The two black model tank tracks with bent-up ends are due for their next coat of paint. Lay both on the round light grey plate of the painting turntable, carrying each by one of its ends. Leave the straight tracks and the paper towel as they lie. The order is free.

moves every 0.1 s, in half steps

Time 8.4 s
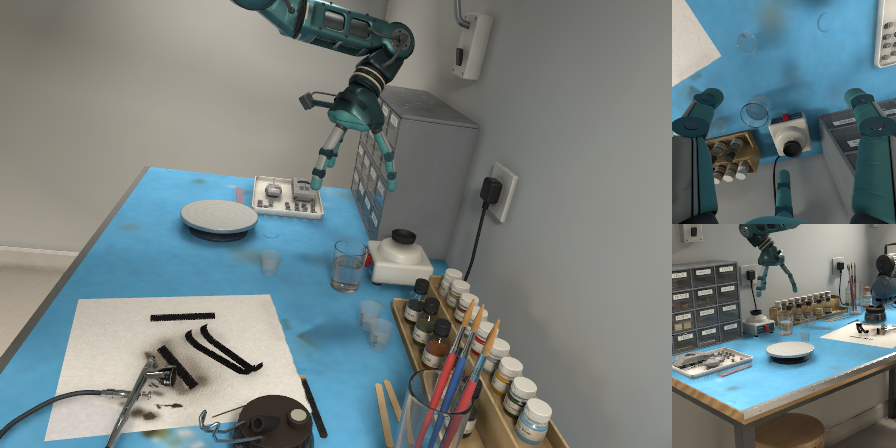C522 R518571482500600500564500577148t500416653i573542653m427542653e468497477

hold
R502504497t500506500i495497500m505497500
R503510490503498499500t500512500i490494500m510494500
R506518482503496499500t500511500i490494500m510494500e497520485
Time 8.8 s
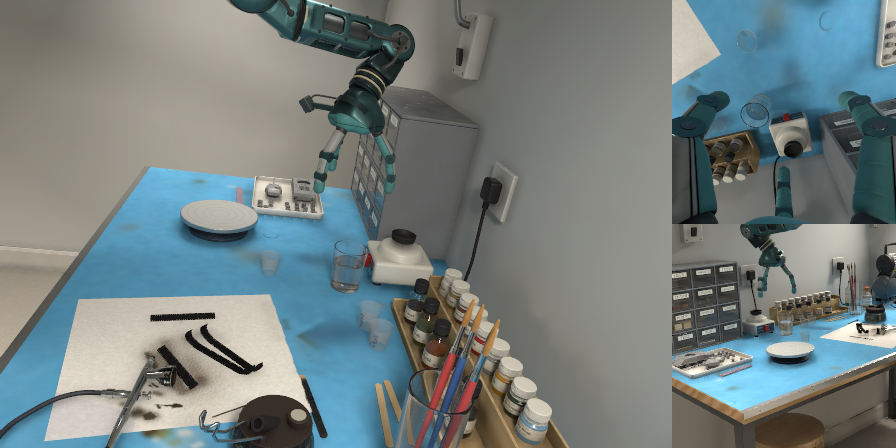C522 R518573480501600501563499578133t500425653i565537653m435537653e468498476

R509526473504494498500t500508500i491495500m509495500e499530481
R509536461505492499500t500506500i491495500m509495500e491546472
R507542451506488497500t500505500i491495500m509495500e488566465
R503550439506486497500t500506500i491495500m509495500
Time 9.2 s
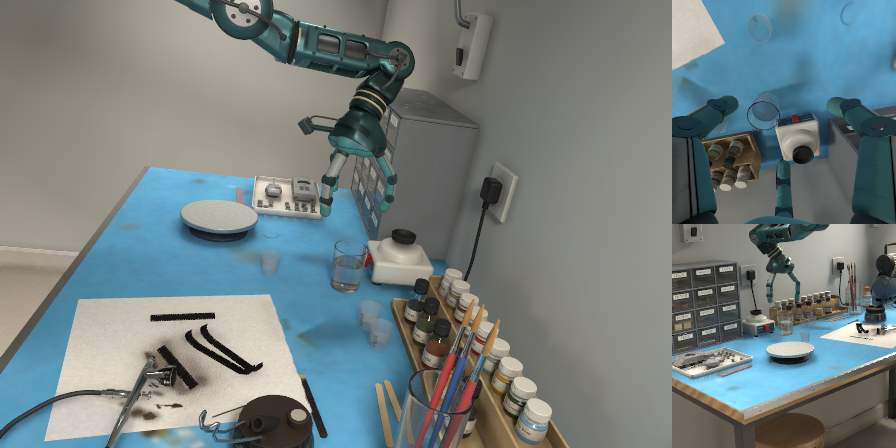C522 R520581472502600505557494582111t500433653i554531653m446531653e466507471

R497554429507486495500t500507500i491495500m509495500
R488554424505484496500t500508500i490494500m510494500
R480552422503484495500t500508500i490494500m510494500
R470548420502484497500t500508500i490494500m510494500
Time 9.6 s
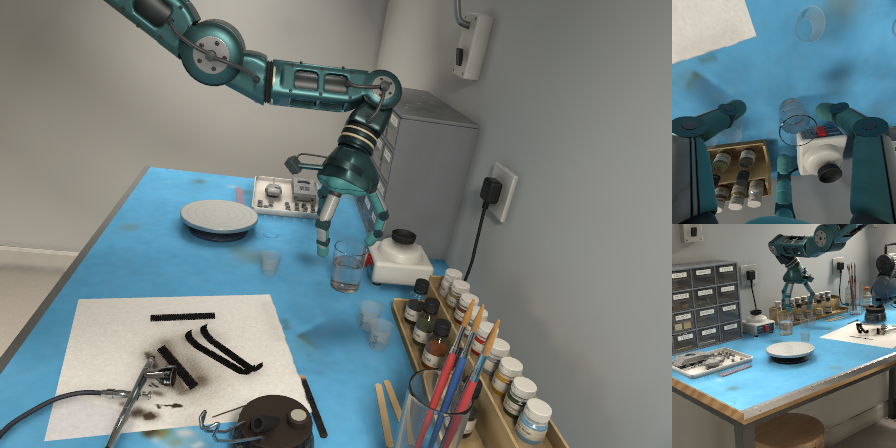C522 R517592455504599510547490588086t500443653i542524653m458524653e459524461

R463546421502484497500t500508500i490494500m510494500
R454540423499484497500t500508500i489494500m511494500
R448534426498484496500t500510500i489494500m511494500
R442530428497484498500t500512500i489493500m511493500
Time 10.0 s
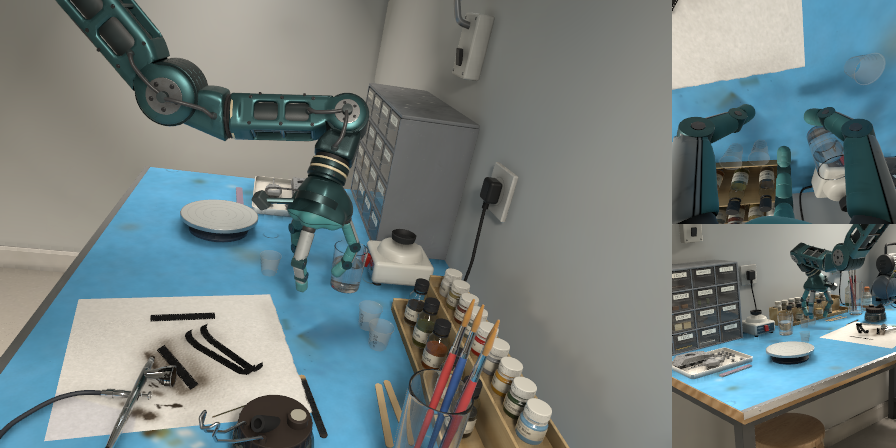C522 R507600439505599510536489593059t500455653i529517653m471517653e446540453

R436526431496486500500t500512500i489493500m511493500
R431520435495486501500t500513499i489494499m511494499
R427516439495486501500t500513499i494497499m506497499
R424512444493486500500t500513500i496498500m504498500
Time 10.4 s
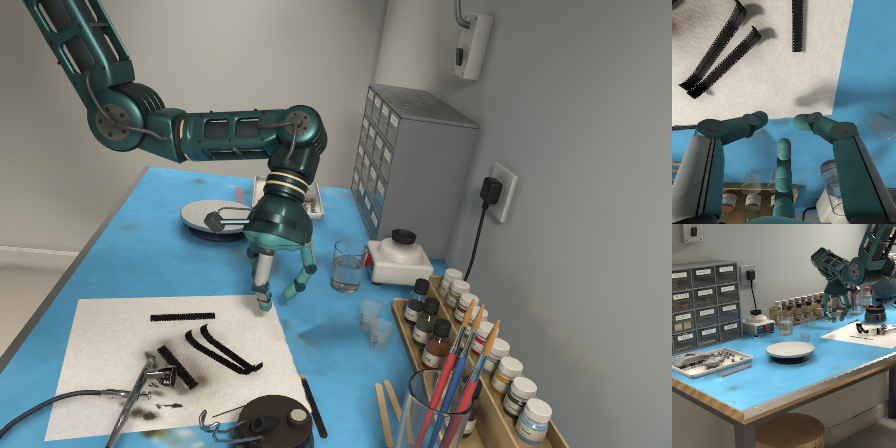C522 R494604427503600508527492596033t500470652i519511652m481511652e431551448

R422508448492488502500i499500500m501500500
R425504454492490502500t500505498i489494496m511494496
R433500464494490503500t500502500i499499500m501499500
R446498474494492503500t500505498i496498498m504498498
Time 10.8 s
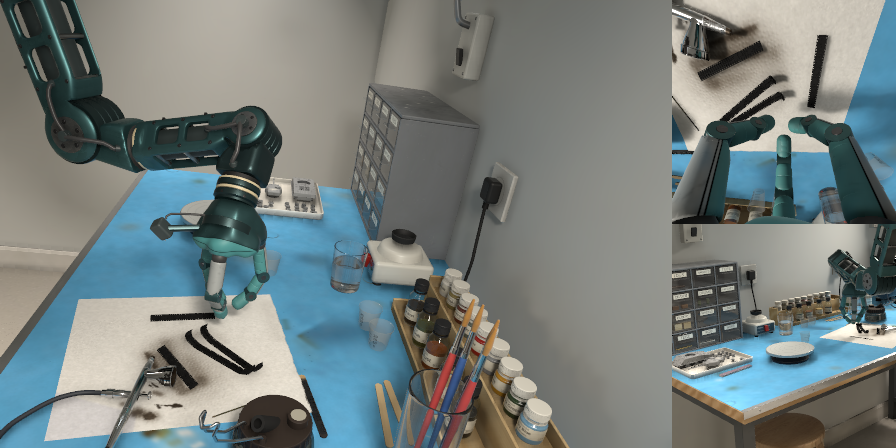C522 R477605417502600503519497598018t500479652i513508651m487508651e416558447

R460498482495496504500t500511496i491495494m509495494
R475498488496498502500t500499501i501501501m499501501
R483500493t500501500i498499500m502499500
R491500495t500496503i508504504m492504504
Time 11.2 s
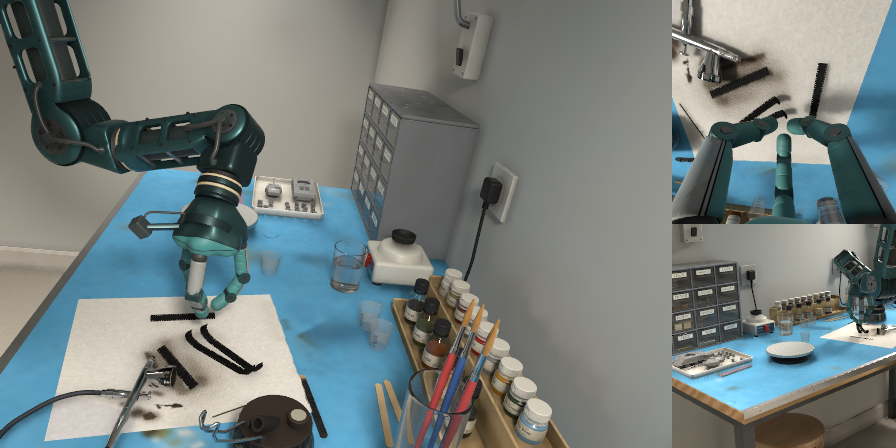C522 R471605414500600500516500599013t500482651i511506650m489506650e411559448

hold
R498500499500498500500
hold
hold
hold
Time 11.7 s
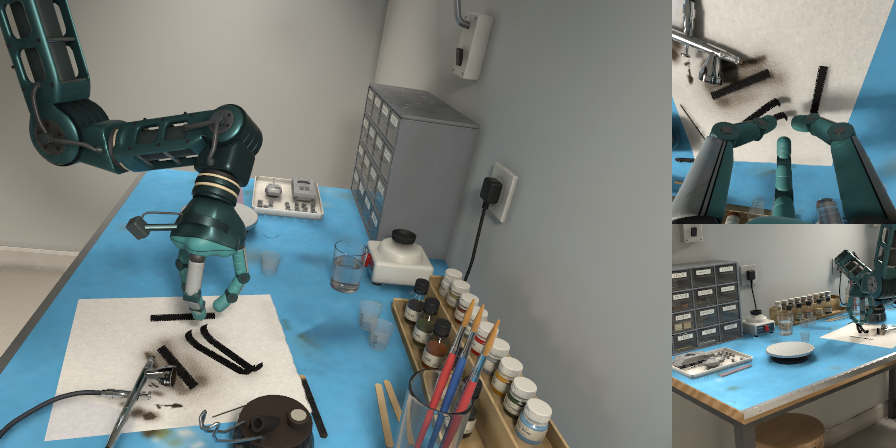C522 R470605413500600500515500599022t500481653i516510652m484510652e410560448

R502504501
R500510500
R500520500
R500530500
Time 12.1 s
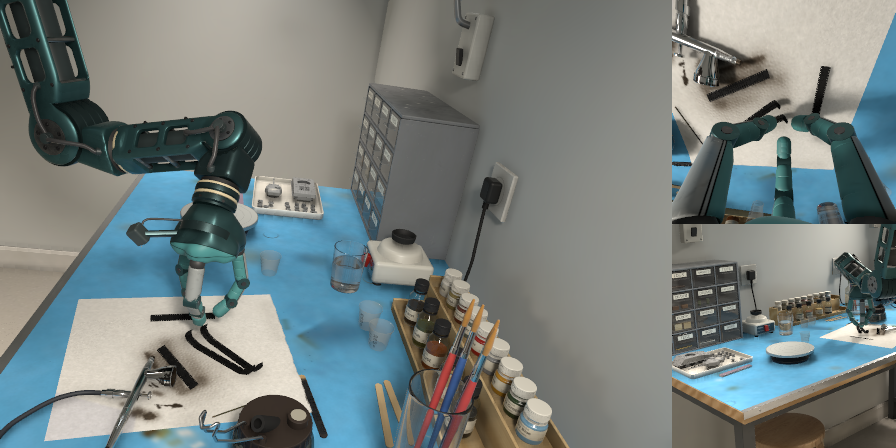C522 R470608413500600500515500599022t500481653i517510652m483510652e410560448

R500534500
R500532500t500503499i498499500m502499500
R500524500i497499499m503499499
R500516500t500506498i493496497m507496497
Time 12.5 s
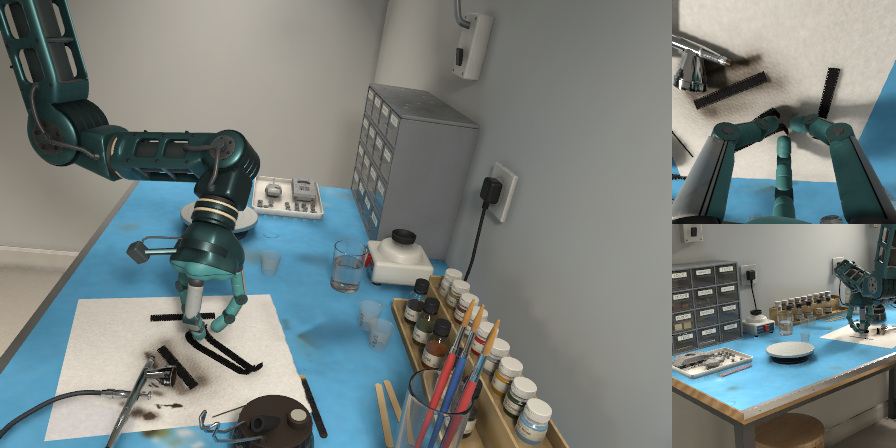C522 R470614413500600500515500599017t500484652i515508652m485508652e409560448

Rt500499500i499500500m501500500
Rt500502499i497498499m503498499
Rt500499501i502501502m498501502
Rt500503501i498499501m502499501
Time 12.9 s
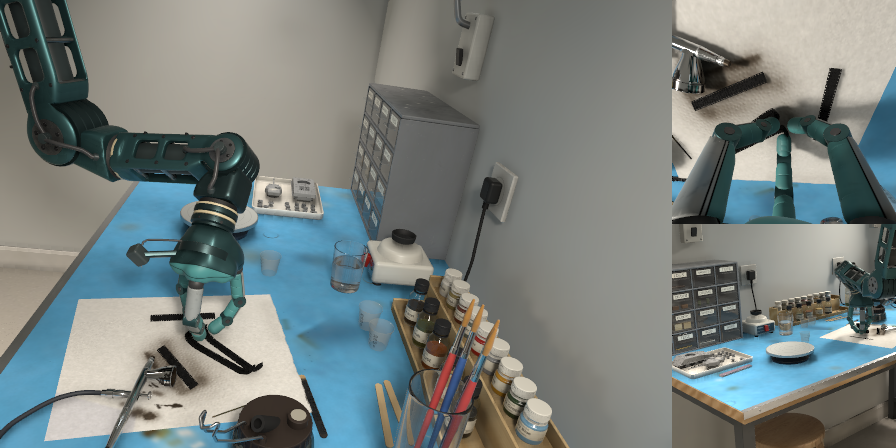C522 R470614413500600500515500599013t500485652i513507652m487507652e409560448

Rt500503501i498499501m502499501
Rt500501499i498499499m502499499
Rt500505498i493496497m507496497
Rt500504500i496498500m504498500
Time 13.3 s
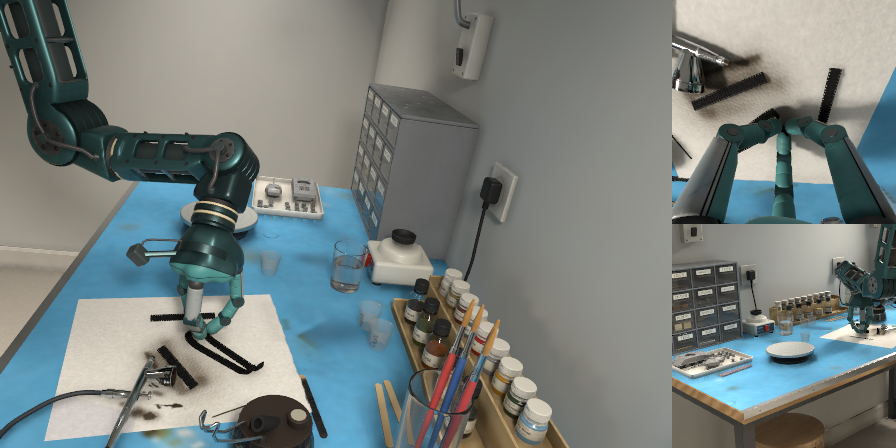C522 R470614413500600500515500599004t500489651i509505651m491505651e409560448

Rt500503501i498499501m502499501
Rt500499500i499500499m500500499
Rt500502498i494497496m505497496
Rt500506496i491495494m509495494
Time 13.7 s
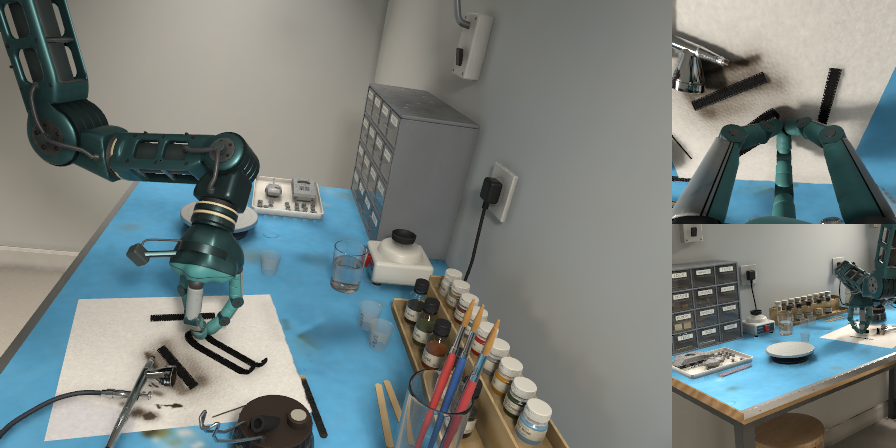C522 R470614413500600500515500599003t500490651i508505651m492505651e409560448

hold
Rt500505497m507496496
Ri491495495
Rt500504498
hold
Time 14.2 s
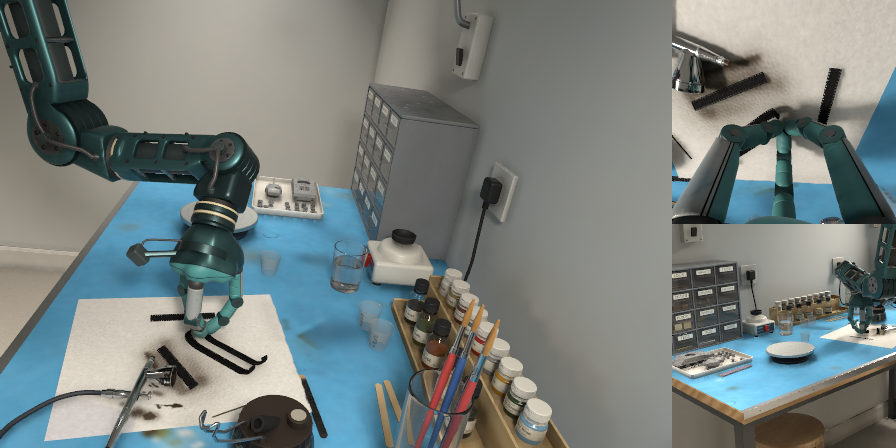C522 R470614413500600500515500599002t500491651i508505651m493504650e409560448

hold
R500494500i491495494m507497496
R500488500m507497496
R500476500m507497496
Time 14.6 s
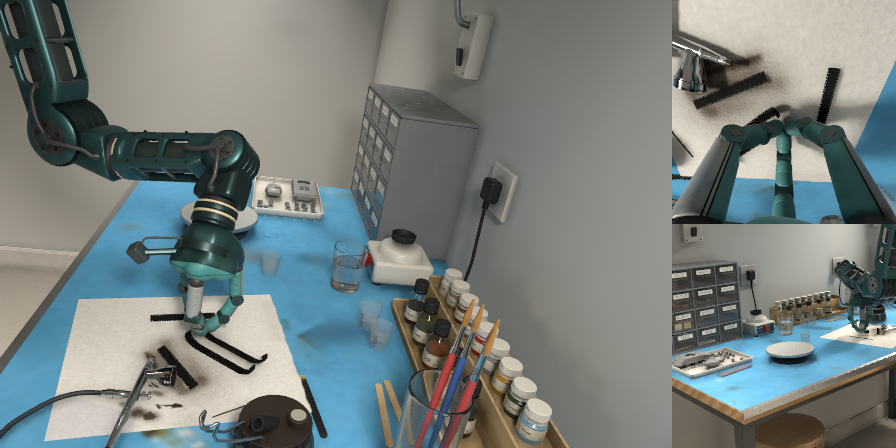C522 R470613413500600500515500599002t500491651i508505651m493504650e409560448

R497466501i491495495m507497496
R500460500m507497496
R500462500m507497496
R500468500
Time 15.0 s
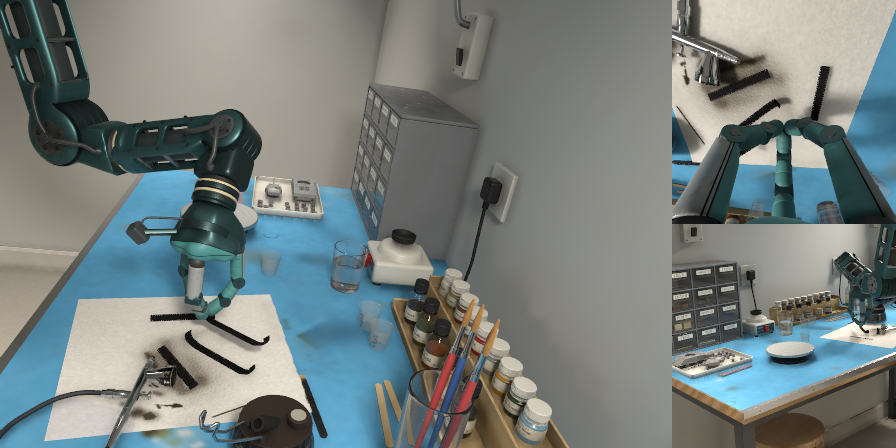C522 R470606413500600500516500599002t500491651i508505651m493504650e410560448

R500476500
R500486500
R500494500m507497496
R500498500m507498496
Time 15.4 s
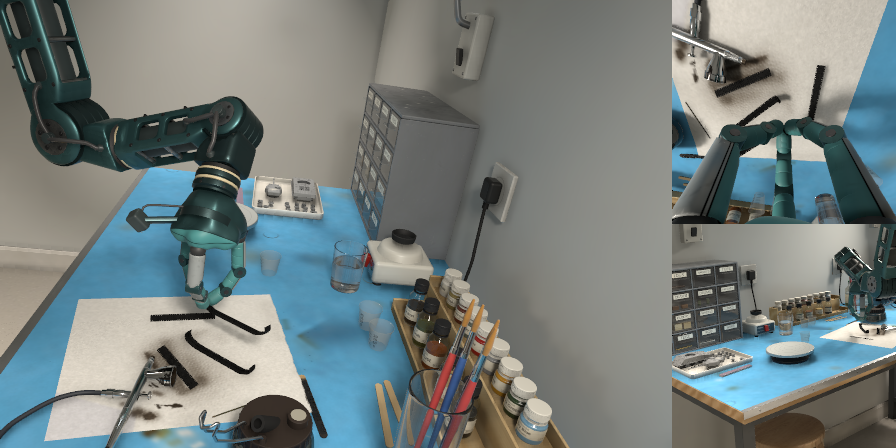C522 R470602413500600500515500599002t500491651i508505651m493504650e411559447

Rm507498496
Rm507498496
Rm507498496
R499500502m507498496
R497494505m507498496
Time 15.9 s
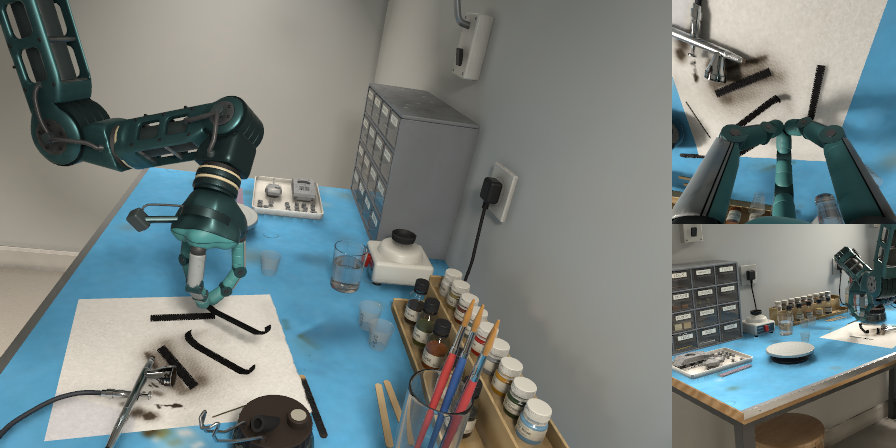C522 R470602413500600500515500599002t500491651i508505651m493504650e411559447

R496488511500498500500m507498496
R493480524500494500500m507498497
R491474536500490500500i490495494m507498497
R487472550500484500500m507498497
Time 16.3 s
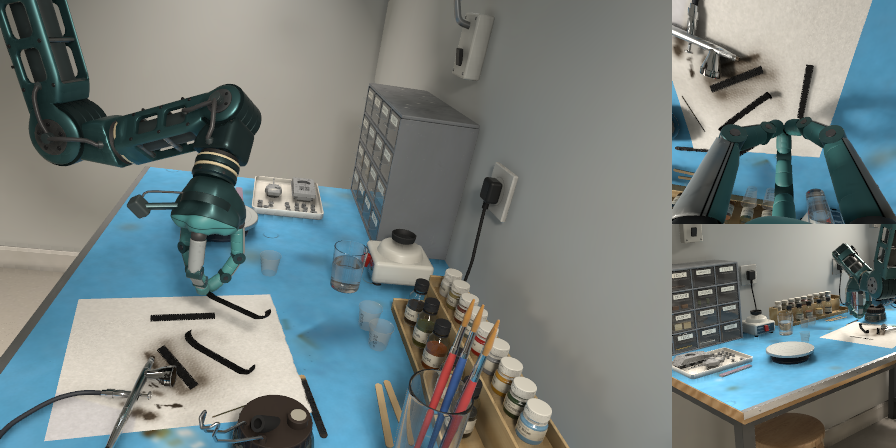C522 R469598418500600500511500599002t500491651i508505651m493504650e409560449

R482474563500476500500m507498496
R478476575499470502500m507498496
R477480584501466503500m507499496
R477484588502464501500m507499496
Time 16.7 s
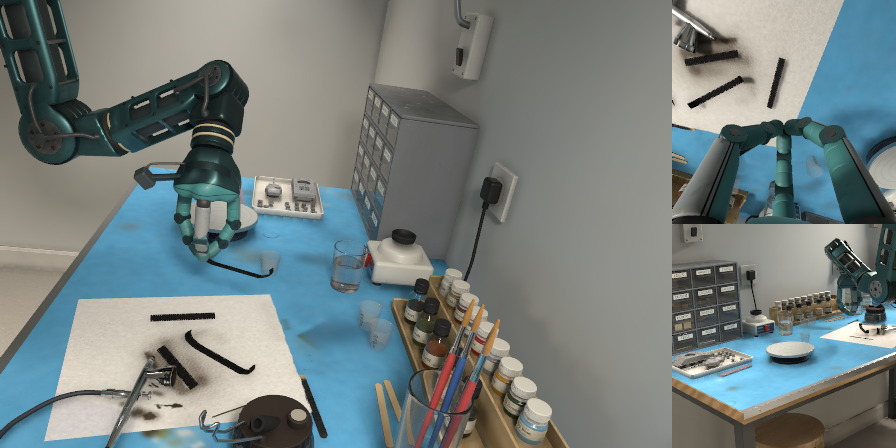C522 R465593434500600499491501600002t500491651i508505651m493504650e403562453

R476488590503462499500m507499497
R474492589502462501500m508499497
R476494590502462501500m508499497
R475496592502462501500i490495494m508499496
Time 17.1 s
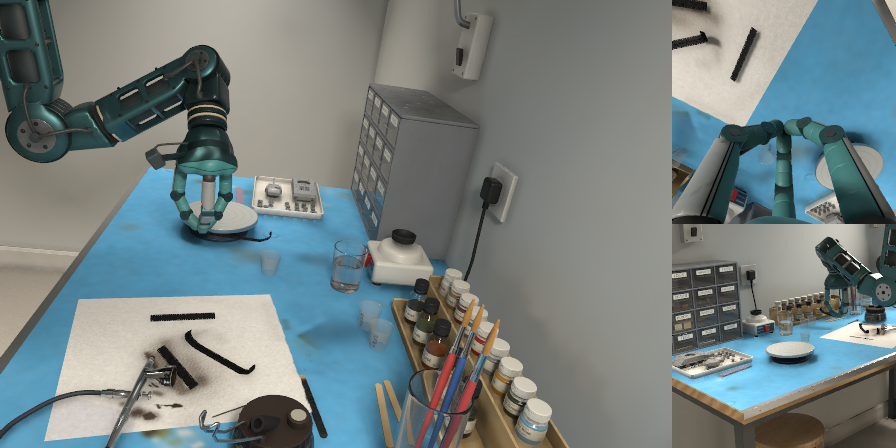C522 R460591450500600499467501594002t500491651i508505651m493504650e396563456

R475500592502464501500i490495494m507499496
R476504590502464501500i490495494m507499496
R476506590503464499500i490495494m507499497
R476510590503462499500t501503498i490495494m507499497
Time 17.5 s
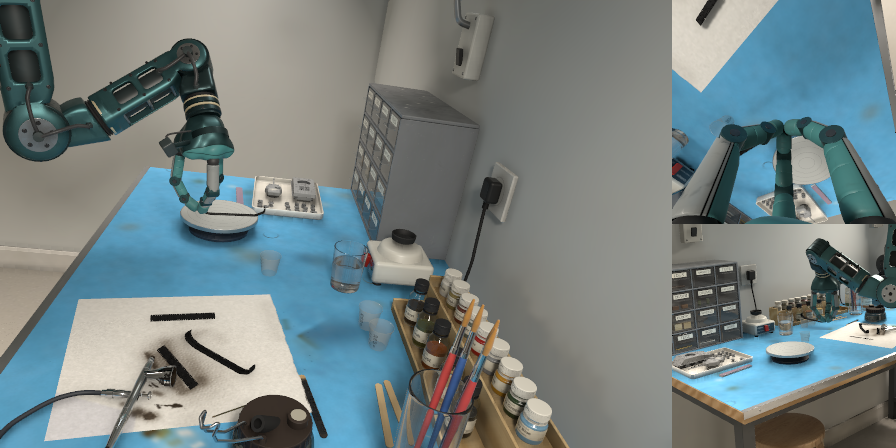C522 R455591470500600499442501582002t500491651i508505651m493504650e393563457

R476514590502462501500i490495494m507499497
R477524588502464501500i490495494m508499497
R479530585502468501500i490495494m507499497
R484540564502478501500i490495494m507499497
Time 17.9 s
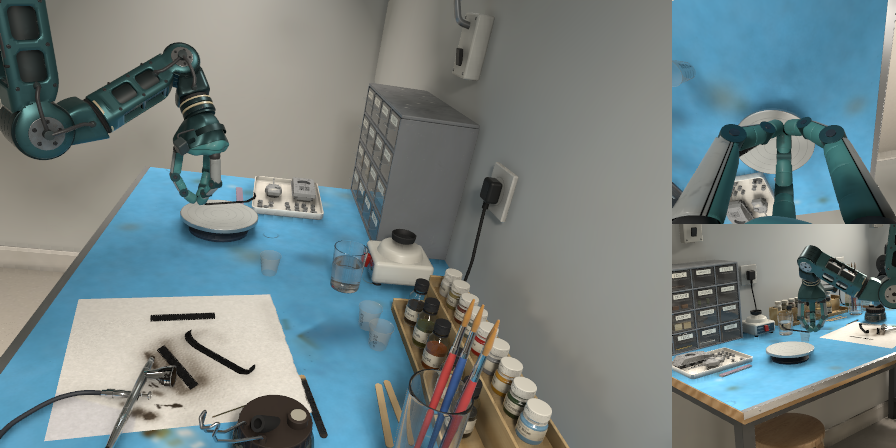C522 R449596491500600499421500561002t500491650i508505651m493504650e392563459

R490546541502488501500i490495494m507499497
R495542516i490495494m507499497
R498532503i490495494m507499497
R500520500i490495494m507499497
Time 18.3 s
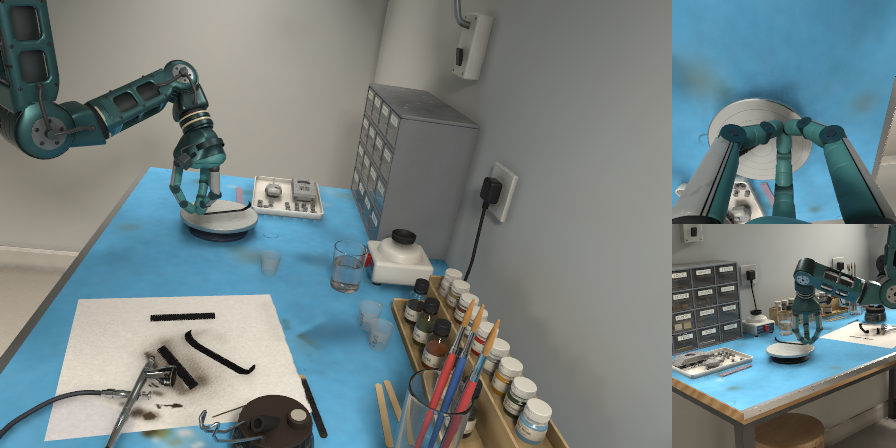C522 R448604497499600499417500556002t500491650i508505651m493504650e392563458

R500510500500500500500t500502499i492496496m505500498
Rt500501499i497499498m502500499
Rt500499500i501500500m499500500
R501500498t500499500i501501500m499501500
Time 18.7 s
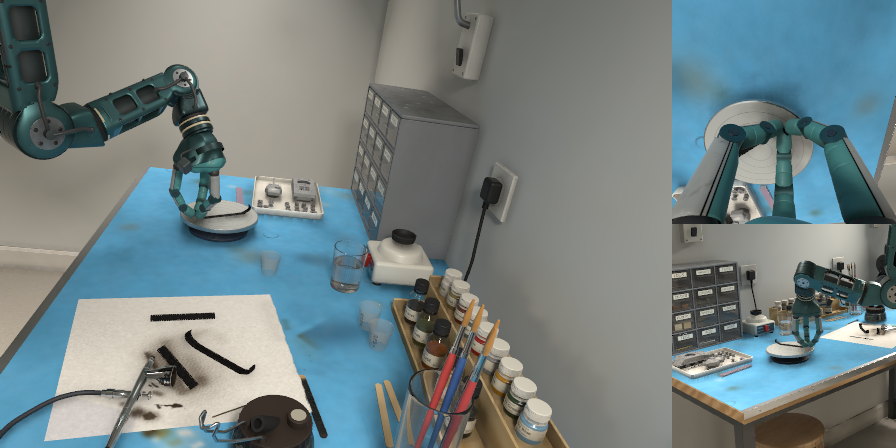C522 R448606497499600500417500556003t500490650i509505651m492504651e391563458

Rt500498500i501501500m498501500
Rt500497500i502501500m498501500
Rt500495500i504502500m495503500
Rt500495501i505503501m494503501
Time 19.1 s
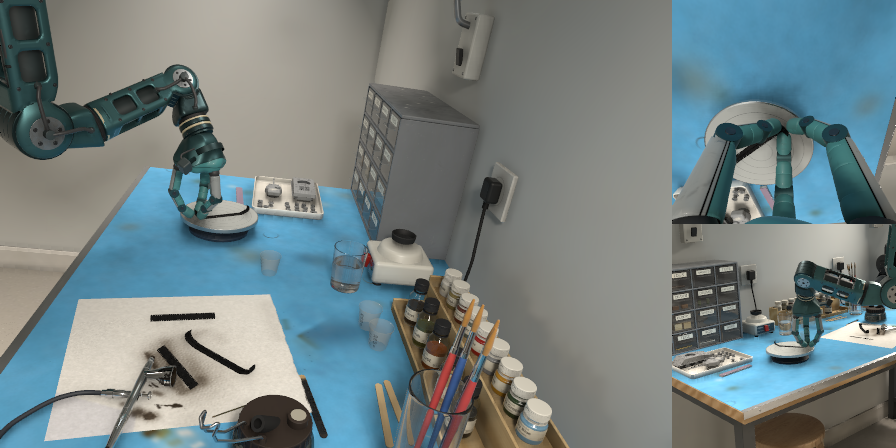C522 R448606496499600500417500556010t500486651i512507651m489506651e391563458

Rt500495501m495503501
Rt500497501i503502501m496502501
Rt500498501m498501501
hold
hold
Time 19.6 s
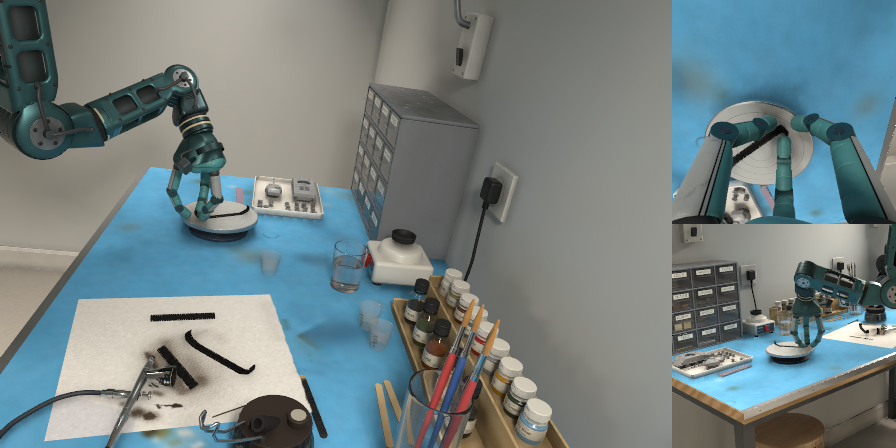C522 R448606496499600500417500556021t500481652i516509652m484509652e391563458

R500492500
R500484500
R502472497
R502462489500502500500
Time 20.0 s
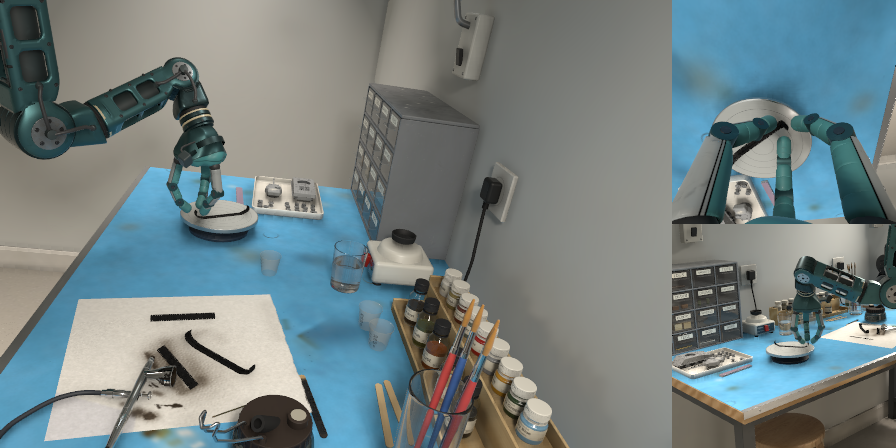C522 R448601496499600500418500557021t500481652i516509652m484509652e392563459

R506460469500508500500
R512464447501514498500
R516472424501522498500
R518478409500528500500
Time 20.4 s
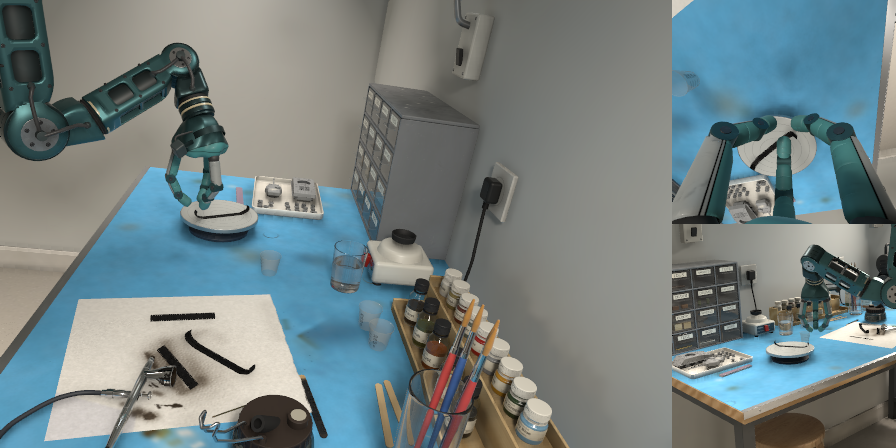C522 R451594483500600501425500567021t500481652i516509652m484509652e391563457

R522484402499532502500
R522488402497534501500
R520492401498536499500
R521496399498536499500
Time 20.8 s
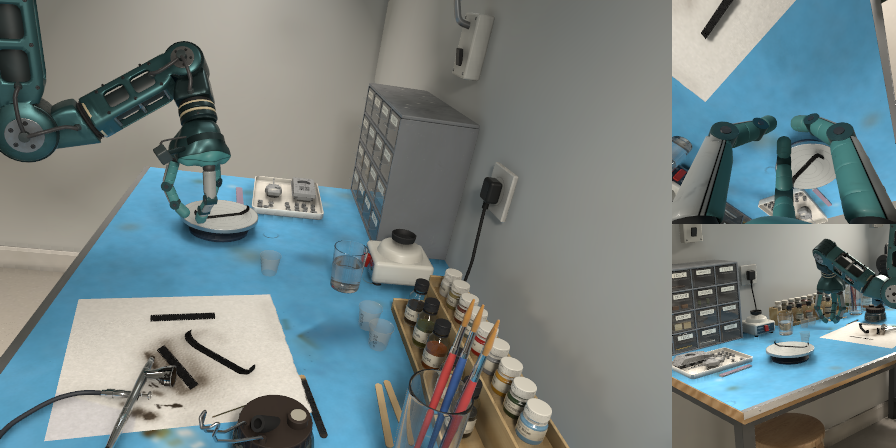C522 R455592462500600501445499583021t500481652i516509652m484509652e390563455

R521500399498534499500
R524502398498534499500
R524504398497534501500
R523508400497534501500
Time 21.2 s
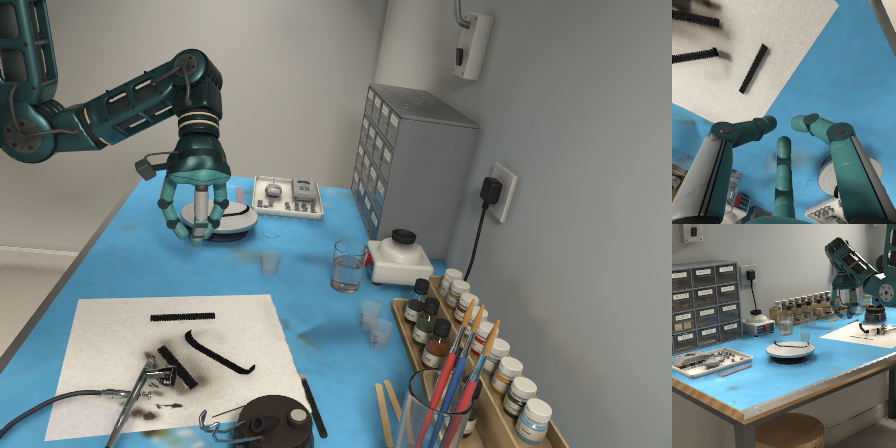C522 R459592440500600501467499594021t500481652i516509652m484509652e393563454

R523512400498534499500
R523516400498534499500
R521522404497534501500
R521528411497532501500
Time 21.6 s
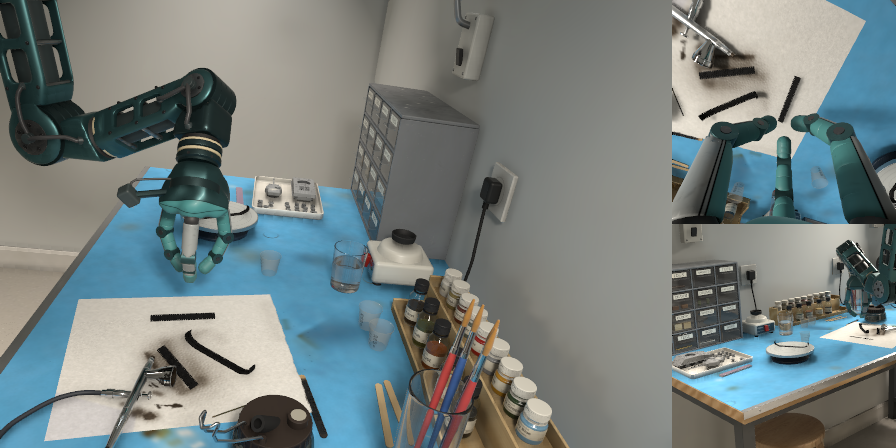C522 R464596419499600501492499600021t500481652i516509652m484509652e401562451

R519530428498524499500
R512532447498514499500
R506528469498508499500
R505524484
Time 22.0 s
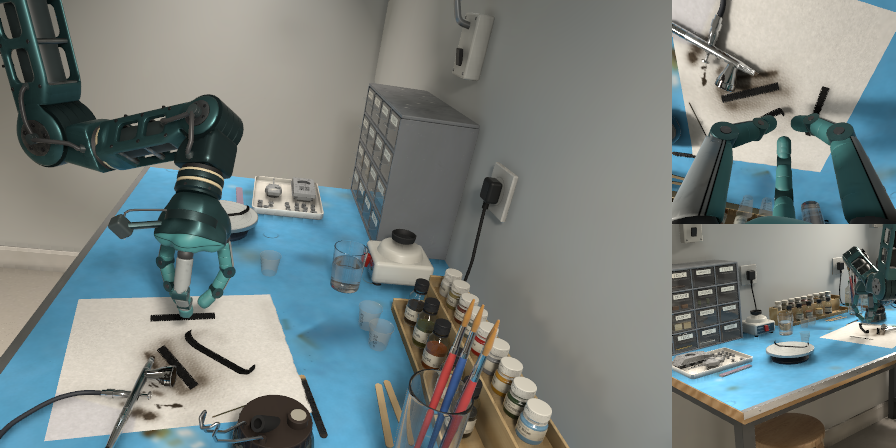C522 R466603409500600501502499600021t500481652i516509652m484509652e406561447

R503516495
R501510498
hold
hold
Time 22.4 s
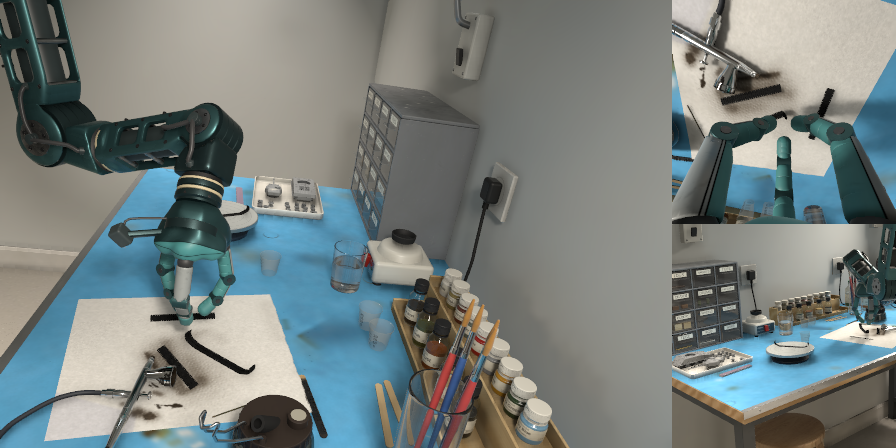C522 R466605409500600500502500600021t500481652i516509652m484509652e406561447

hold
R500506500
R500512500
R500522500
R500530500
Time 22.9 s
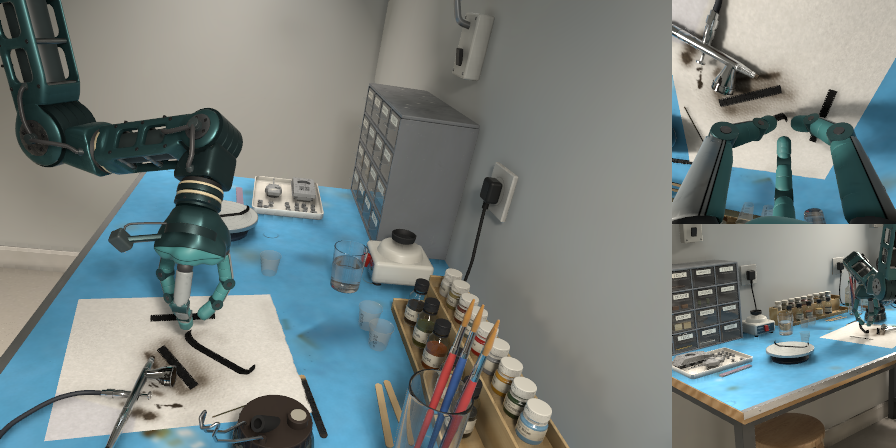C522 R466607409500600500502500600021t500481652i516509652m484509652e405561448

R500534500
R500532500t500502500i498499500m502499500
R498526499t500502499i498499499m503498499
R498516499t500505498i493496497m507496497
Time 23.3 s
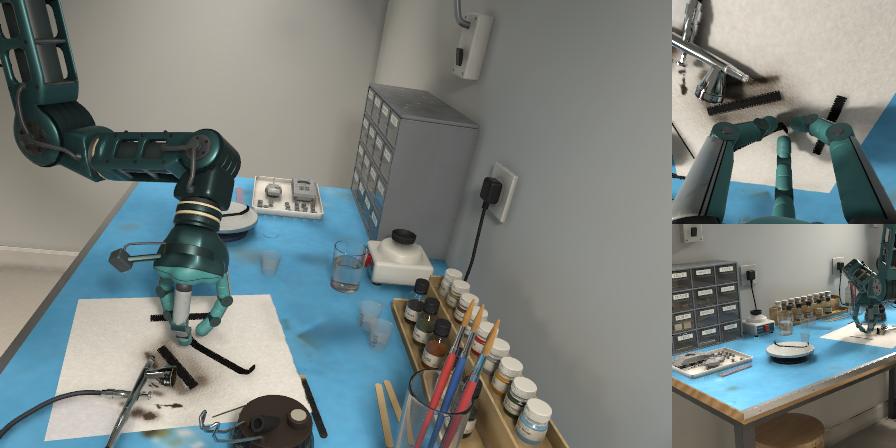C522 R466613409500600500502500600019t500482652i515509652m485509652e404561448

R500506500t500499500i500500501m501500500
Rt500502500i497499499m502499499
Rt500499502i502501502m498501502
R500500500t500503501i497499501m502499501
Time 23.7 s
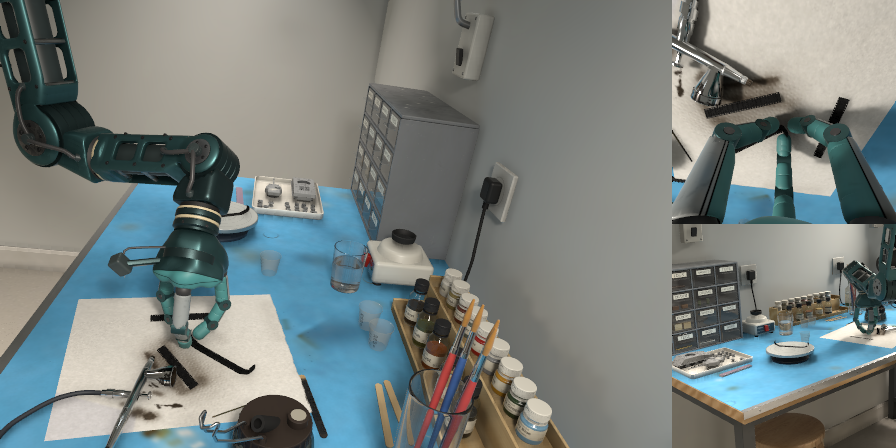C522 R466615409500600500502500600014t500484652i513507652m487507652e404561448

Rt500504501m502499501
Rt500503499i497498499m503499499
Rt500506497i493496496m507496496
Rt500505500i496498500m504498500
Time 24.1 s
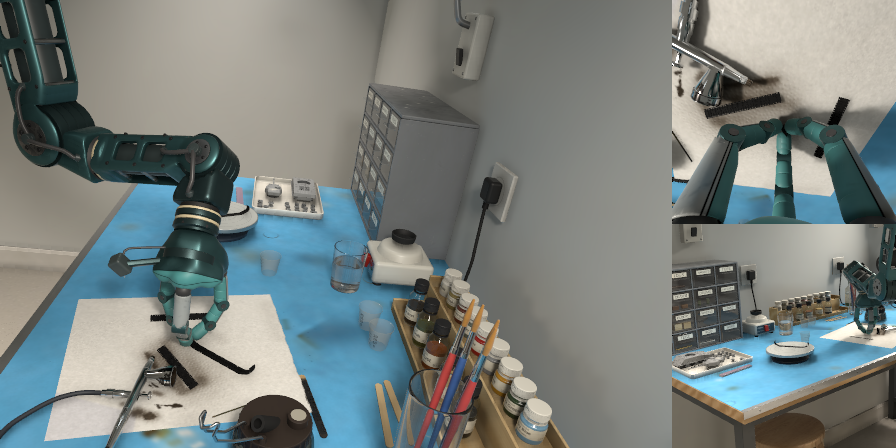C522 R466615409500600500502500600004t500489651i509505651m491505651e404561448

Rt500501501i502501501m499500501
Rt500500499i498499498m501500499
Rt500503497i492496495m506497496
Rt500506496i490494494m508495494
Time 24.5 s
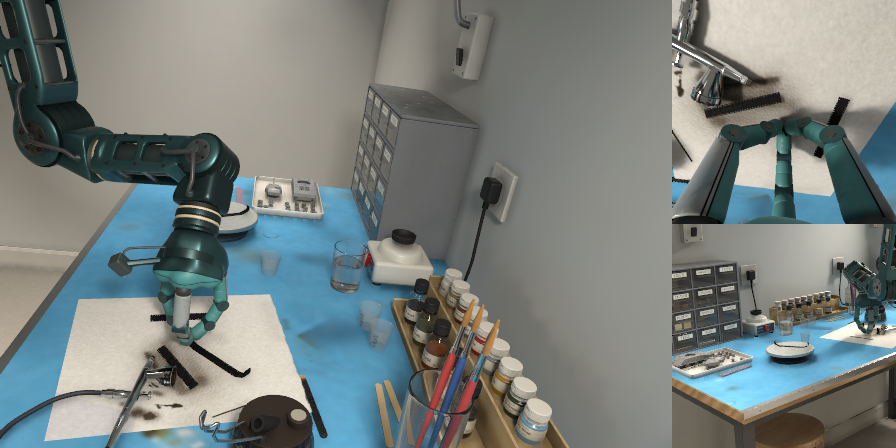C522 R466615409500600500502500600003t500490651i508505651m492505651e404561448

Rt500505497i492495495m507496495
Rm507496496
Rm506496497
hold
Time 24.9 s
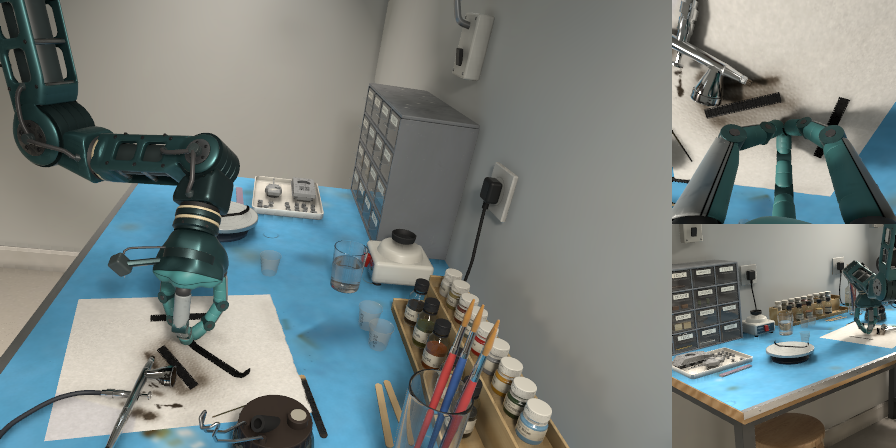C522 R466615409500600500502500600002t500491650i508505651m493504650e404561448

hold
R500494500
R500488500
R500476500
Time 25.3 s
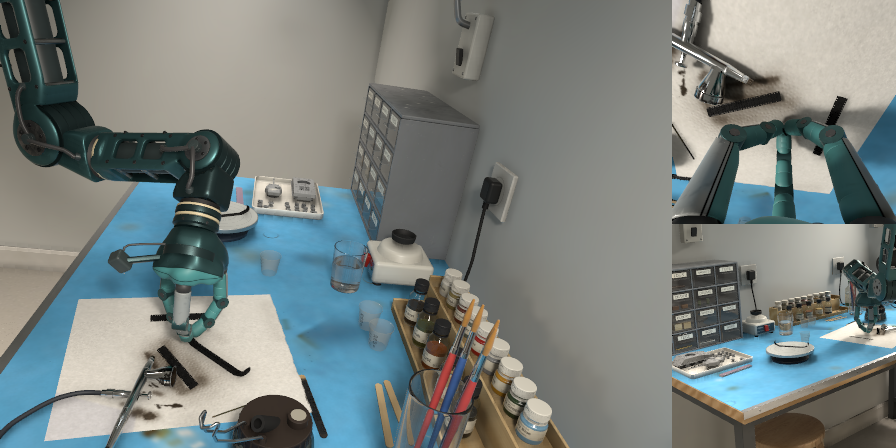C522 R466613409500600500502500600002t500491650i508505651m493504650e404561448

R500466500
R500460500
R500460500
R500468500
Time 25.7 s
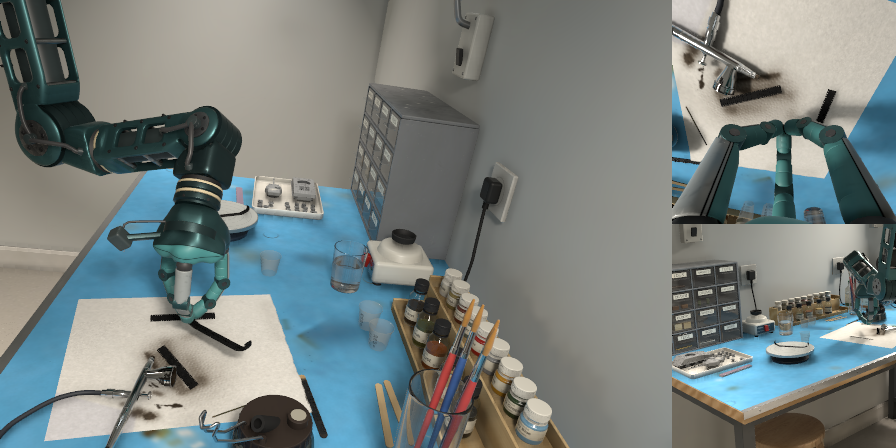C522 R466605409500600500502500600001t500491650i508505651m493504650e405561448

R500478500
R500488500
R500494500
hold
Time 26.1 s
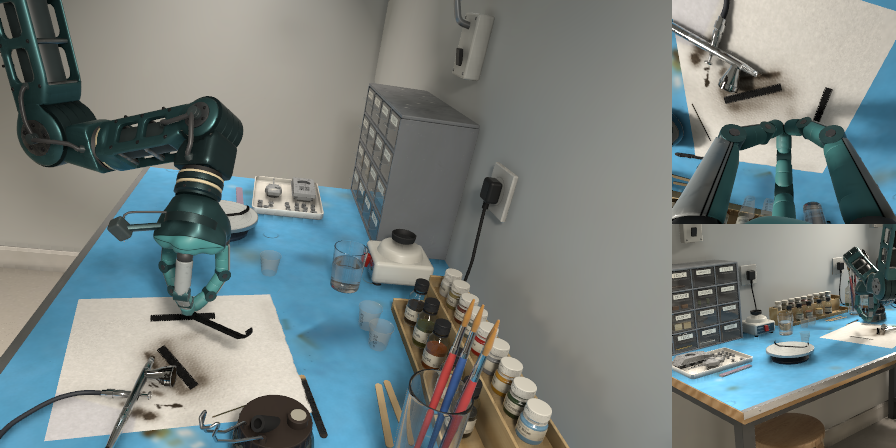C522 R466602409500600500502500600001t500491650i508505651m493504650e406561447

Rt500504498i492494495m504497497
hold
Ri492494495m504497497
R499498502i492494495m504497497
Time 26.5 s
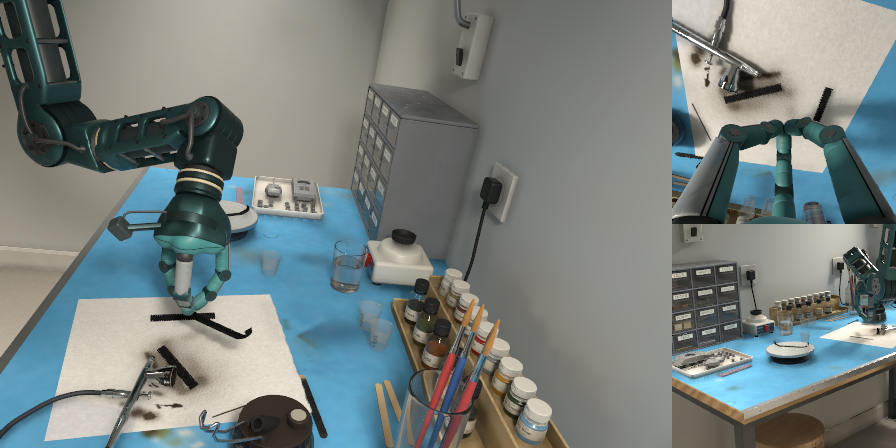C522 R466602409500600500502500600001t500491650i508505651m493504650e406561447

R499494506i492494495m504497497
R497488512i492494495m504497497
R493482524500496500500i492494495m504497498
R491476536500492500500i492494495m504497498
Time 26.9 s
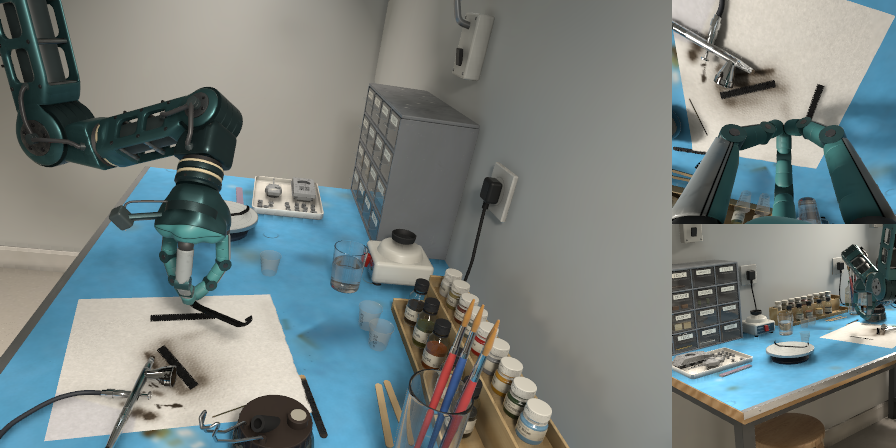C522 R465599412500600500500500600001t500491650i508505651m493504650e405561448

R489474551500484500500i492493495m504496498
R485474565500478500500i492493495m504496497
R481478577500470500500i493493495m504496497
R480480583500466500500i493493495m504496497
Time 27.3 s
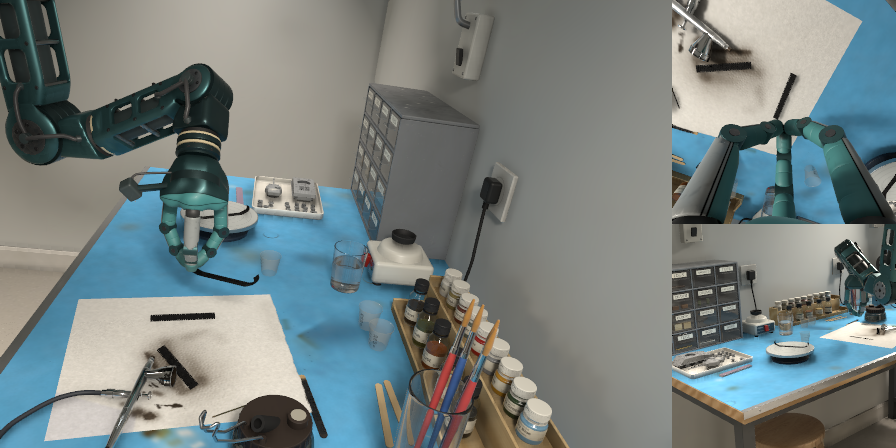C522 R463594425500600500485500599001t500491650i508505651m493504650e399562452

R479484589502464501500i493493495m504496498
R478486591502464501500i493493495m504496498
R478490591502464501500i493493495m504496497
R479492592502464501500i493493495m504496497
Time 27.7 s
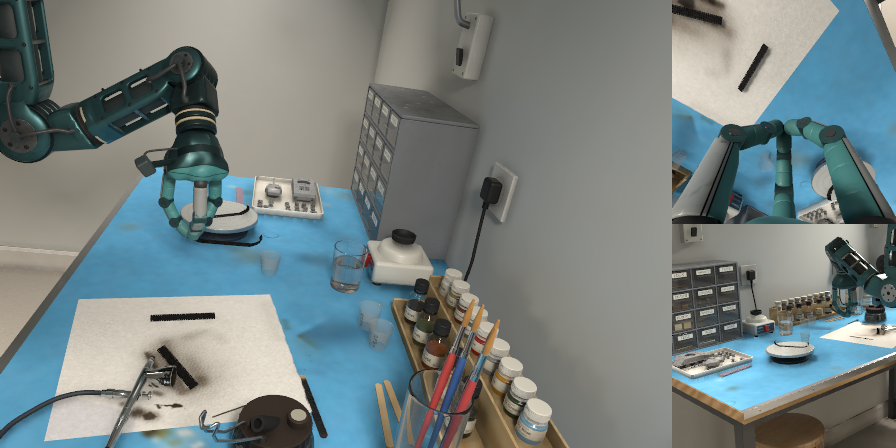C522 R457591446500600499456501590001t500491650i508505651m493504650e392563454

R479496592502462501500i493493495m504496497
R478498591502462501500i493493495m504496498
R479500592502464501500i493492495m503496498
R478502594503464499500i493492495m503496497
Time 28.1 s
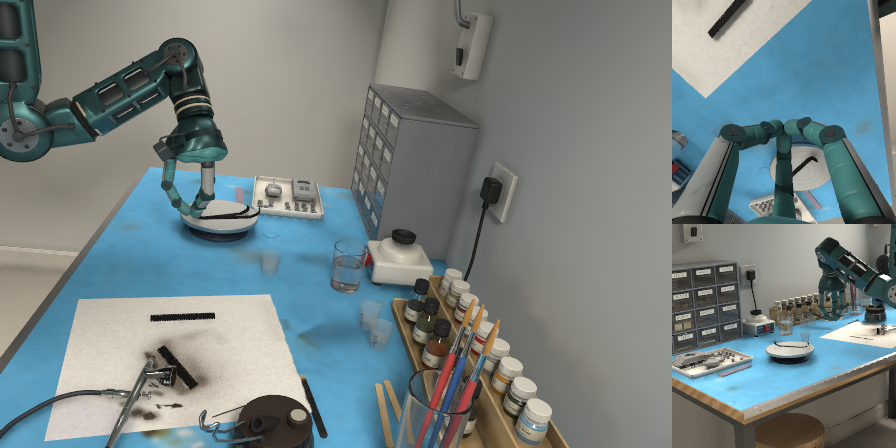C522 R453591466500600499433501575001t500491650i508505651m493504650e388563454

R479506592503464499500i493492495m503496497
R479508592502464501500i493492495m503496498
R479510592502464501500i493492495m503496498
R479516592502464501500i493492495m503496498
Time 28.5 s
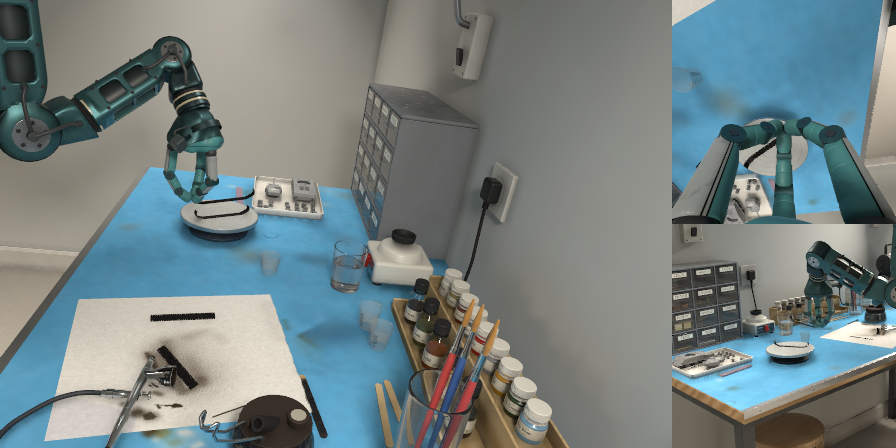C522 R448593486500600499416501554001t500491650i508505651m493504650e389563455

R482522591500466504500i493492495m503496498
R482530584498470508500i493492495m503496498
R486538564497478510500i493492495m503496498
R493544540497490510500i493492495m503496498
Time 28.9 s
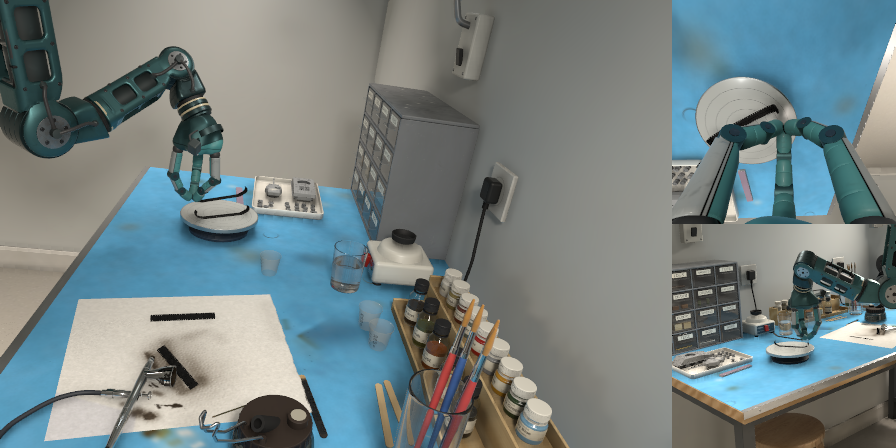C522 R444600501495600496407497537001t500491650i508505651m493504650e392563460

R496538519496496507500i493492495m503496498
R500530504t500505498i493492495m503496498
R500518500i493492495m503496498
R501510498502502501500t500504498i495494496m502497498
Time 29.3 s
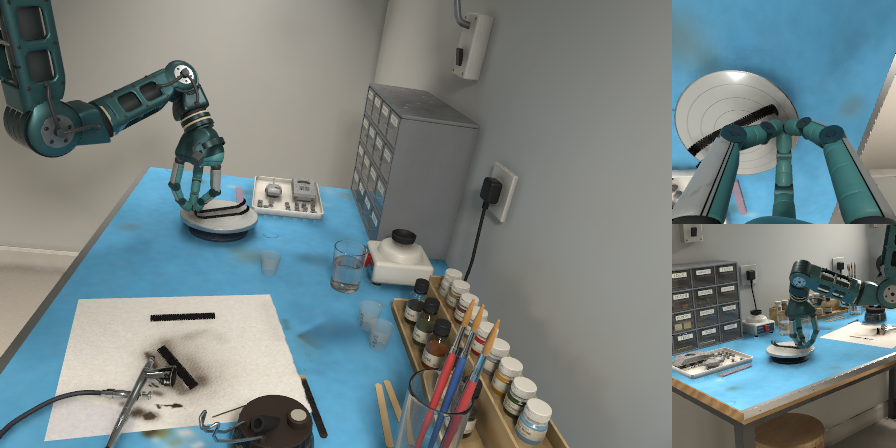C522 R444605502493600495407495536001t500491651i508505651m493504650e393562461

Rt500501499i498498499m501499499
Rt500499500i501500500m499500500
R500500500t500498500m499501500
Rt500498500i501501500m498501500
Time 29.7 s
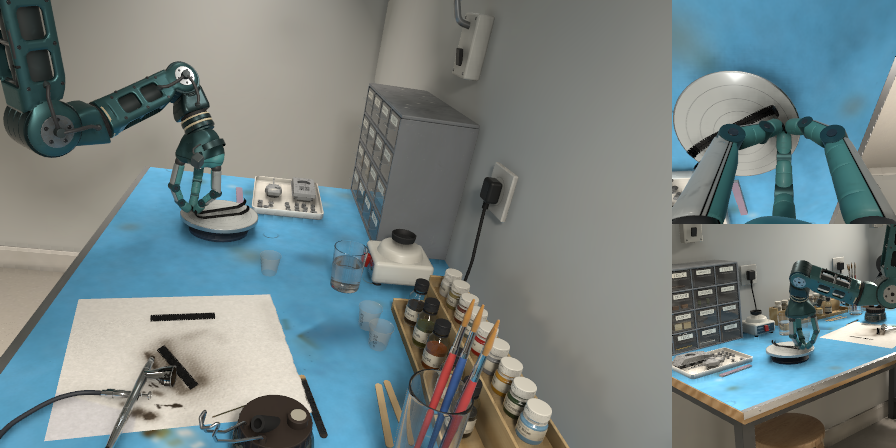C522 R444606502492600495407495537004t500489651i509505651m492505650e393562461

Rt500498500i502501500m498501500
Rt500495500i505503500m495503500
Rt500494501i505503501m494503502
Ri505503501m494503502
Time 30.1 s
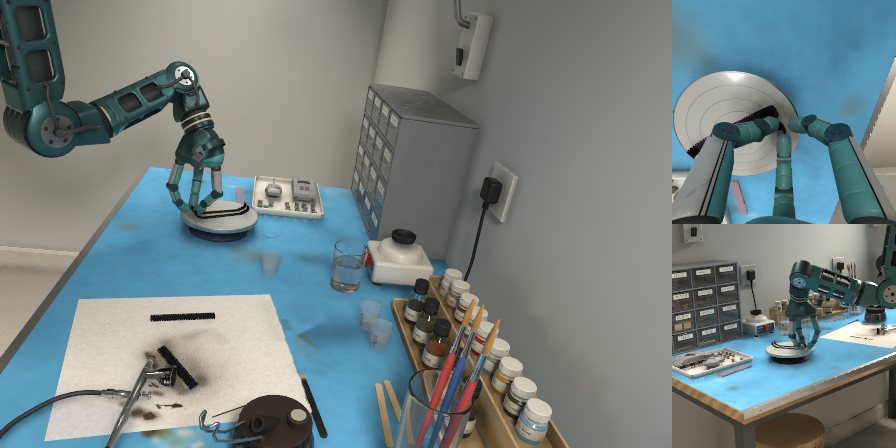C522 R444606502492600495407495537016t500483651i514508652m487508651e393562461

Rt500497501
hold
Rm498501500
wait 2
R500494500
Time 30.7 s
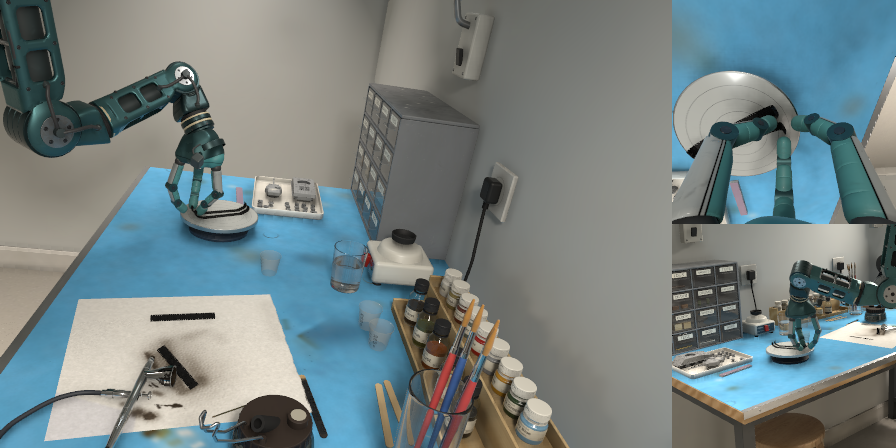C522 R444606502492600495407495537021t500481652i516509652m483510652e393562461

R500486500t500496500i503502500m497502500
R500476500t500491500i508505500m492504500
R500466500t500486500i512507500m488507500
R500454500502500497500t500485500i514508500m486508500
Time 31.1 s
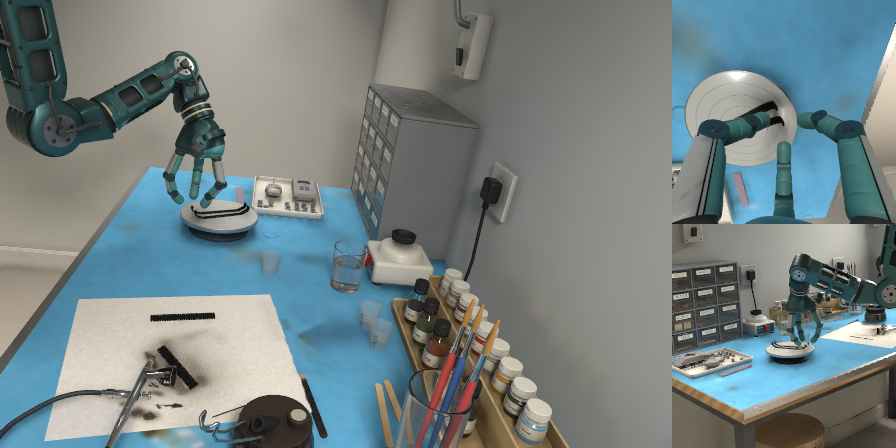C522 R444600502493600495407495537043t500469652i525515652m474515652e394562462

R499444502504500493500
R499440502504500493500
R500442500504500493500
R499450497503500495500
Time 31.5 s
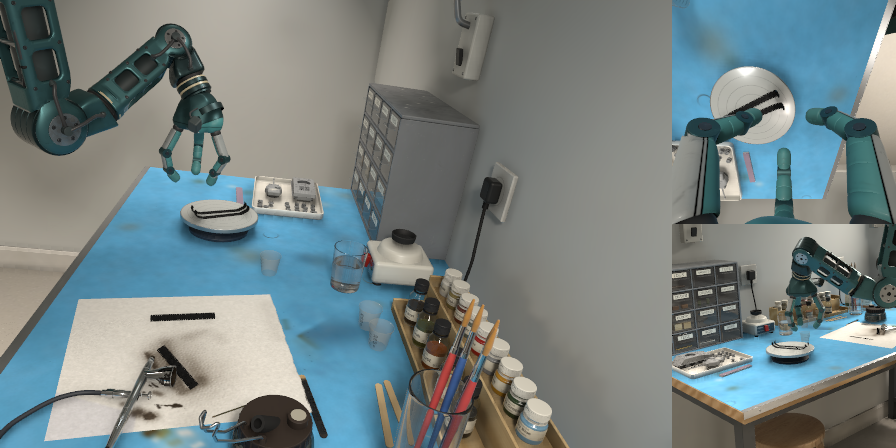C522 R444587502498600498407499537060t500462652i533519652m467519652e395562464

R498460499503500495500
R500474500
R502484501
R500492500
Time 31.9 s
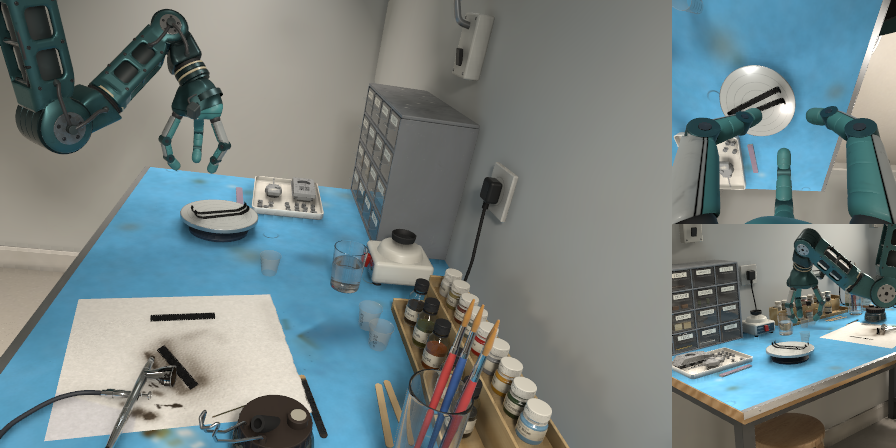C522 R444582502500600500407500537060t500462652i533519652m467519652e396562465

hold
R500500500
hold
hold
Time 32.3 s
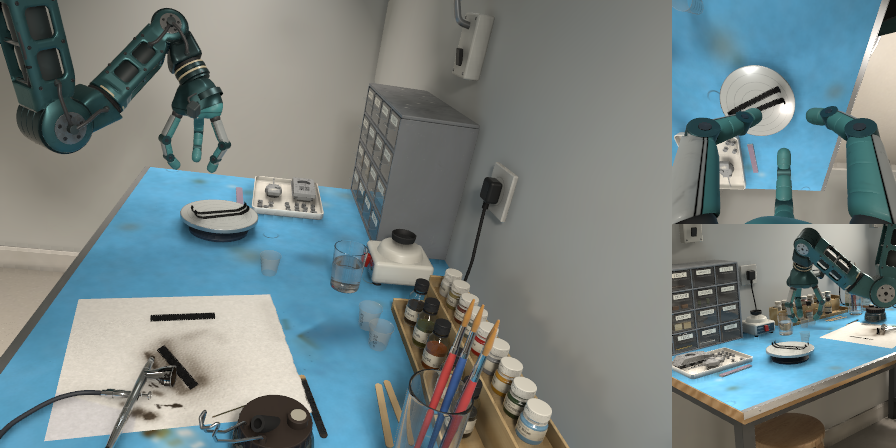C522 R444582502500600499407500537060t500462652i533519652m467519652e396562465

hold
hold
hold
hold
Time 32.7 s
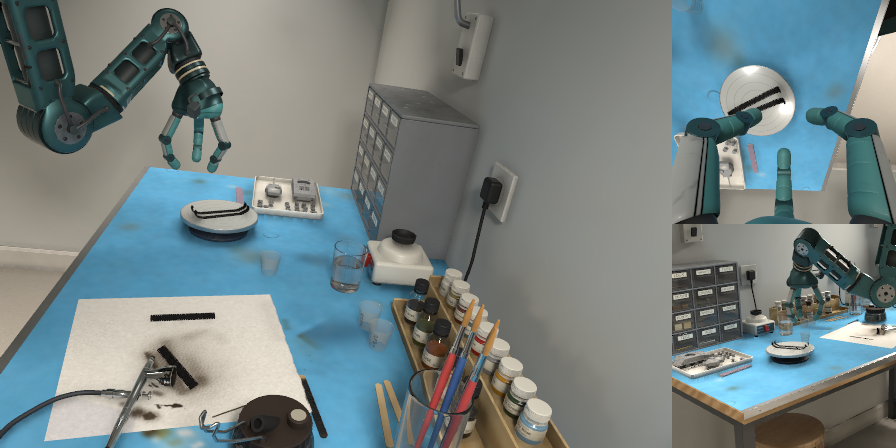C522 R444582502500600499407500537060t500462652i533519652m467519652e396562465

done
